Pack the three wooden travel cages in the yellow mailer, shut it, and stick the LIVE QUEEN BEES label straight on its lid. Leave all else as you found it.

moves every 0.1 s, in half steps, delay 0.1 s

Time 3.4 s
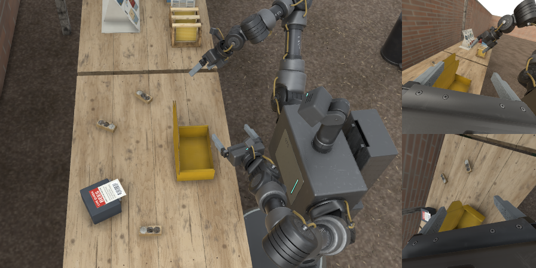C554 R522817555445584502561538569110e607755593 L544794466460521589592505540110e567743350

hold
R500496500 L500496500
R500484500e500484500 L500484500e500484500
R500468500e500468500 L500468500e500468500
R501454498e500454500 L501454498e500454500
R501444498e503448497 L501444498e507446498
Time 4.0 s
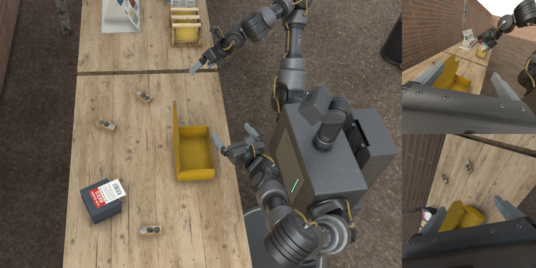C554 R522812555445584502561538569110e608750592 L544789466460521589592505540110e567738350

R500444500e503448497 L500442500e507446498
R500446500e503450497 L500446500e506448500
R500452500e500454500 L500452500e502452501
R500454500e500454500 L500456500e499454502
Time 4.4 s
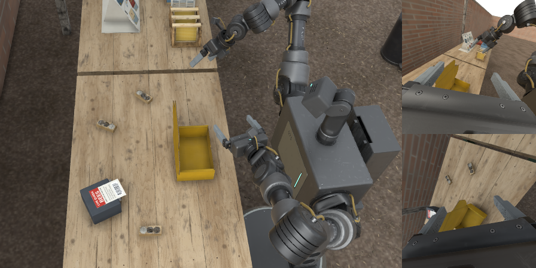C554 R522802555445584502561538569110e608740592 L544779466460521589592505540110e568727350

R500454500e499454502 L500456500e497456500
R500452500e500454500 L500454500e500454500
R501454498e500454500 L500452500e500454500
R501456498e500454500 L501456498e497456500
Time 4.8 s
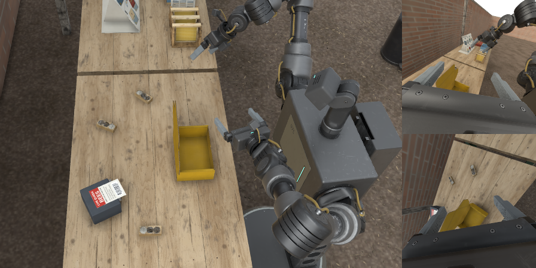C554 R522793555445584502561538569110e608731592 L544770466460521589592505540110e568718350

R500464500e496458505 L501464498e489462501
R500478500e493470505 L500478500e487474502
hold
hold
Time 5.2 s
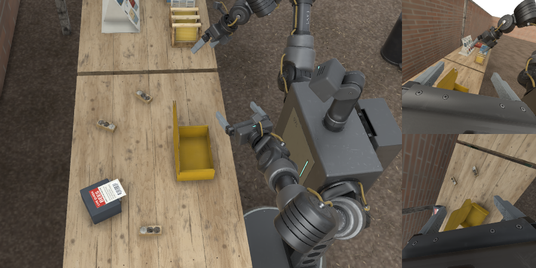C554 R522787555445584502561538569110e607725593 L544764466460521589592505540110e566713350

hold
R500496500
hold
R497500503500500500460 L497496495500500500460
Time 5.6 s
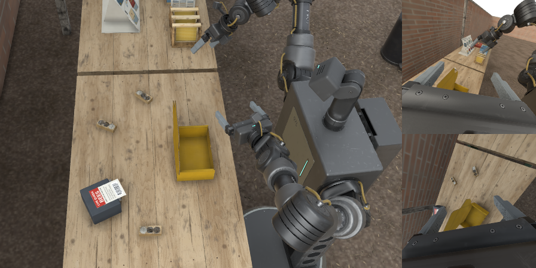C554 R522787555445584502561538569110e607725593 L544764466460521589592505540110e567713350

R488518527497498497460 L476490472497506497460
R477538552495498496460 L454482446494510495460
R472562568495496496460 L442474417492512494460
R472576570498498496466 L442472401494510495473e552546395
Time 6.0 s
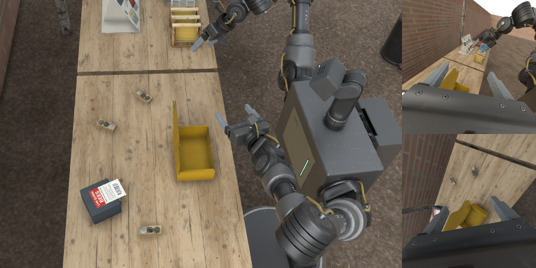C554 R519791561447585500561539569083e605735599 L539761460464524590593504536076e570720336

R477588570 L452472389495508496500e564544400
R482594568503500500500 L465474384497504497500e569546409
R486596566506500502500 L476480380e571552413
R487594562509502505500 L480484378502496501500e573556420
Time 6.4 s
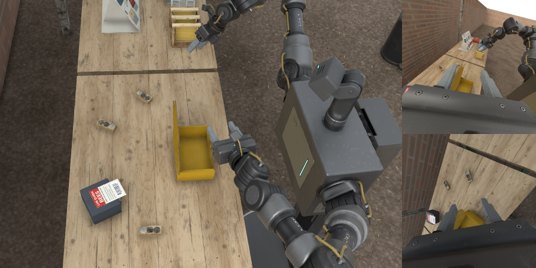C554 R515809574448585498561538569056e604752606 L530756438469527591595503532056e583729317

R489582553510504506500 L480488375505492504500e576560426
R492564540509504505500 L480488378506490505500e575562435
R498536524 L481492395506490505500e563556451
R499514510503502503500 L485494419506490505500e549544463
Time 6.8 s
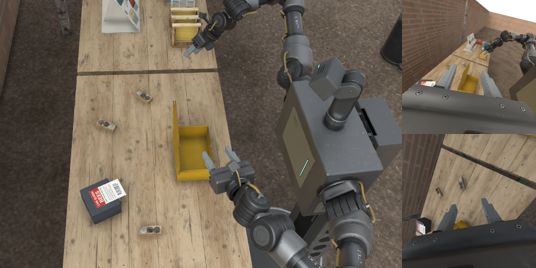C554 R512823584445584504561536570056e605756607 L526754414464523590593504536056e597741304

L491496455
hold
L498500499
hold
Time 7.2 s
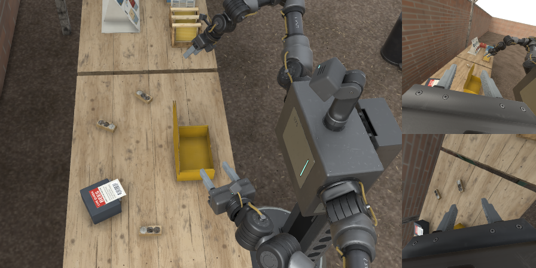C554 R512824584445583505561536570056e605756607 L524753406460521589592505540056e601744302

hold
B503500505
B510500519
B520501537
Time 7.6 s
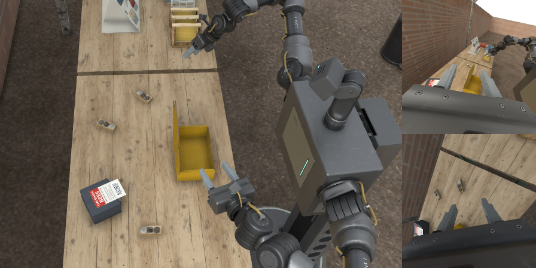C554 R511824583444583504560537571056e601756606 L524753405459521589591505540056e602744301

R493502496 B528501552
R490502494 L491504492 B530501555
B527501549
B520501538
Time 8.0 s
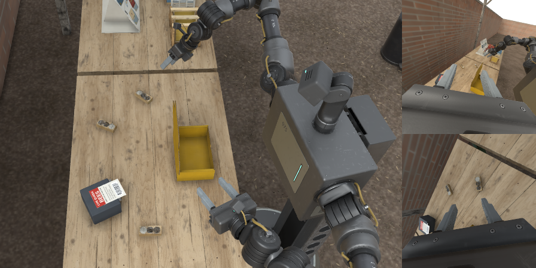C554 R481825562445583496550536579056e566756597 L520754387447521582584504553056e614744296

B509500518
L509496508
R506498508 L505496510
hold
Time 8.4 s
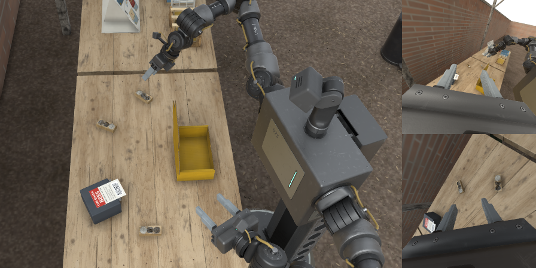C554 R473824554445583494545536581056e559756595 L521753381443521579582505557056e617744295

hold
R498500496
hold
hold
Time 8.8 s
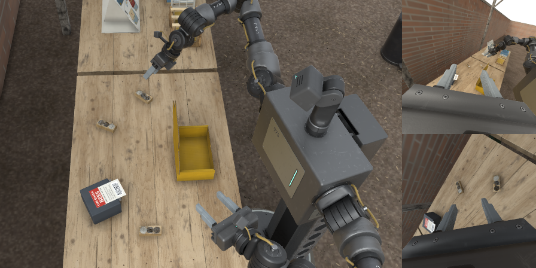C554 R473824554445583494546536581056e559756595 L520753381443521579582505557056e617744295

hold
hold
hold
R475522487506498505500
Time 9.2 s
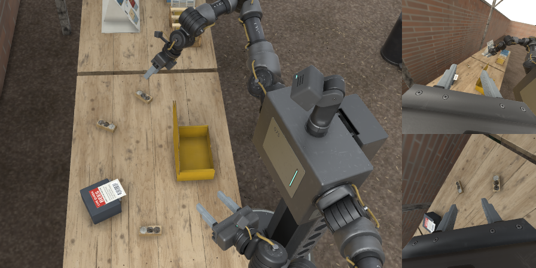C554 R473824554445583494546536581056e559756595 L520753382443521579582505557056e617744295

R449546473511496509500
R427568462517494511500
R419574460521494512500
R414576459524496512500
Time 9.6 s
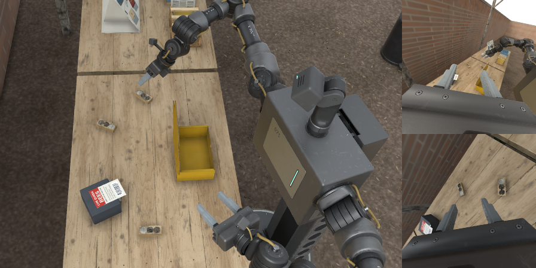C554 R463833549440580498541532585056e544770593 L521753382443521579582505557056e617744295

R416572457525498513500
R415568455528498513500
R415568455531500513500
R412568455532500511500e417608419
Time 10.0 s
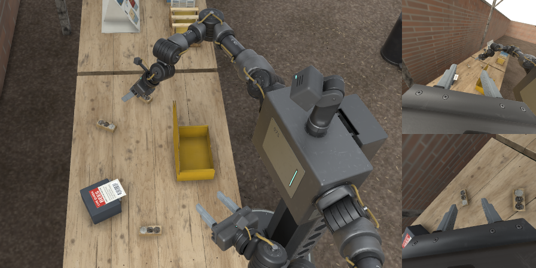C554 R447847541434575510537520591056e525796583 L521753382443521579582505557056e617744295

R417566456535502511500e425590418
R432556463531502510500e446570428
R451546471525502508500
R473526485515502504500
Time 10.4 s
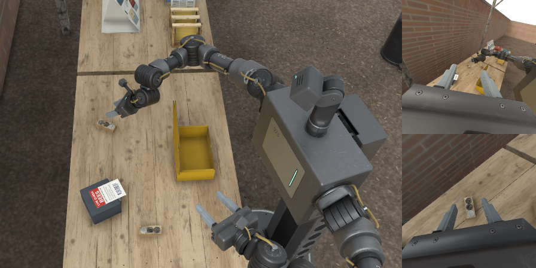C554 R432859533430567525537504593056e513811569 L520753382443521579582505557056e617744295

R491512495
hold
hold
hold
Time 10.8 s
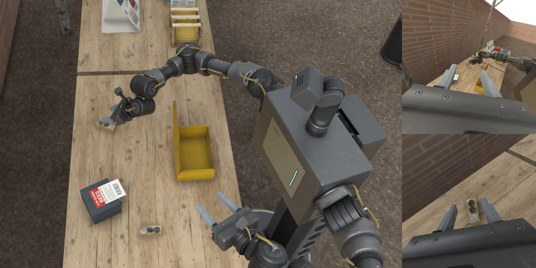C554 R430862532429564529538500593056e512812567 L521753382443521579582505557056e617744295

R484530507498500490500
R467560514493500481500
R459578518491500477500
R461578515490498478500
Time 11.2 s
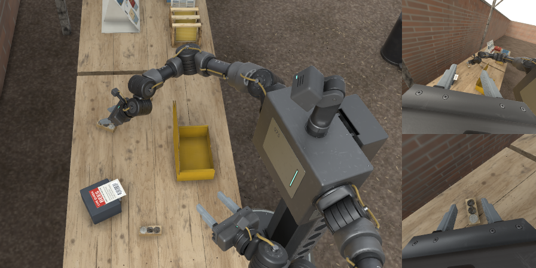C554 R426869534435571527538499593056e511814565 L521753382443521579582505557056e617744295

R475568511
R489552504497500495500
R499532502
hold
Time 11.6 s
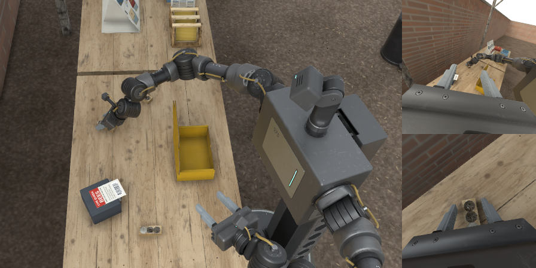C554 R421881535441577524538500593056e510817562 L520753382443521579582505557056e617744295

hold
hold
R500500500500500500460
R500500500500500500460
R501498498500500500460
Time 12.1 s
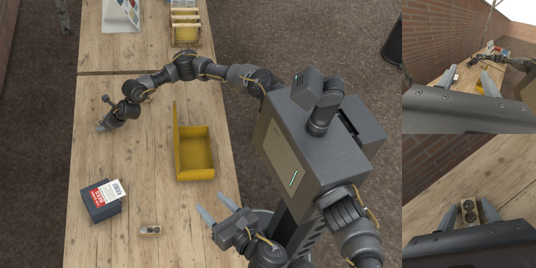C554 R422882535441577524538500593051e510817562 L520753382443521579582505557056e617744295

R501498498500500500460
R500500500500500500468
hold
R500494500
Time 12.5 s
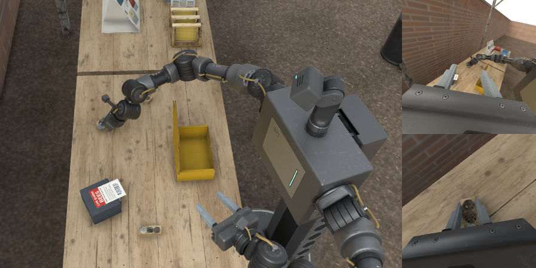C554 R422882535441577524538500593031e510817562 L520753382443521579582505557056e617744295

R500466497500498500500
R499436492500494500500
R503414471500488500500
R506408450500482500500
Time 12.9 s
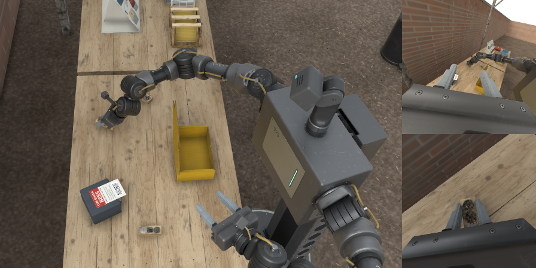C554 R422872533440577522534500594031e509813563 L520753382443521579582505557056e617744295

R504408433500478500500
R502412426500476500500
R501412422500476500500e462456473
R501414422501476498500e458436475
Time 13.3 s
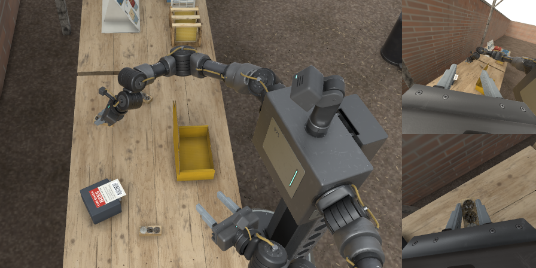C554 R422855520436576512519500598031e504808560 L520753382443521579582505557056e617744295

R501412425501478498500e458422475
R501416428498480499500e464422475
R503428440498484499500e473436480
R505444454500486500500e482450485
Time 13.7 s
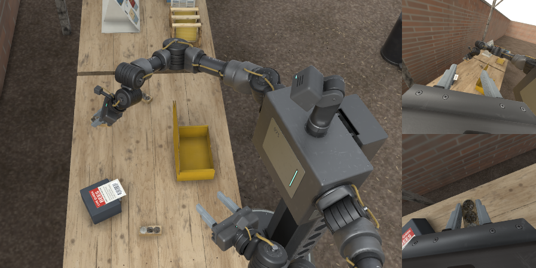C554 R423839506436576504506500600031e497793555 L521753382443521579582505557056e617744295

R504468474e489468488
hold
hold
hold
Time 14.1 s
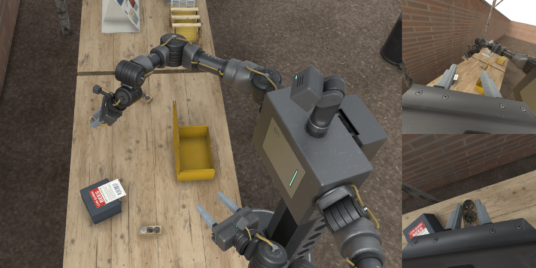C554 R423835503436576502502500600031e495789554 L520753382443521579582505557056e617744295

hold
B500500503
B500500513
B500500527
R501498496 L503500497 B500500541
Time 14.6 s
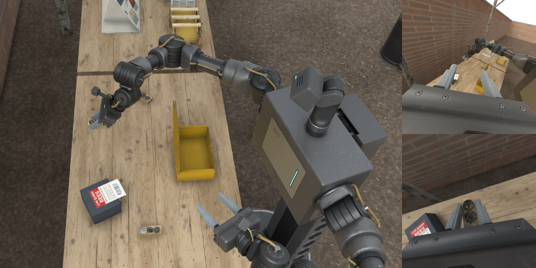C554 R421835496436576499498500600031e492789550 L523753379440521577580505560056e622744295

R501498493 B500500553
L504500495 B500500563
B500500569
R501498498 B500500573
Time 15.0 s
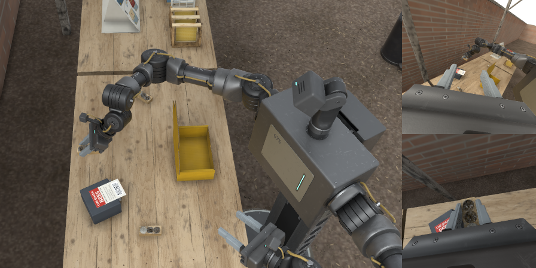C554 R416835460437576488481500598031e476789526 L537753363427521566568505573056e650744299

L502500501 B500500576
B500500574
B500500571
B500500563
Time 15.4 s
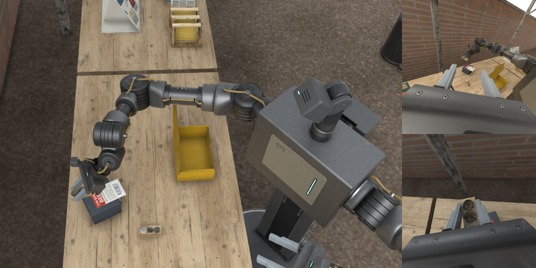C554 R419835415441576474460500591031e462789493 L559753348415521548550505587056e683744310

R500500503 B500500554
L497498503 B501500542
B501500531
R497502503 B500500517
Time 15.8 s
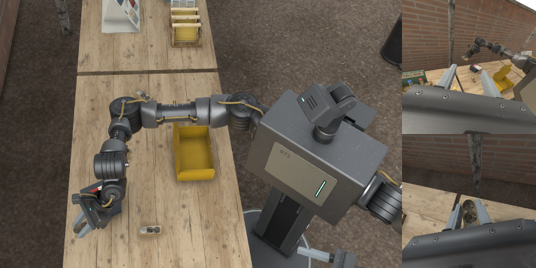C554 R425835390445576467448500585031e458789472 L573753341409521536538505592056e700744321

R496500505 L496500502 B497500505
B489500499
R500498506 B477500498
B465500498
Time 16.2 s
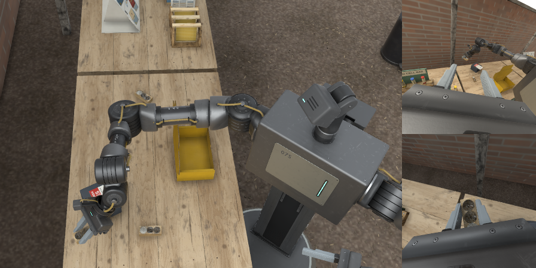C554 R428836391446577466447500585031e461789475 L575754344409521535537504593056e704744325

B455500498
B447500498
B440500498
B435500498
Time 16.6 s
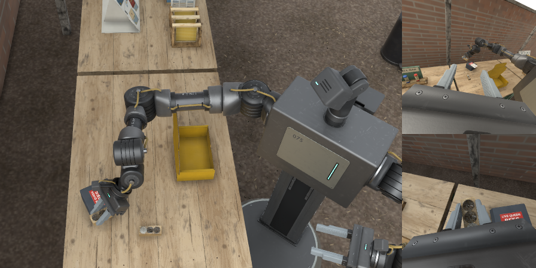C554 R441835410445576466447500585031e474789493 L589753362409521535537505593056e717744343

B434500499
B436500499
B438500499
B443500499
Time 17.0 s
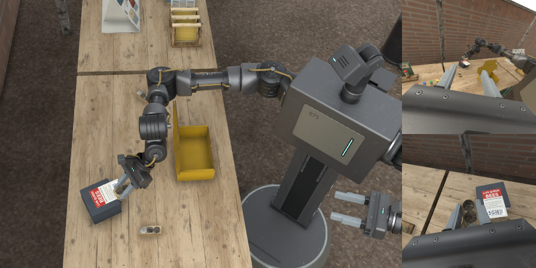C554 R458835434445576466447500585031e490789516 L605753385409521536537505593056e733744365

B450500500
B460500500
B470500500
R497504495501500498500 B482500500
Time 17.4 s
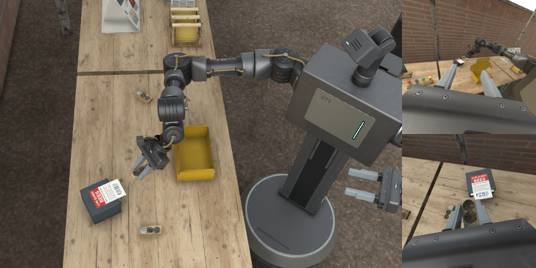C554 R469834449445576466447500585031e501789530 L616753400409521536537505593056e744744379

B494500498
B500500492
B501500482
B500500470
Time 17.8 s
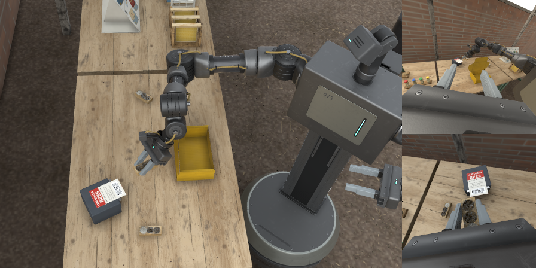C554 R468835454445577468450500586031e503789536 L614754401410521538540504592056e741744378

R501496508 B500500458
L499498507 B500500447
R498500506 B500500438
B500500431
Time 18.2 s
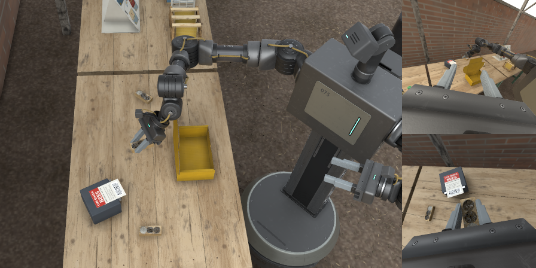C554 R462835484440577477463500593031e509789559 L598753410417521551553505585056e720744367

L497500500 B500500427
B500500423
R502498504 B500500422
B500500422
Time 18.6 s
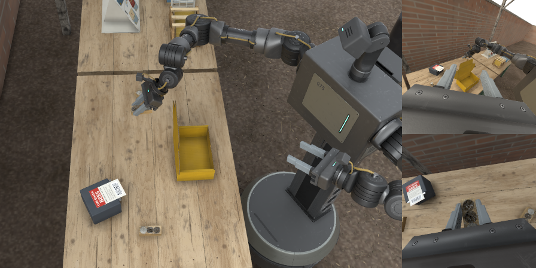C554 R461835530437577491485500599031e524789592 L577753426431521569571505570056e686744357

B500500426
B500500430
B500500436
R501498498 B500500445
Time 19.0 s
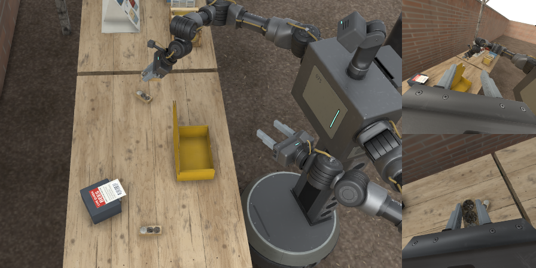C554 R470835571436577504506500600031e544789619 L561753446446521582584505554056e654744355

B499500455
R501498496 B499500466
B500500478
R500498494 L502500494 B500500489
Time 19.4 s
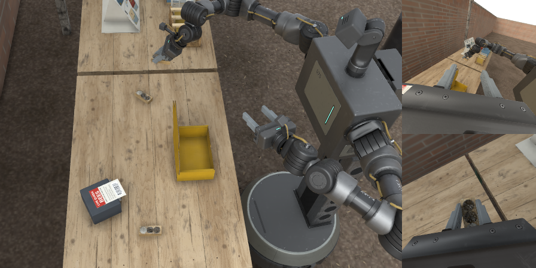C554 R478835591437577511517500599031e557789631 L555753457456521587589505544056e637744356

R497500495
R498500496 L501500496
hold
hold
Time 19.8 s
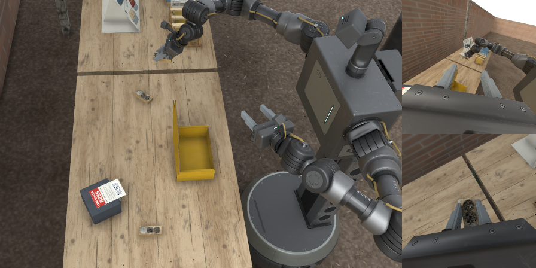C554 R478835591437577512518500598031e557789631 L555753457456521587590505544056e637744356

hold
hold
hold
R507516470e489496488 L479530488498492496500
R516534440e476492472 L458560478496482492500
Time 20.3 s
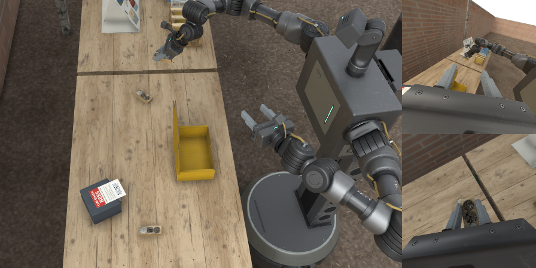C554 R478835591437577512518500598031e557789630 L555753457456521587590505544056e636744356

R528546414500498500500e468482457 L438586468495474490500
R538548406e462474452 L430594462495472488500e469522500
R546542405e458466441 L430596462495472488500e462528499
R556540406e453460429 L432598463495470488500
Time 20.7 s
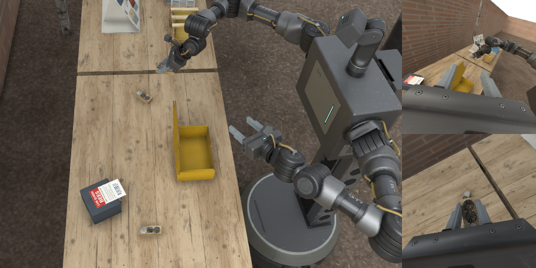C554 R484844575437576511517500599031e550785621 L543770451444527578581500558056e631748356

R563532407e452452415 L432598463493470489500
R566528409e455448402 L430598462492470488500
R567520408500498500500e455440386 L430598462492470488500e448532509
R566516406e459436366 L431598460495470488500
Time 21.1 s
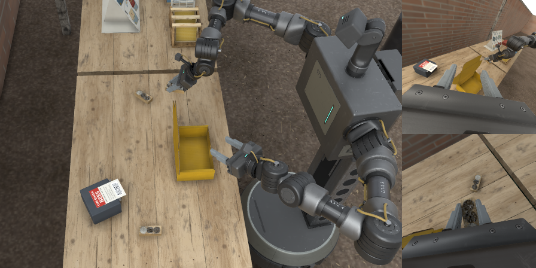C554 R496850557436576510516500599031e541775603 L530789443432535565568497573056e622753358

R560510401e468432349 L431596460495470488500
R554512399e479434339 L433598459495470488500
R541512393e495438333 L433598462493470489500
R526514391e510446333 L433596462493470489500
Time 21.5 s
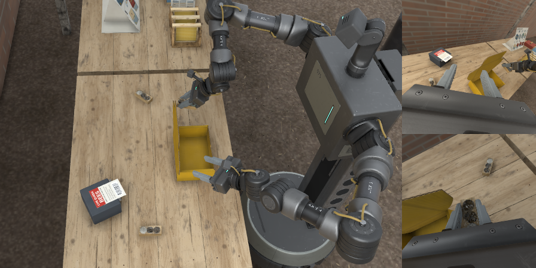C554 R507853538436576510516500599031e536763572 L516808436424543549552495585056e611758361

R509520390e517472352 L433596462495470488500e438540526
R495524394e517502384 L433596462493470486500e437550528
R487526410 L434598460493470486500e438552534
R483526436 L434596463493470489500e437542541
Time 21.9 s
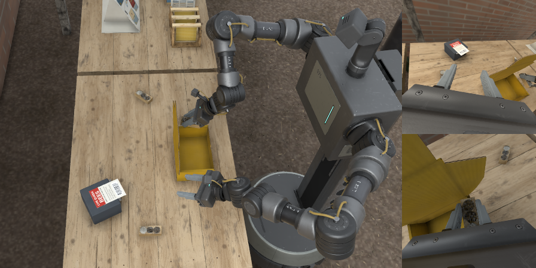C554 R508857517436576511516500599031e539761548 L503827428421552532534495594056e599767366

R487518466 L434596463493468489500
L436596464493470489500
L437596463495470488500
L442594464495470488500
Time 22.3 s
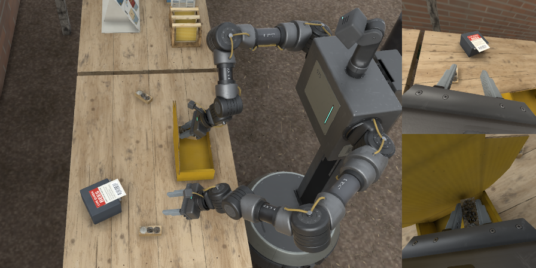C554 R506860510436576510516500599031e539764544 L490846421420559514515497599056e587775376

L452582470495474490500
L466564479495480493500
L482534490
L495512496
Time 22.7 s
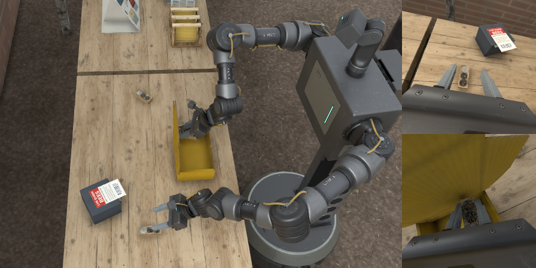C554 R506860510436576510516500599031e539764544 L482861415423564499499500600056e579783384

L501500498500498500500
hold
hold
R500500500
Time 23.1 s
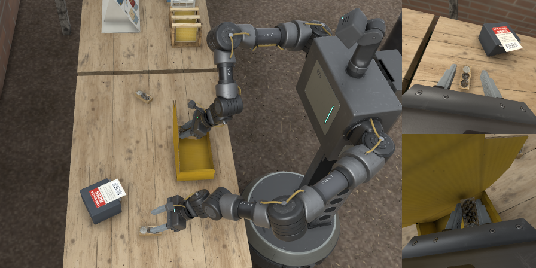C554 R506859510436576510516500599031e539764544 L482862415423564498498500600056e579784385

hold
R501504498 L497504500500500497500
R500526500 L482530500499500489500e477510533
R500552500 L466560500501500480500e460526560
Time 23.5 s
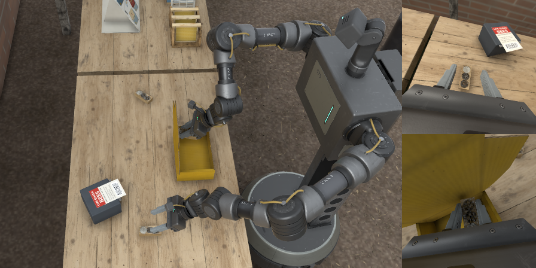C554 R506860510436576510516500599031e539765544 L481862415424565498498500600056e578784386

R499574502 L457578501501500474500
R499584502 L463580500501498477500
R500568500 L476564501500498484500
R503552500 L494552500
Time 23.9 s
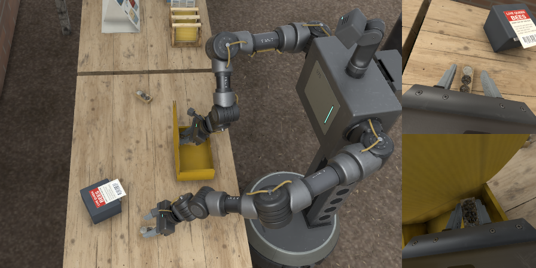C554 R506874510437577510516500599031e538777542 L474877415435576498497500600056e570793401

R504534498500498500500 L500528500
R503526500
R500516500e498518506
L500500500
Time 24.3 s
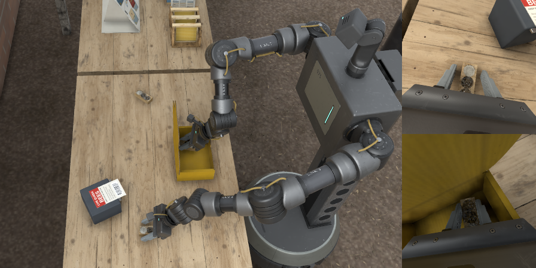C554 R506881510436577510515500599031e538782542 L473882415436577498497500600056e570796403

hold
hold
hold
R502500501500500500510 L500500500500500500460
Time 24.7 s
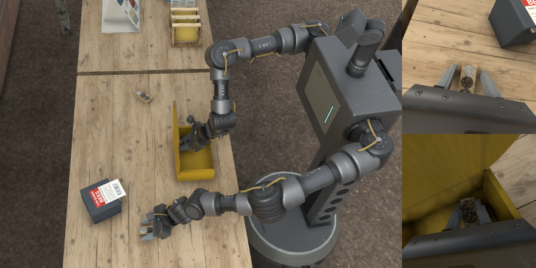C554 R506881510436577510515500599031e538783543 L473882415436577498497500600056e570796403

R502500501500500500507 L500500500500500500460
L500500500500500500460
hold
L500498500500500500460
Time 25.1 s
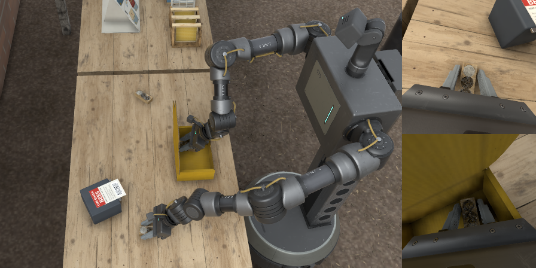C554 R506881510436577510515500599038e538783543 L473882415436577498497500600032e570796403

L502498501500500500468
hold
L500500500
R500480500 L503482503
R500448500 L509452508
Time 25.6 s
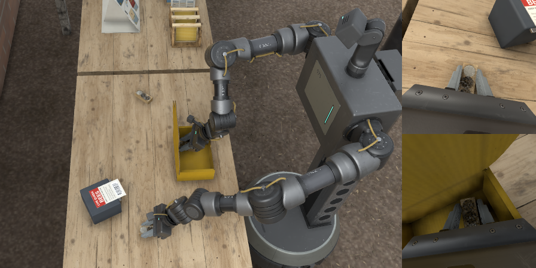C554 R506881510436577510515500599038e538782543 L473882415436577498497500600031e570796402

R502418504 L530432523500498500500
R504402514497502500500 L561438546500496500500
R508414541494502498500 L585452561500494500500
R512444576491504498500e490440586 L594462569500492500500
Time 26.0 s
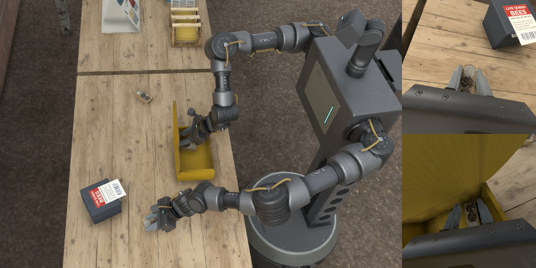C554 R507866512437577509516501599038e537769549 L481871421436577497495500600031e573785395

R512476604490504497500e488464607 L594466572500492500500e505464488
R504492616491508498500 L591468575500492500500e497464503
R491496616491510498500 L589468578500490500500
R477498614496512499500 L586470581500490497500
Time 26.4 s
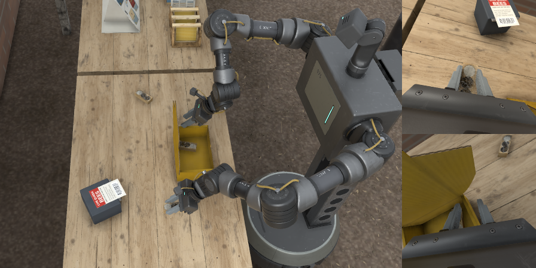C554 R508861531438578507519507598038e536764571 L499864434435576494490500599031e573778394

R459498607497514500500e509514626 L576470590500488497500
R442502600499516502500e514524614 L564474598498486499500
R425504591502518501500e513526590 L545480608498486499500e452478627
R412504583504522501500e511534564 L524484617500486500500e456464651
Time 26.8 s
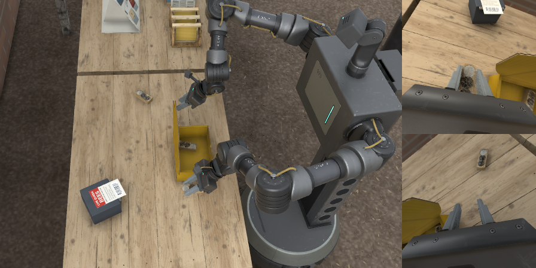C554 R500861551439578511529509595038e538767592 L513859452436576489482500598031e566774410

R404500571506524502500e505530531 L503492618500484500500e463454673
R402500564507526504500 L484500615500484500500e477474667
R398498558510528506500 L473506603498484499500
R398500555513530506500 L470514582501488498500
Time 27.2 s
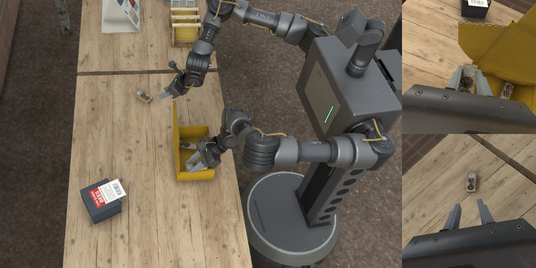C554 R481861566441577524544506590038e538772595 L513857474438576482472500596031e561769441

R409502549515528507500 L475514552500492500500
R425504539512524508500 L486508522502496501500
R452506525509518505500
R480504512505510504500
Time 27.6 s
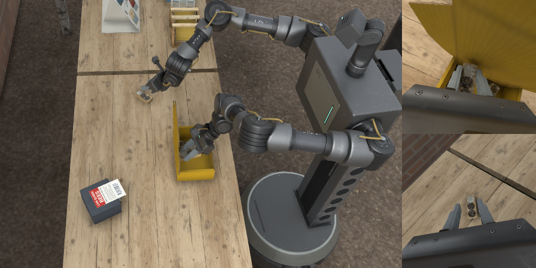C554 R464862575444572541559500581038e536778585 L509860483439577479467500594031e561772449

hold
R501498498
hold
hold
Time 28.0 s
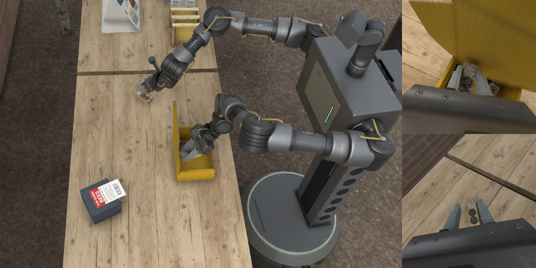C554 R463862576444571543561500579038e535778584 L509860483439577479467500594031e560772449

hold
R490530505497500495518e500528503 L498526499
R483562511494500492500e501552498 L500554500
R480582517492502491500e501560493 L499576502
R481578513492500491500e502554486 L499582502
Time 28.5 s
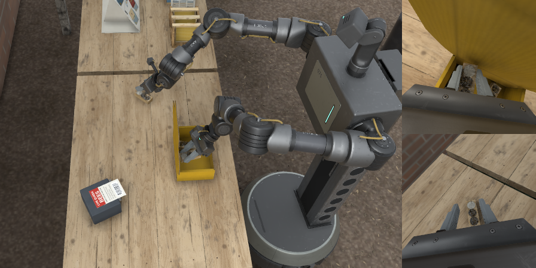C554 R461869577447574541561500579056e535786583 L509866483439577479467500594031e560779450

R488564508e502548486 L500568500e503558503
R497550503 L503552500e502556494
R502528501 L503536500e502544491
R500510500 L503528500
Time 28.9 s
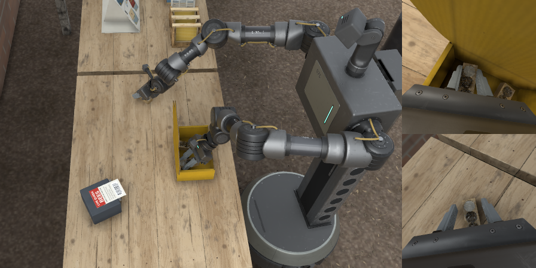C554 R459881579449577540561500579056e536794581 L509879483439577479467500594031e561789450

L500516500
L500506500
L500500500
hold
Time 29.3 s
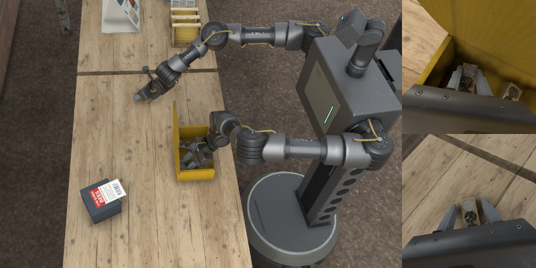C554 R459882579449577539561500579056e536794581 L509882483439577479467500594031e561791450

hold
R501500498500500500460 L500500500500500500510
R501500498500500500460 L500500500500500500507
R500500500500500500460
R500500500500500500460
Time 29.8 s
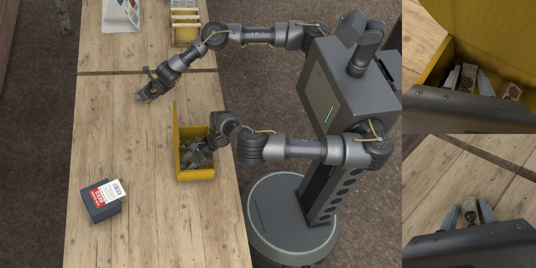C554 R459882579449577539561500579033e536794580 L509882483439577479467500594038e561791450

R500500500500500500467
hold
R504482498 L500480500
R511452496500496500500 L500448500
R530432489500488500500 L501416496500502500500
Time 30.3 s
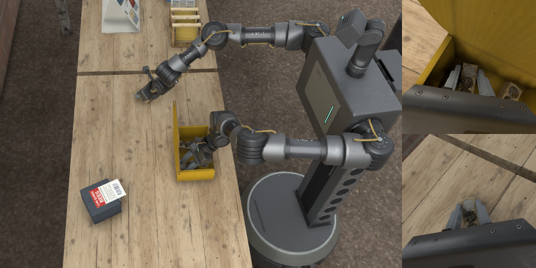C554 R459880579449577539561500579031e536791583 L509879483439577479467500594038e561788449

R562436476500478500500 L505402488499506502500
R588450461500472500500 L508408465499514502500
R598460452500470500500 L513432432497526503500
R597466444500470500500e510458537 L513454407499534504500e516442357
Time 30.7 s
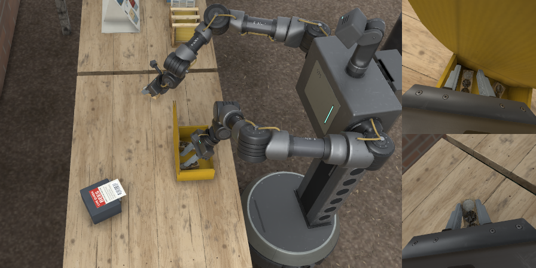C554 R472869574443576531549500587031e538779596 L510862480437576483473500596038e560775437

R595468437501472498500 L512464393500536506500
R592472431501472498500 L507464393502536507500
R590474427501474498500 L500464395502538507500
R586476420500474500500 L489462399502538507500
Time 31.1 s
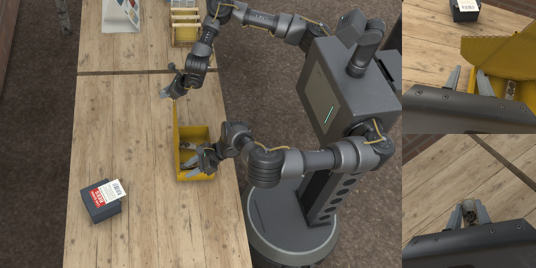C554 R490863562439576520531500595031e539774597 L511855460432573498497499600038e568768404

R581478411498476499500e486466430 L477460400502538507500
R571480403498476499500e486450405 L466462401504538508500
R562482398501478498500e490442379 L456464403505538510500
R552486395501480498500e495458378 L455472414505534510500
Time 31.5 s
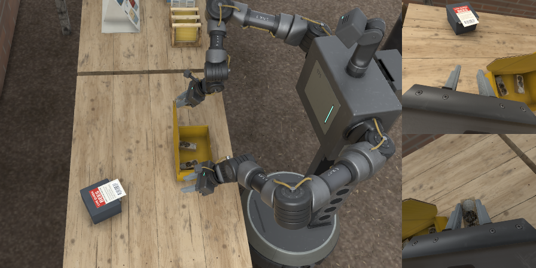C554 R505858544436576509515501599031e536765580 L507847441430570517522499598038e585768378

R539488389500482500500e500472382 L456478431504528508500
R527492387500482500500e509472384 L469488456502518507500
R514496384500482500500e514478391 L483494480500510503500
R503502382500484500500
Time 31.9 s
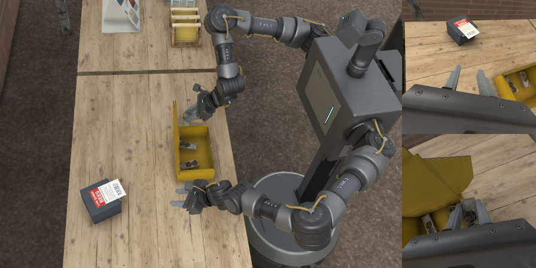C554 R512856523435576502502500600031e537760557 L499843428431566530538498592038e592770372

R489506383498486499500 L498500499500500500500
R480510397498486499500e503532453
R476514420500490500500e502534467
R480514449499492502500e500528482
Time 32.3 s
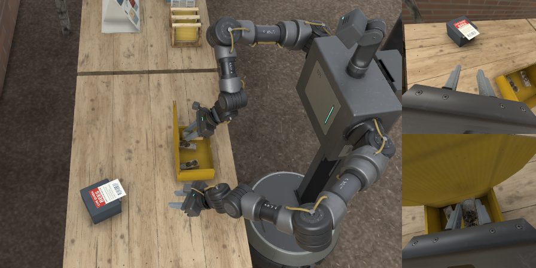C554 R510858501436577496493500600031e539764546 L499844428431566530539498592038e592770372

R488508477 L502498501
hold
R500498503500500500500 L502498501
R502500501
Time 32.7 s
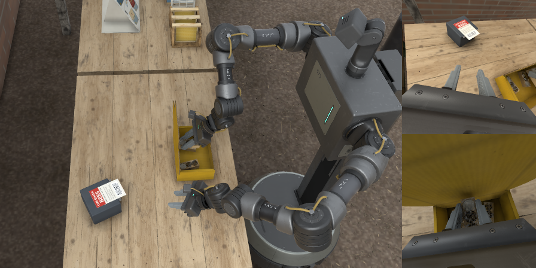C554 R507859497436576494491500600031e539766545 L499843428431566530539498592038e592770372

R500504500
R500528500
R502552501
R502574501
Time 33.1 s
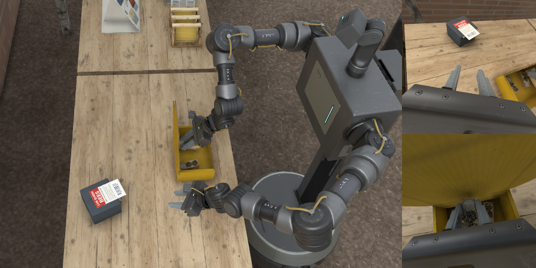C554 R507862497436577494491500600031e538770545 L499843428431566530539498592038e592770372

R502580501
R502570501
R503554500e495558509
R500538500e497548513
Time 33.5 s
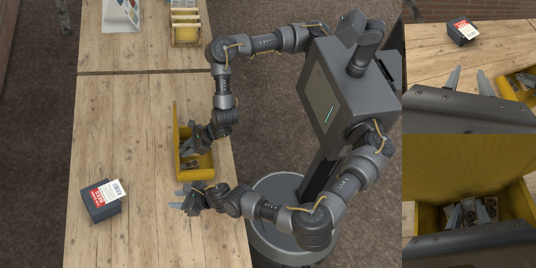C554 R508876497436577494491500600031e538782544 L499844428431566530539498592038e592770372

R500528503
R500516500
R500506500500498500500
hold
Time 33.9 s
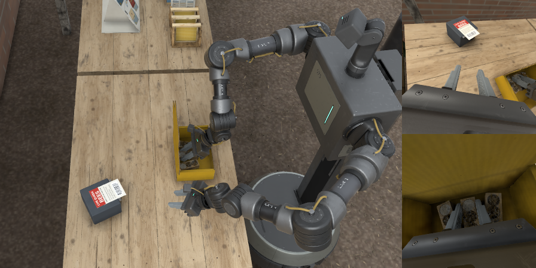C554 R508881497436577494491500600031e538786545 L499843428431566530539498592038e592770372

hold
hold
R500500500500500500510
R500500500500500500507
hold
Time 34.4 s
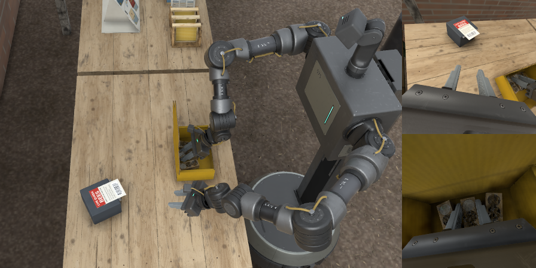C554 R508881497436577494490500600041e538786545 L499843428431566530539498592038e592770372

hold
R502482501
R502450501
R502416501
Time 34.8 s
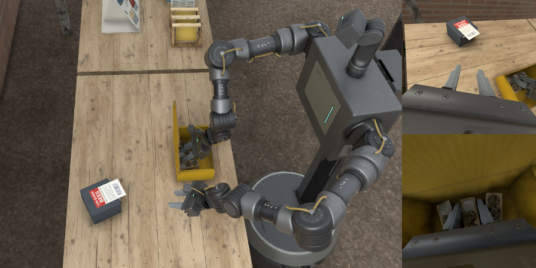C554 R508879497436577494490500600038e537783546 L499844428431566530539498592038e592770372

R502398504500498500500
R505404525499492502500e495420543
R513430558497482503500e490436583
R519456589497476503500e489454619
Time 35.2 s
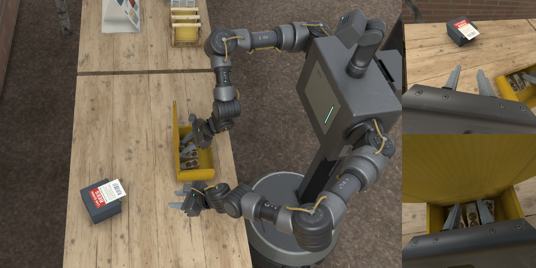C554 R508861500436576491486500599038e536769554 L499843428431566530539498592038e592770372

R523474603496474505500
R522482597496476505500
R519486579497480503500
R514488551500488503500
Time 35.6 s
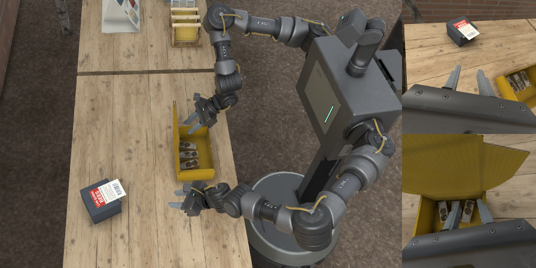C554 R513856518436574478470502595038e536766582 L499843428431566530539498592038e591770372

hold
R502498504500498500500
hold
hold
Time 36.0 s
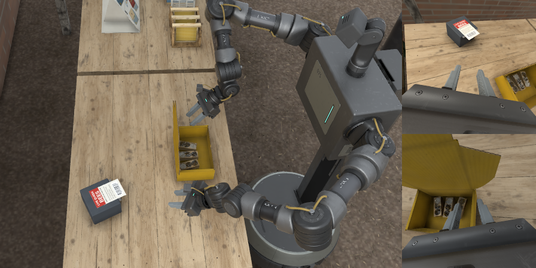C554 R514855523436573476466502594038e537767588 L499843428431566530539498592038e592770372

hold
R502500501
hold
B496500499
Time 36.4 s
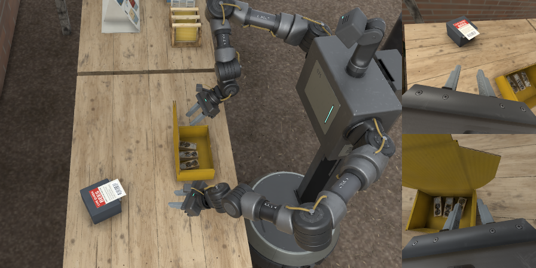C554 R514855523436573476466502594038e537767588 L499843428431566530539498592038e592770372

B485500495
B471500490
B457501485
B447501481
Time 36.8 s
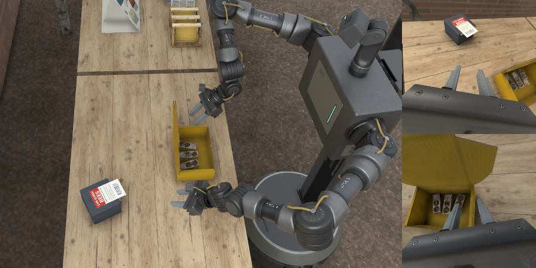C554 R521856527436574477468502595038e550767593 L505844432432566532540498591038e599770376

B442501480
B443501482
B448501483
B460501487
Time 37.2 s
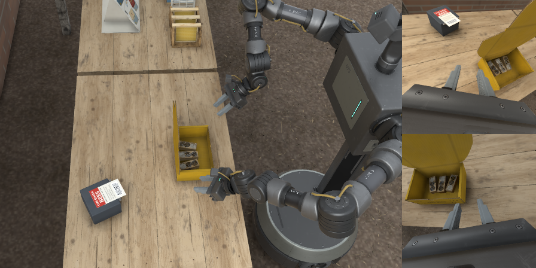C554 R548855539435573481474502596038e579767603 L526843446434566535546498589038e615770384

B474500492
B489500497
hold
hold
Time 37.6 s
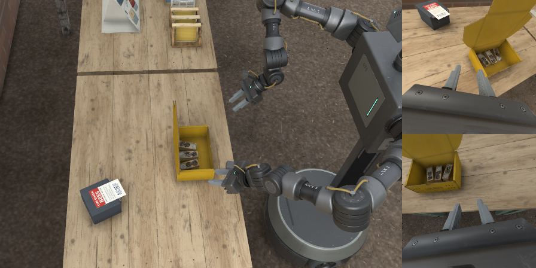C554 R558854543434573482476502597038e587767605 L534843451434566537547498588038e620770385

hold
hold
hold
hold
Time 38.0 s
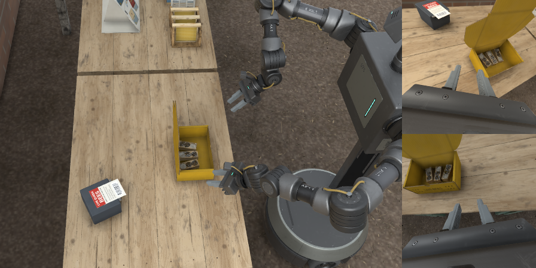C554 R557855543434573482476502597038e587767605 L533843450434566537548498588038e620770385

hold
hold
hold
hold
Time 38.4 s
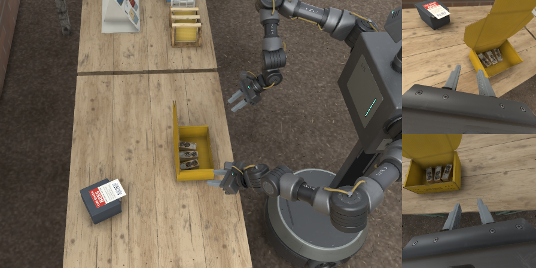C554 R557855543434573482476502597038e587767605 L533844450435566537548498588038e620770385

R474482499499488502500 L471486510500510503500
R443466496499476504500 L439476516502522504500
R414456496498466506500 L413466526502530507500
R403454497496462507500e535508579 L407464529502534507500
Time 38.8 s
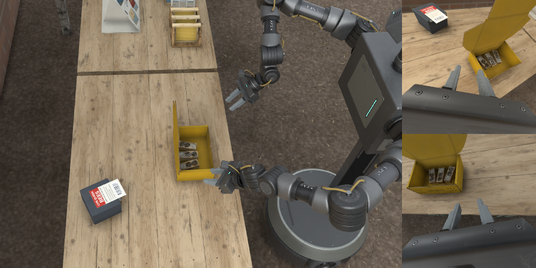C554 R551851542435572476467502594038e591768617 L526841452437565543555498583038e616770390

R399454493494458508500e529510561 L420474529502530507500
R394454489494458510500e519508537 L439486522500524506500
R394458486494458510500e507508514 L467498514
R393462488494458510500e495508493
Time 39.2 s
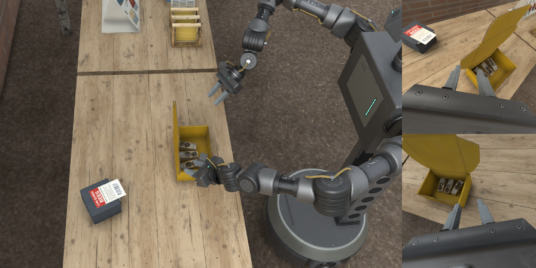C554 R531843541441568457443502582038e594769624 L512836458444562555570500571038e608772401

R391466486495458509500e485512474
R395472485495460509500e475514452
R409482481494468508500
R429490482495474506500
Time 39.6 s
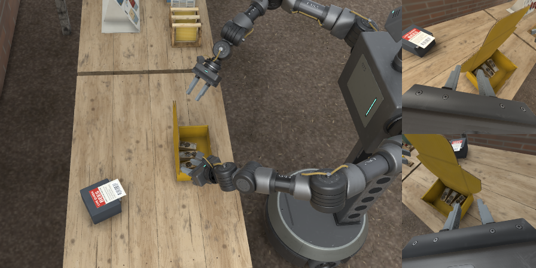C554 R511837538451564440423501564038e590772616 L511836458444562555570500571038e608773401

R458496488
hold
R500498500499500502500 L502498501
hold
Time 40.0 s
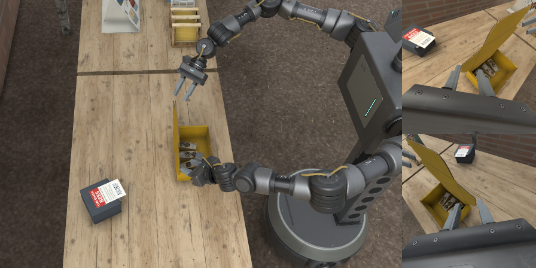C554 R503837537455562435418500557038e588774612 L511836458444562555570500571038e608773401

hold
R486518480500500500508 L484520516500500500508
R474536462 L469536531
R471544454 L462544536
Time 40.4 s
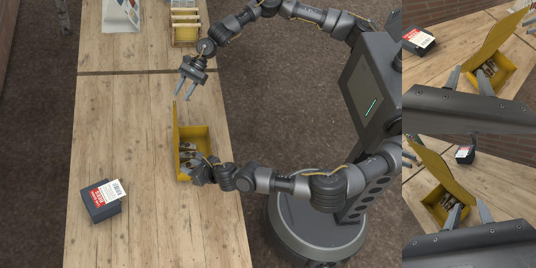C554 R502838534455561435418500557038e586777607 L510838460444562555570500571045e606776405

R473538464 L467536527
R487520478 L483520517
R498504490
hold
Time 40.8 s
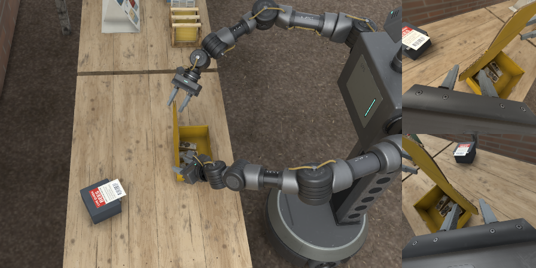C554 R498845528455561435418501557046e584781600 L504845465444562555570500571046e602780411

hold
hold
hold
hold
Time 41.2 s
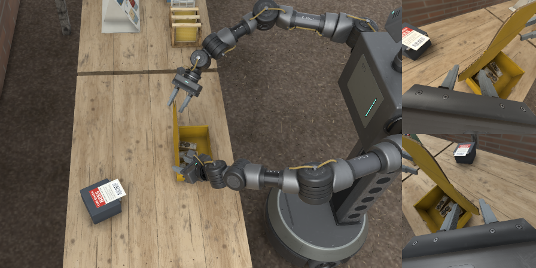C554 R498844528455561435418500557046e584781600 L504844465444562555570500571046e603780411

hold
hold
hold
R514500502500500500460 L514500502500502500460
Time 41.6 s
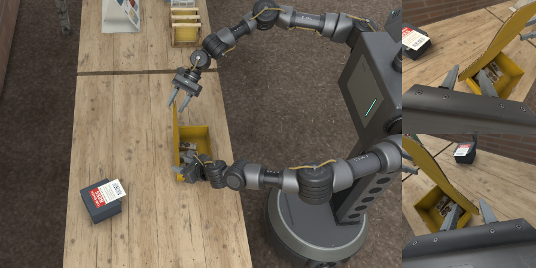C554 R498844528455561435418500557046e584781600 L504844465444562555570500571046e603780411

R531500503500502500460 L530500505500500500460
R540500502500508500460 L539500507500492500460
R538498498500518500463 L536498510500482500465
R528498492500528500500 L525498511500470500500
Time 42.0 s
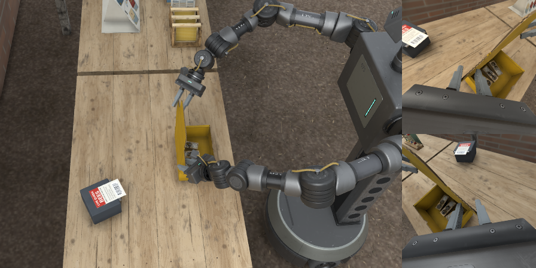C554 R503844529453561437420500560017e586779607 L509844465442562553568500573015e605778405

R515500494500538500500 L515500507500462500500
R507502498500542500500 L507500504501458498500e500486503
R505500497500544500500 L505500504500456500500
R505500497500544500500 L503500505500456500500
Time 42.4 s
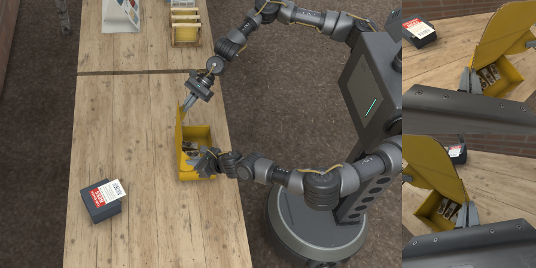C554 R507844526439561449436500577002e586778606 L512844468432562539549500587002e605776406

R507500495500544500500e490488463 L505500507500458500500
R504500493500542500500e488488453 L504500508500458500500
R502500491501542498500e487496444 L504500508500458500500
R503500490501542498500e489504438 L502500510500458500500
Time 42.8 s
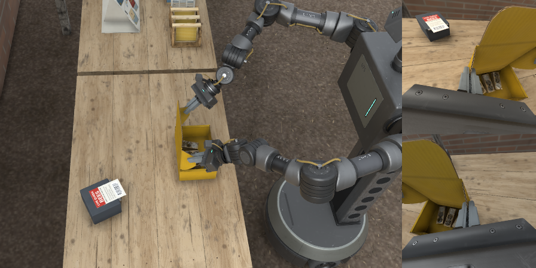C554 R508844524428561468460500591002e584777598 L513844470423562518523500597002e602775413

R503502490500542500500 L501500511500458500500
R503500490500540500500 L500500513499458502500
R502500488500538500500 L498500512499462502500
R502500491500526500500 L498500509500476500500
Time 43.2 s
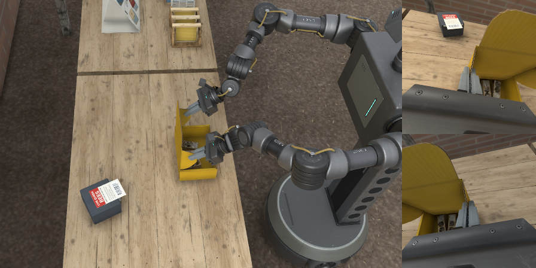C554 R509844522422561489486500599002e582779585 L514844473421562496495500600002e597777426

L500500503500490500500
hold
hold
R500500500
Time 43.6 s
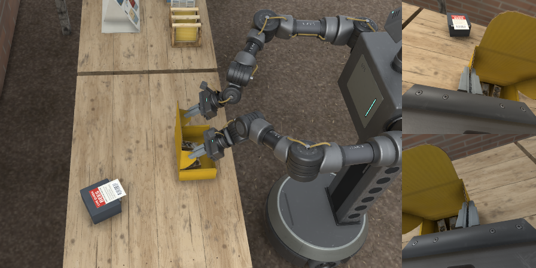C554 R509844521421561495494500600002e582779582 L513844473422562490488500599002e597777429

hold
R500500500 L503500503500498500500
R510504501499502507500 L510504503500494503500
R520510501498504514500 L520510507500492506500
R531518503498502521500 L532518506502494507500
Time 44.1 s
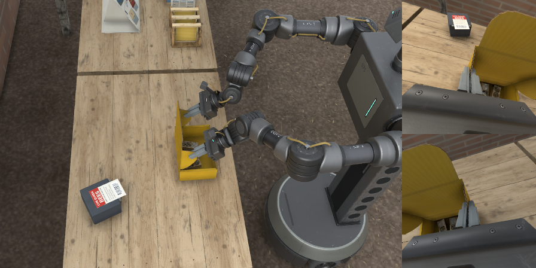C554 R510845521420559496495500600002e582780582 L514845474421560488485500599002e597779430

R537526503496500523500 L539526507502500507500
R540536502496498526500 L541538504502504507500
R540546502496498526500 L541546504500504506500
R537554503496496526500 L537554505503504505500
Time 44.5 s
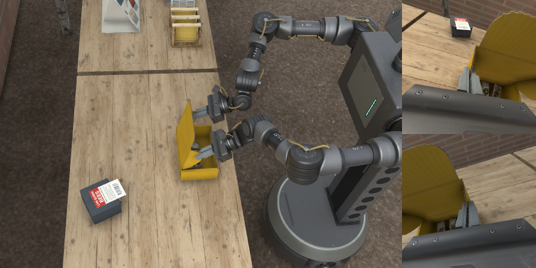C554 R517848522409542495495502600003e582785585 L522848475416553488485499599003e597783427

R531558503498496524500 L531558503502504507500
R524558502498498521500 L524556502500504506500e501522498
R514552502499498517500 L514550502500504503500
R506536502499498510500 L507534501
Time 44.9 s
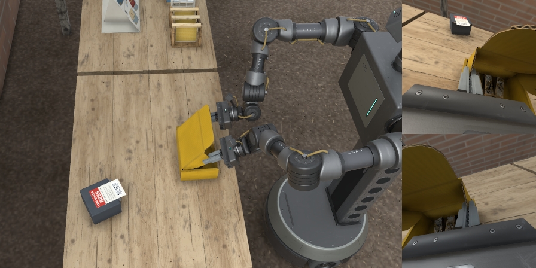C554 R523856523403523493493503600003e582787576 L528857475412546490487498599003e598787426

R500524500 L500520500
R497514500 L497510500501500496500
hold
hold
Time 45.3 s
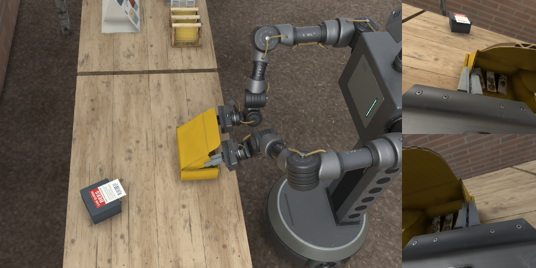C554 R524858523402518492492502600002e582787573 L529859475411545490487497599002e598788427

L497506500501500496536
hold
hold
hold
hold
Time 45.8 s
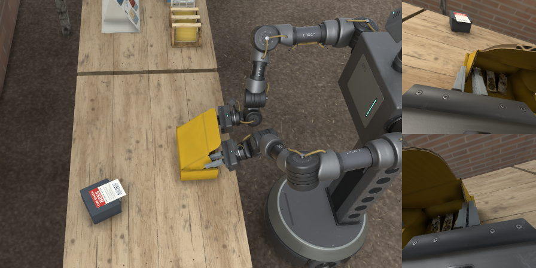C554 R524859523402519492492502600002e582787573 L529860475412546490487497599030e598788426

L497502500
hold
hold
L516492503500506500500
L547476506500518500500
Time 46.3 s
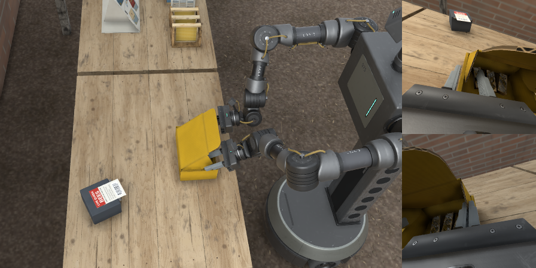C554 R524859523402519492492502600002e582787573 L529860475412547490488497599038e598788426

L562468492505518497500
L551478465516506493500
L528488442527492489500
L514492434532484487500e532486422
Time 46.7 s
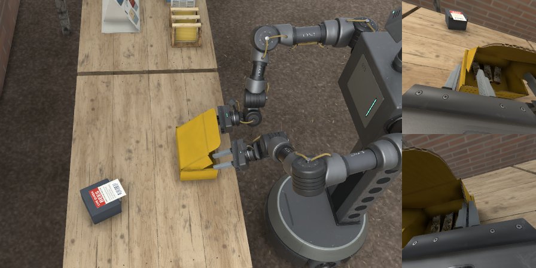C554 R524859523402519492492502600002e582787573 L539855472413549500495491599038e602782413

L507476446533482486500e529480435
L506454468534480484500
L503434487534480484500
L503426497534478484500
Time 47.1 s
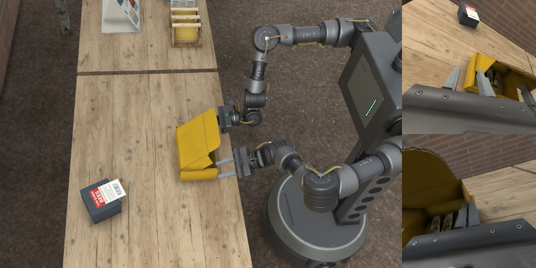C554 R524859523402519492492502600002e582787573 L541849463418557502481470593038e607777403

L502424501533478486500
L502426504534478484500e507446498
L499430510534480484500e506444502
L494438519533480486500e503456505
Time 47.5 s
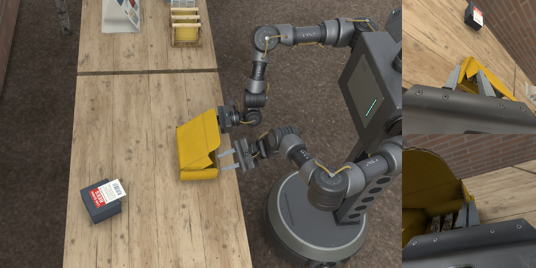C554 R524859523402519492492502600002e582787573 L541834463424564505465452580038e608767402

L491448532533480486500
L488460542534480484500
L483470554534480484500
L481478565534480484500
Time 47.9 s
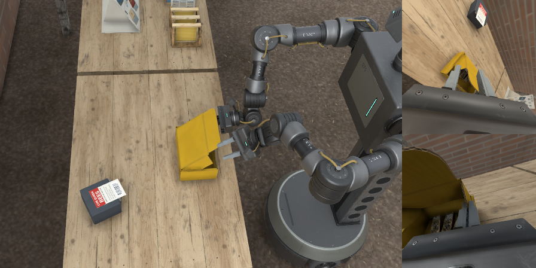C554 R524859523402519492492502600002e582787573 L540824469429570510449440562038e607763406

L478486573533480486500
L477490577533480486500
L474492580533480486500
L476492582533480486500
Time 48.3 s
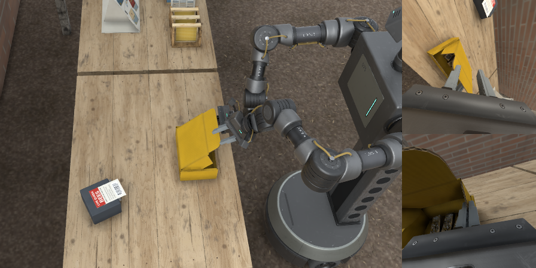C554 R524859523402519492492502600002e582787573 L536821484435574517436434540038e602764416

L476494582534480484500e481508557
L478500581534480484500e483512554
L481506578534480487500
L487518578534480487500
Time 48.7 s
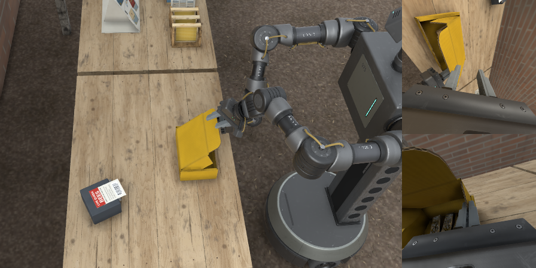C554 R524859523402519492492502600002e582787573 L532821499440576525425435515038e598766427

L489522569532480487500
L493522554525486489500
L496524536515490494500
L499534520507496498500
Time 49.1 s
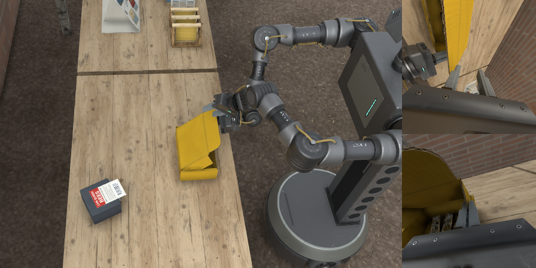C554 R524859523402519492492502600002e582787573 L530824512442575533420441494038e596773434

L506542508
L515542504
L519536503
L516536500
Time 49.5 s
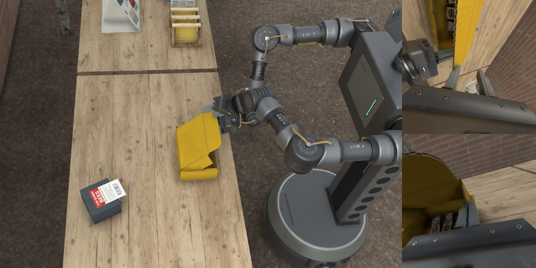C554 R524859523402519492492502600002e582787573 L532831514442574534420441492038e596778434

L510538501
L503542500
L496542499e500518500
L490540497
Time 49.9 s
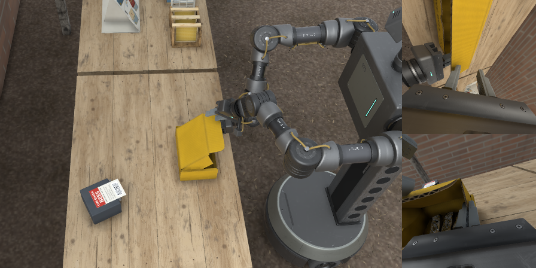C554 R524860523402519492492502600002e582787573 L534837514442574534419441492038e596782433

L488532498
hold
L496508499
hold
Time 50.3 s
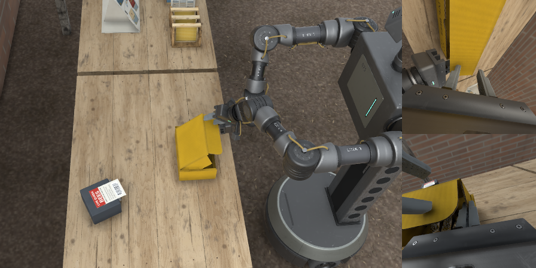C554 R523859523402520492492502600002e582787574 L533842514443575534419442492038e596784433

hold
R503502500500500497540
R503502500500500497540
R503502500500500497540
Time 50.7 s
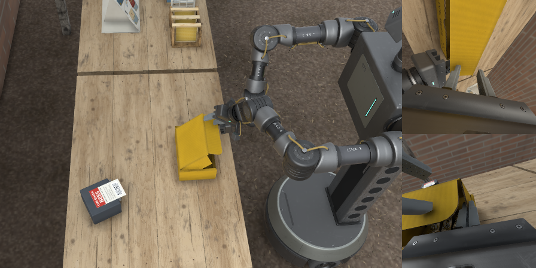C554 R523860523402520492492502600006e582787574 L533842514443575534419442492038e596784433

R503502500498500499540
R500502500498500499534
hold
hold
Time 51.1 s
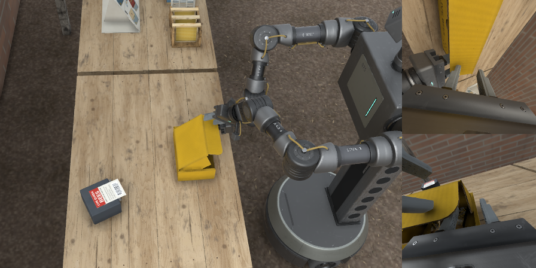C554 R524860523403521492492503600054e582787574 L533842514442575534419441492038e596784433

hold
hold
Re499508517
Re500516531
Re502522535
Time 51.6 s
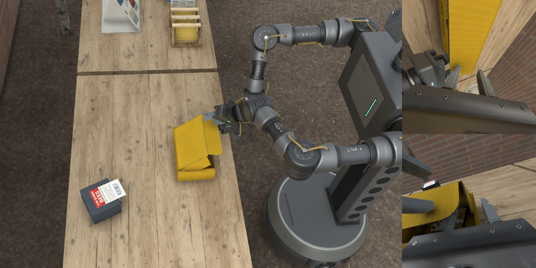C554 R524860523403521492492503600054e582789577 L533842514442574534419441492038e596784433

Re502522525
Re505526525
Re504526519
Re506532518
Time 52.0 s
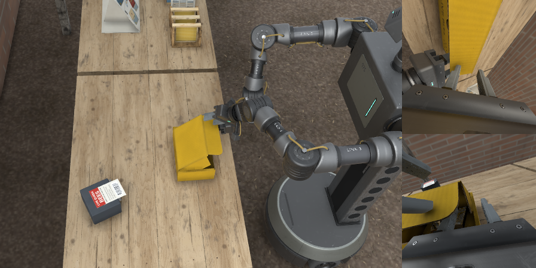C554 R524860523403521492493503600054e583794582 L533842514442574534419441492038e596784433

Re509538518
Re510542516
Re511544515
Re514550514
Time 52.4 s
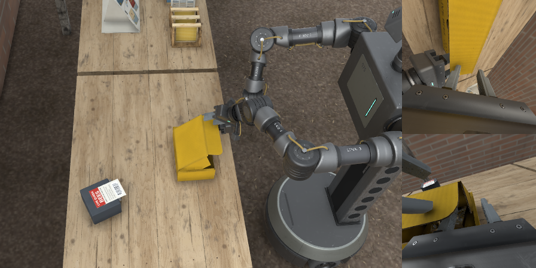C554 R524860523403521492492503600054e585802586 L533842514442575534419441492038e596784433

Re518558515
Re523562517
Re527568515
R500500500e531572516
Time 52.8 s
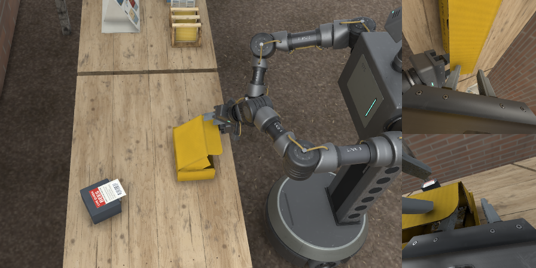C554 R524860523403522492492503600054e589815590 L533842514442575534419441492038e596784433

R523494501502490501500e522544521
R554488504502480501500e512512536
R559490523504476493500
R539498546506478481500
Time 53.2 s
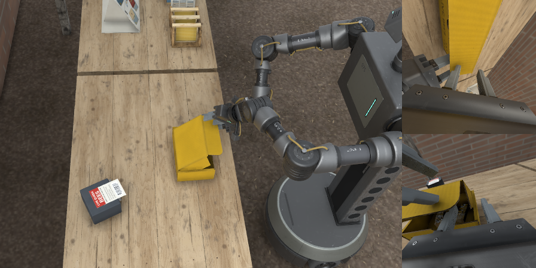C554 R531858524404523483483502598054e592819597 L533842514442574534419441492038e596784433

R510502556508482475500
R495506553508484472500
R484506544510486472500
R467508530512488471500
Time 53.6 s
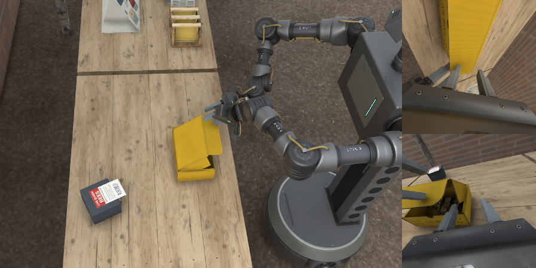C554 R531859534412539474472501596054e598814619 L533842514442575533419441492038e596784433

R455508517512490471500
R448512506508492472500
R451514493507494480500
R465512486503496487500
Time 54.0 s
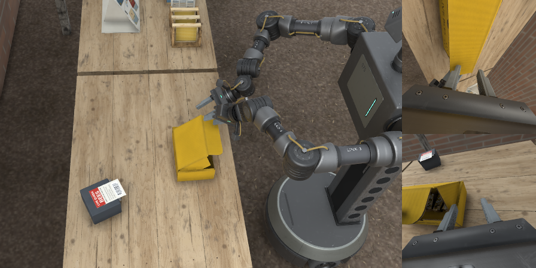C554 R522861535421555472467500594054e596810618 L533842514442575534419441492038e596784433

R482506490502498494500
hold
hold
hold
R488508492500496500500
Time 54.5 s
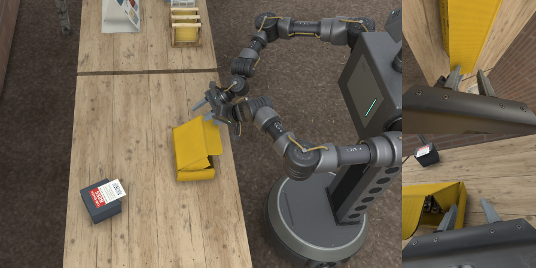C554 R520862534423557472466500594054e595810616 L533842514442575533419441492038e596784433

R480516486500494500500
R483524489
R494526495
R500526500
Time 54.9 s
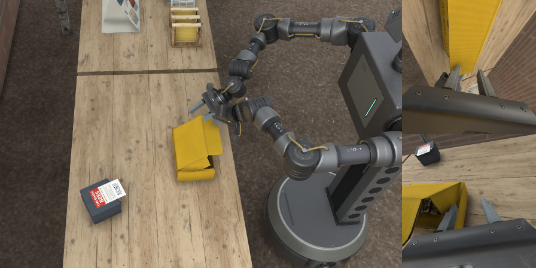C554 R517865532424557470464500593054e594811614 L533842514442575534419441492038e596784433

R500528500 L497502500
R502528501 L484514497500498503500
L473526495499496507500
R500528503 L468536494498496512500
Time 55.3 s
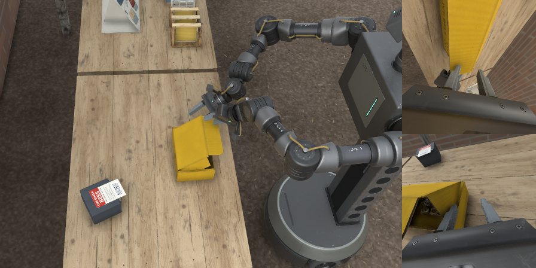C554 R518865532423555469464502593054e595813614 L532843514441574533420440492039e596786434

L475540495498498514500
L480538496499500517500
L481534497497500516500
L483528496498500514500
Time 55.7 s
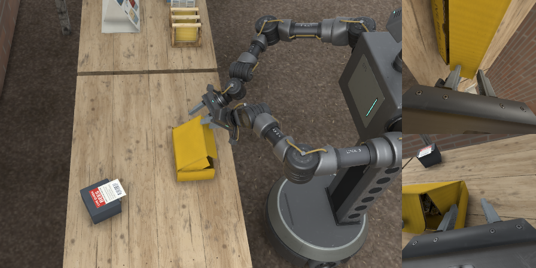C554 R518865532423555468464503593054e595813614 L529849513434568532426433492038e597791433

L487526497498498512500
L490520497
hold
hold
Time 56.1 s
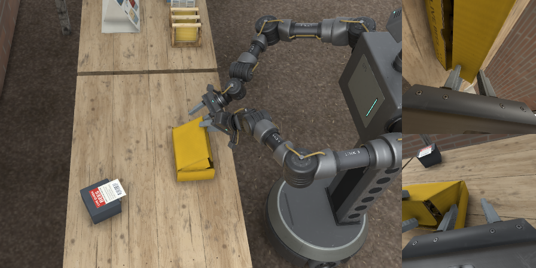C554 R518865532423555468464503593054e595813614 L528852513430564531431428492039e597794432

hold
L496518499499500507500
L500530500498500512500
L506538500498500514500
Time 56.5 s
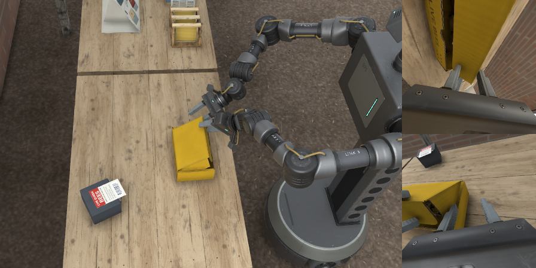C554 R518865532423555468464503593054e595813614 L528853513428562531433426492039e598796431

L506534500498500514500
L506528500498500514500
L506524500
L507518501501500493500e500502503
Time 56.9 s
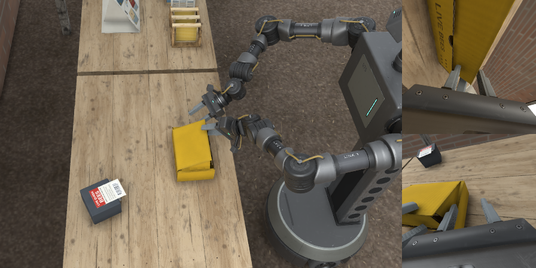C554 R517865532423555468464503593054e595813614 L531859513423556531440420493039e599800430

L512514502504500474500
L514512502504500464500
L517518501504500461500
L512526502502500470500
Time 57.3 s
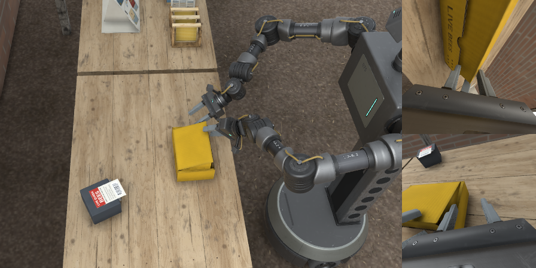C554 R517865532423555468464503593054e595813614 L533861513432566532428431492039e598799432

L507534501501500480500
L504538501502500488500
L502536501501500493500
L499530502
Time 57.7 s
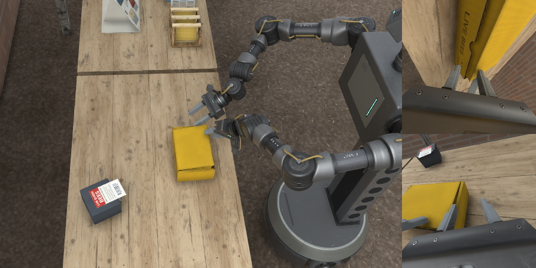C554 R517865532423555468464503593054e595813614 L535866514441574533420440491039e598802433

L497520500
L497512500
hold
hold
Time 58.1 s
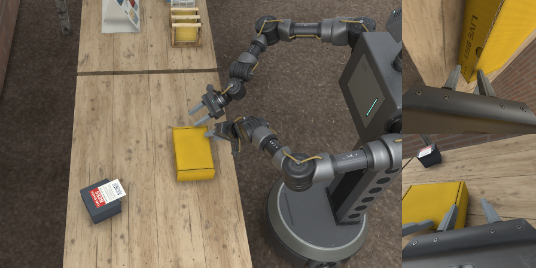C554 R517865532423555468464503593054e595813614 L536869514441574532420441491039e599803434

hold
R500494503 L495468496
R503460503510496495500 L490434487500498503500e493456484
R520426501508490496500 L479422451498492512500e498450456
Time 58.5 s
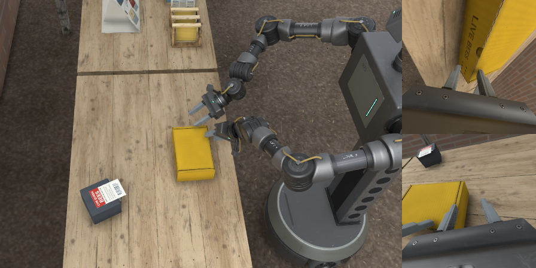C554 R518865532424556469463502593054e594811614 L535866513441574533420441491038e598799432

R544410501507482495500 L474442413497488519500e510466430
R558422502505480494500 L468464384496486523500
R552444500504484495500 L463478377496486526500
R531472500503490497500 L458492373496486526500
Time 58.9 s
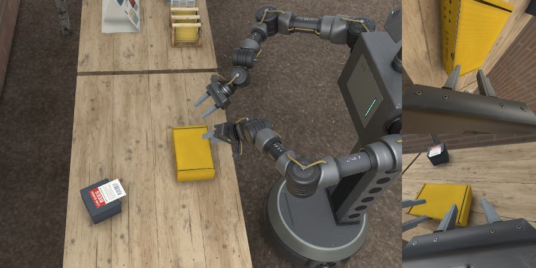C554 R526849532429560463454500589054e594801621 L530855496430567526429431486038e601795417

L457498374496486526500e537508419
R502498501 L456500376496486526500e538506424
L457500377496486526500e537508434
L457504377496486526500e537518444
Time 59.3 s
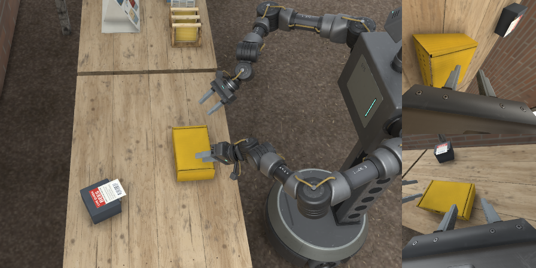C554 R528847532430561461451499587054e594800622 L521855472418554518443420482038e608797403

L457506377496486526500e534520453
L456510379496486526500e530524465
L455510383496486526500e522522477
L461512401496488523500
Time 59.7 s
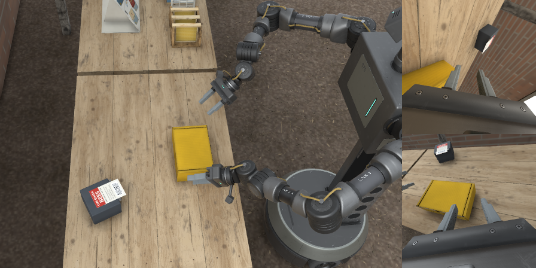C554 R528847532430561461451499587054e595800622 L513856448409540508459411480038e614801395

L469510422496492517500
L483504455498496512500
L493502481
hold
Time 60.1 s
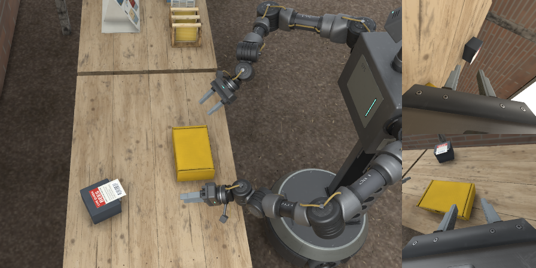C554 R528847532430561461451499587054e594800622 L507858435405530503470407480038e616804394

hold
hold
hold
B501500500
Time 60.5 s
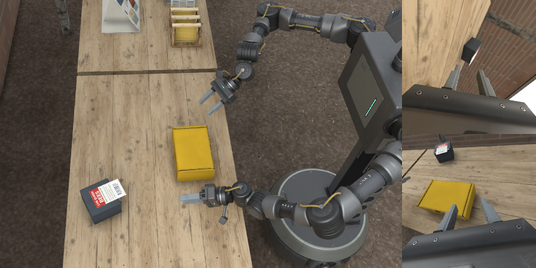C554 R528847532430561461451499587054e594800621 L507858435405530503470407480038e616804395

B508500496
B522500489
B537499482
B549499478
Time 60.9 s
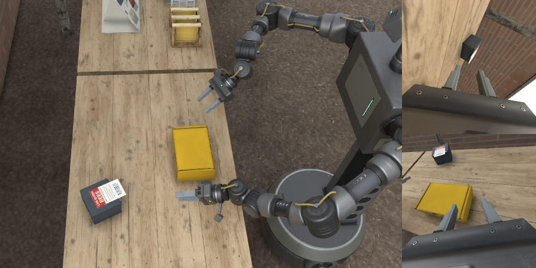C554 R522846537429560464454499589054e589800624 L498857440405530506470407481038e603804396

R489510504 L489508504 B554499476
B554499476
B548499478
B537499483
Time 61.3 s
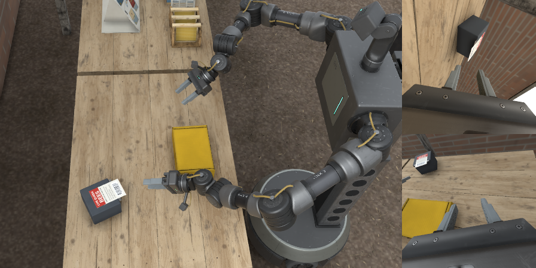C554 R499848548427561468460500592054e575800630 L469858454406530513468407483038e573804402

R507494498 L507494498 B522500490
hold
hold
hold
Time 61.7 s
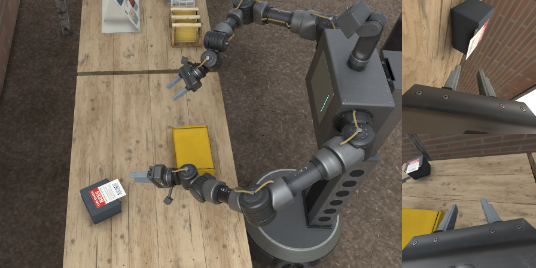C554 R495847551427561470461500592054e571800632 L463858457406530514468407483038e566804404

hold
hold
hold
hold
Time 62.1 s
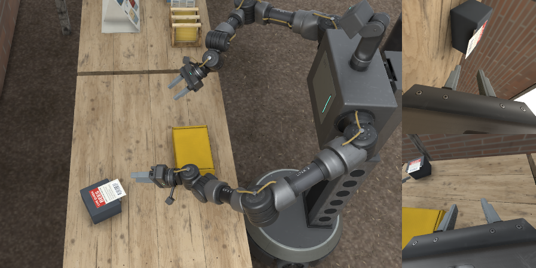C554 R495847551426561470462500592054e571800632 L462858457406530514467407483038e566804404

hold
hold
hold
hold
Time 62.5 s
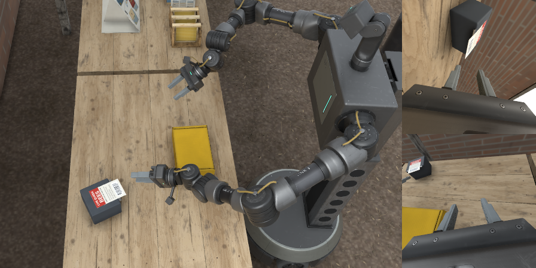C554 R495847551426560470462499592054e571800632 L463857457406530514468407483038e566804404

R510506472501494498500 L485504496500498503500
R523510441503486497500 L474506494500496506500
R533514415502480494500 L477506493
R532516407504478493500
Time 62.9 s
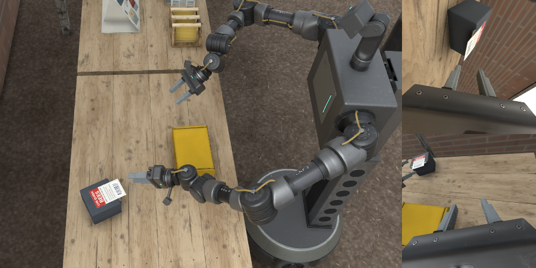C554 R499849542430562465455499589054e569801627 L459858456405528513470406483038e565806407

R534518403504476493500 L498500499
R533518408502478494500
R523520423502480494500
R509520442501486496500
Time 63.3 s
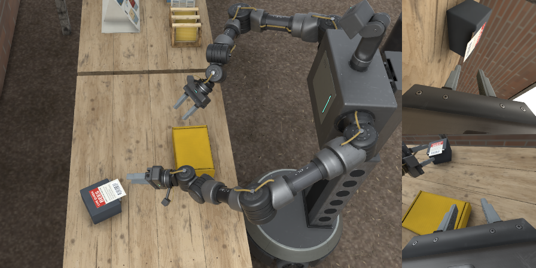C554 R504852524439566457442500582054e563803616 L459858456405528513470406483038e565806407

R502514470500492497500
R502506488
hold
hold
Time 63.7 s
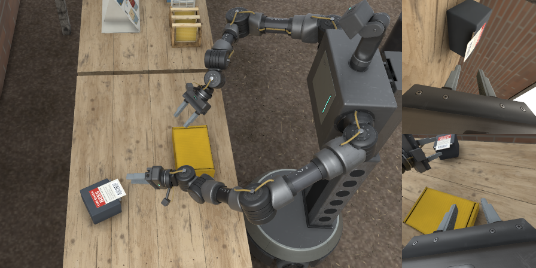C554 R505854520441567455439500579054e563804614 L459859456405528513470406483038e565806407

R500500500
R500502500500500500472 L497506495496500505484
L494514485492500512500
R500500500 L491522477488502521500
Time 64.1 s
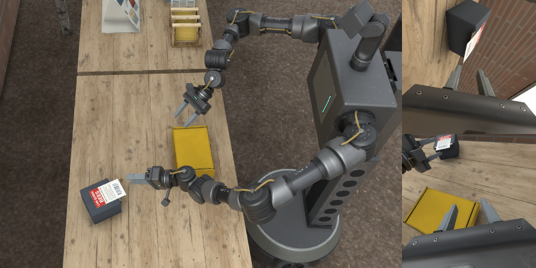C554 R505854520441567454439500579052e563804614 L458860455404525512473405485022e565808408

L489524473485502527500
L484524476487500525500
L476518485490500518500
L468512494
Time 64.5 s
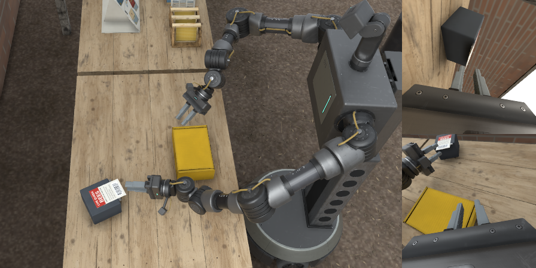C554 R505854520441567455439500579026e563804614 L455864450401511512488401493022e565817414

L463508500
L470506501
L483502501
hold
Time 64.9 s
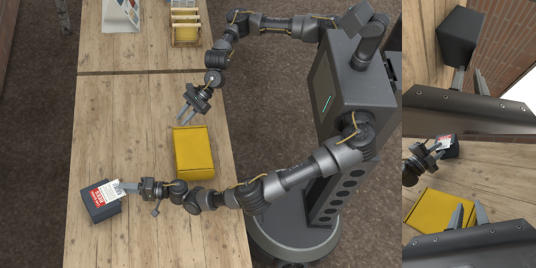C554 R505854520441567455439500579026e563804614 L449865450401510512489401494022e564820421

hold
hold
L500500500500500500478
hold
hold
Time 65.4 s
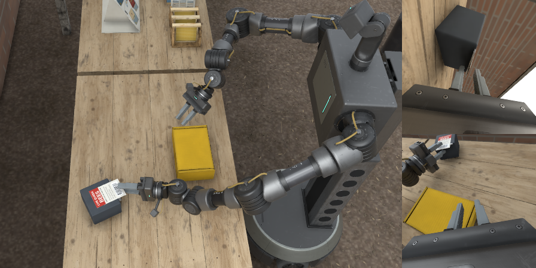C554 R505854520441567454439500579026e563804614 L449865450401510512489401494014e564820421

hold
hold
hold
L507484501500500500500
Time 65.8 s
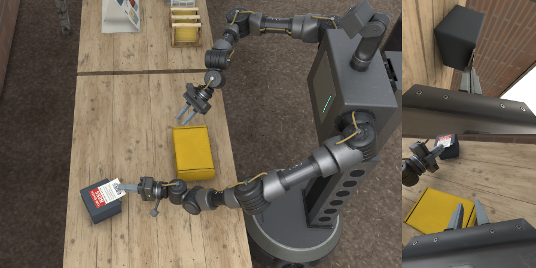C554 R505854520441567454439500579026e563804614 L449865450401510512489401494000e564820421

L516452500e496450452
L538426511500502500500
L565426526500506500500
L586448547500512500500
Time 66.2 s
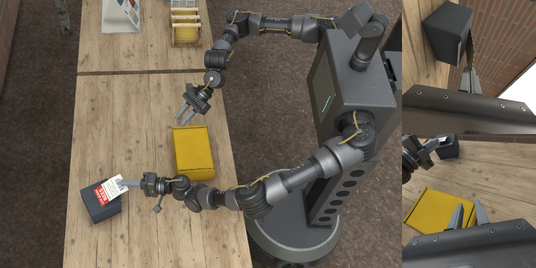C554 R505854520441567454439500579026e563804614 L456854453401510513489401494000e564810410

L596470560500516500500e514468452
L599484568500518500500e511482468
L604490572500518500500e511492478
L605492571500516500500e517512480
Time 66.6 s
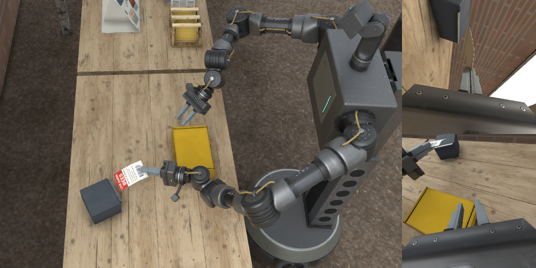C554 R504854520441567454439500579026e563804614 L475850465403511523488401496000e567805402

L605492571502516501500e519526484
L605498568502516501500
L604498569502518501500
L605502571499518502500
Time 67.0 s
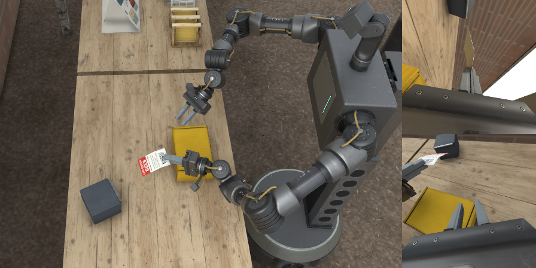C554 R505854520441567454439500579026e563804614 L495849478406511533487401497000e570810400

L605502571499518502500e507538516
L605504571502516501500e516556519
L604504569502516501500e524568518
L595506562502514501500e531574516
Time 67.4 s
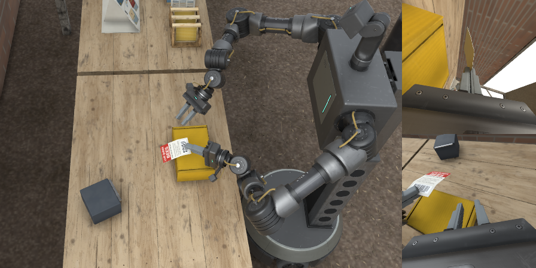C554 R505854520441567454439500579026e563804614 L516850491411511544487401498000e573820403

L578504550502512501500e534566513
L551502533500508500500e525544508
L524500518
hold
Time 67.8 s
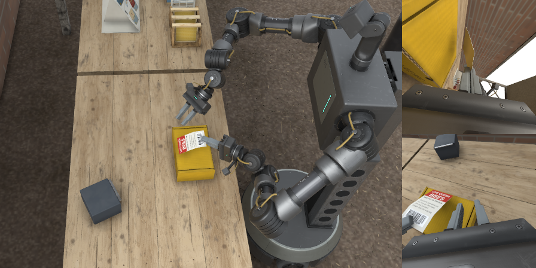C554 R505854520441567454439500579026e563804614 L527850498413511549487401499000e578830405

L499500502502502501500
L500500500
hold
R501500496 L502504501
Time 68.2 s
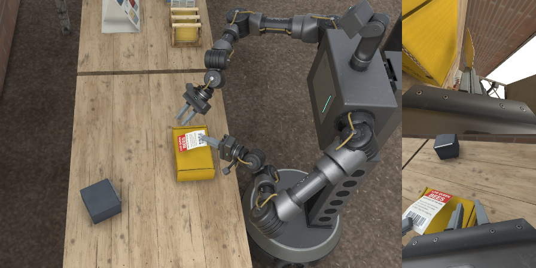C554 R505854520441567454439500579026e563804614 L527850499414510550488401498000e578830405

R502502470 L500524500
R501504440 L500544503500498500500
R501506412 L503548500
R500510403 L506540500
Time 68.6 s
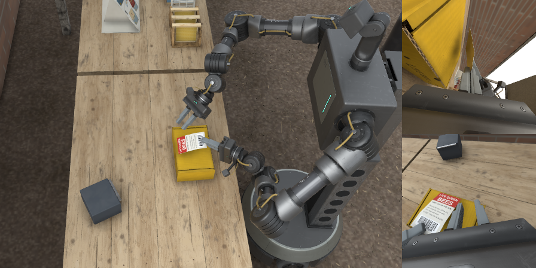C554 R505855511441567454439501579026e560805605 L527857499413510549488401498000e579833407

R502526410 L508532499
R503542429 L510528501
R502546457 L506518502
R501540480500498500500
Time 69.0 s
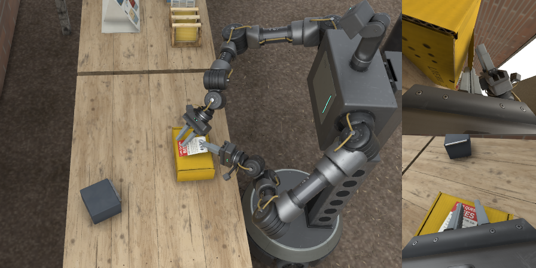C554 R505862496441567455439500579026e558809591 L528862499413510549488401498000e582837408

R501530496
R501520498
hold
R502512501
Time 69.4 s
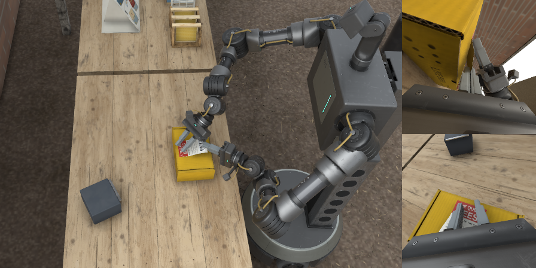C554 R505865495441566454439500579026e559811590 L528863499413510549488401498000e582836408

hold
hold
L502500501500500500513
hold
hold
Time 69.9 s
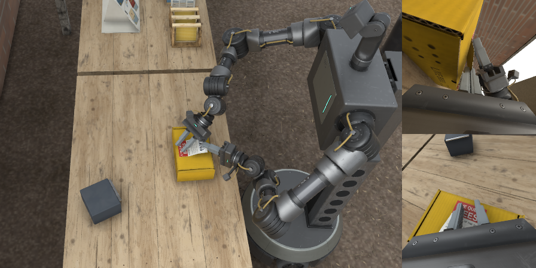C554 R505865495441566454439500579026e559811590 L528863499413510549488401499004e582837408

L500498500
L514500502500500497500
L541500504501500490500e528524492
L561508502503500484500
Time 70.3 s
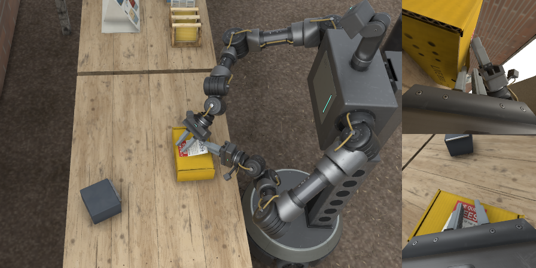C554 R505865495441566454439500579026e559811590 L530862499413511549487401499013e583838407

L566522496502500479500
L547538488504500474500
L522550480504502474500
L500548479502500479500
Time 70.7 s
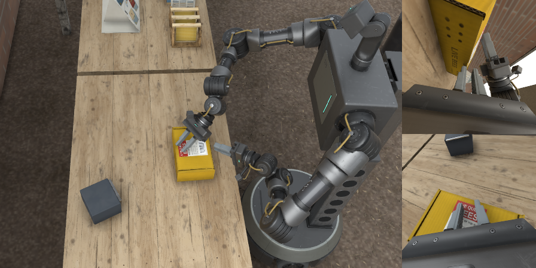C554 R505865495441566454439500579026e559811590 L541867498416523549472404497013e589841404

L486532483502500486500
R509512502e500498500 L484514491e484478491
R522514505
R536514507
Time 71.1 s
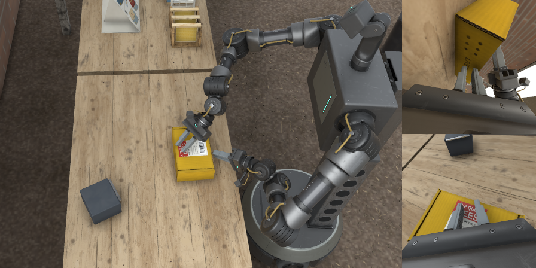C554 R506865495441566454439500579026e559811591 L540872495418529549464407495013e587837401

R540514508
R542514506
R539516507
R540514508
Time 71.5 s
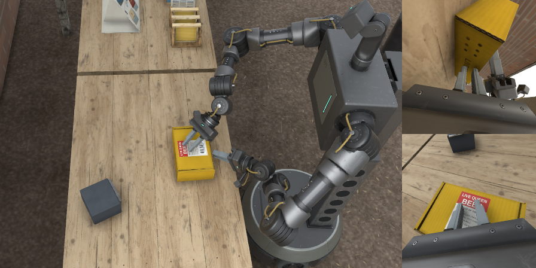C554 R513865496441566454439500579026e560812594 L540872495418529549464407496013e587837401

R540514508
R540514508
R539514507
R539514507
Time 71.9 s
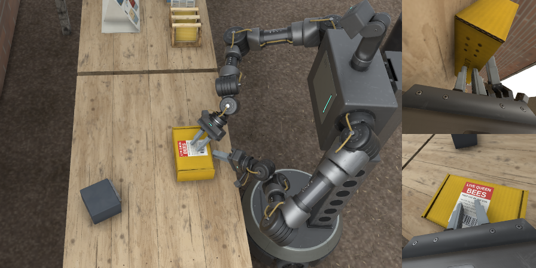C554 R521865497441566454439500579026e561814595 L540872495418529549464407496013e587837401

R539514507
R532514506
hold
hold
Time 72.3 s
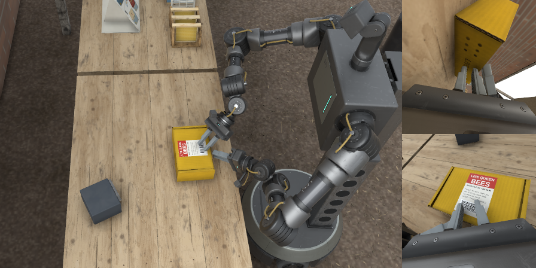C554 R528866498441566454439500579026e562816596 L540872495418529549464407496013e587837401

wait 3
L497502500
L496502502
hold
hold
R498482512503500497524 L514482496500508500537
R498454524 L530462489500516500500
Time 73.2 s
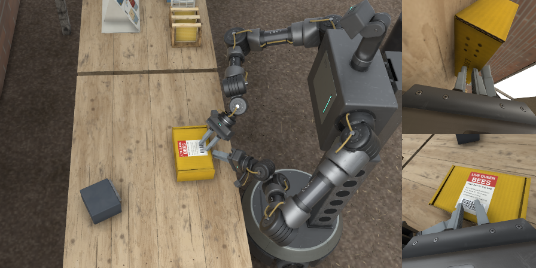C554 R528866498441566454439500579026e561815596 L540872495418529550464407496013e587837401

R494434550 L533442470500520500500
R497440578 L527432452500522500500
R494446597 L521426444500524500500e509382406
R493452599 L517428446500524500500e523380407
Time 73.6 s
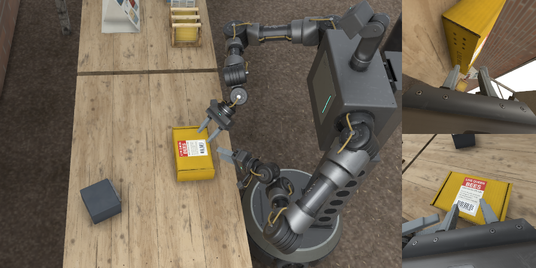C554 R527855509441567455439500579050e561806607 L545861489425529560464407500050e589821385

R493462583 L512442455500520500500e537406422
R494470560 L510458464500514500500e538434443
R498482533500500500500 L507478480500508500500e523466470
hold
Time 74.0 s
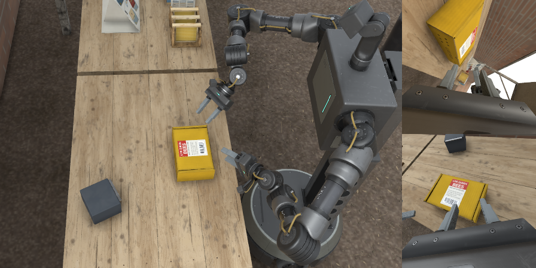C554 R526848524441567455439500579050e564801619 L548851481433529568465407505050e595807374

L500500500
hold
hold
hold
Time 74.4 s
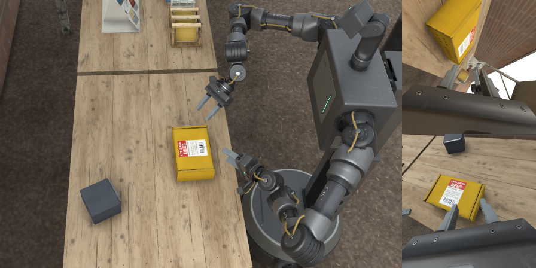C554 R526847525441567455439500579050e564801620 L548850480433529569465407505050e595807373

hold
L501500498
hold
hold
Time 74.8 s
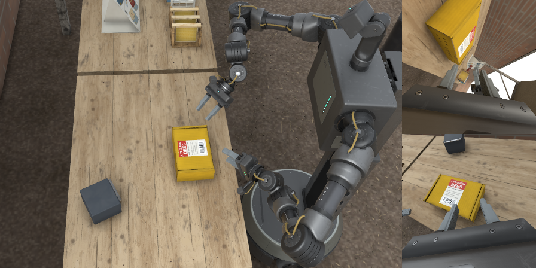C554 R526847524441567455439500579050e564801619 L548850480433529569465407505050e595807373

hold
hold
hold
hold
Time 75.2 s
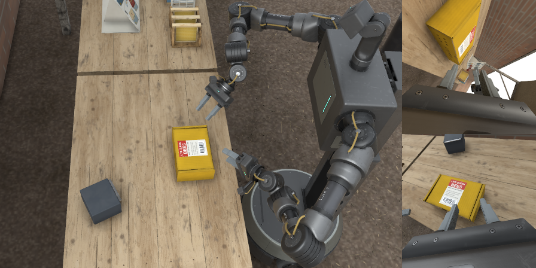C554 R526847524441567455439500579050e564801619 L548850480433529569465407505050e595807373

hold
hold
hold
hold
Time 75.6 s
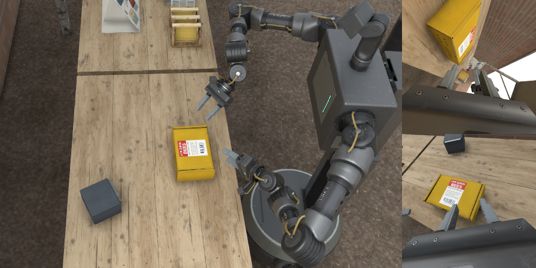C554 R526847524441567455439500579050e564801619 L548850480433529569465407505050e595807373

done
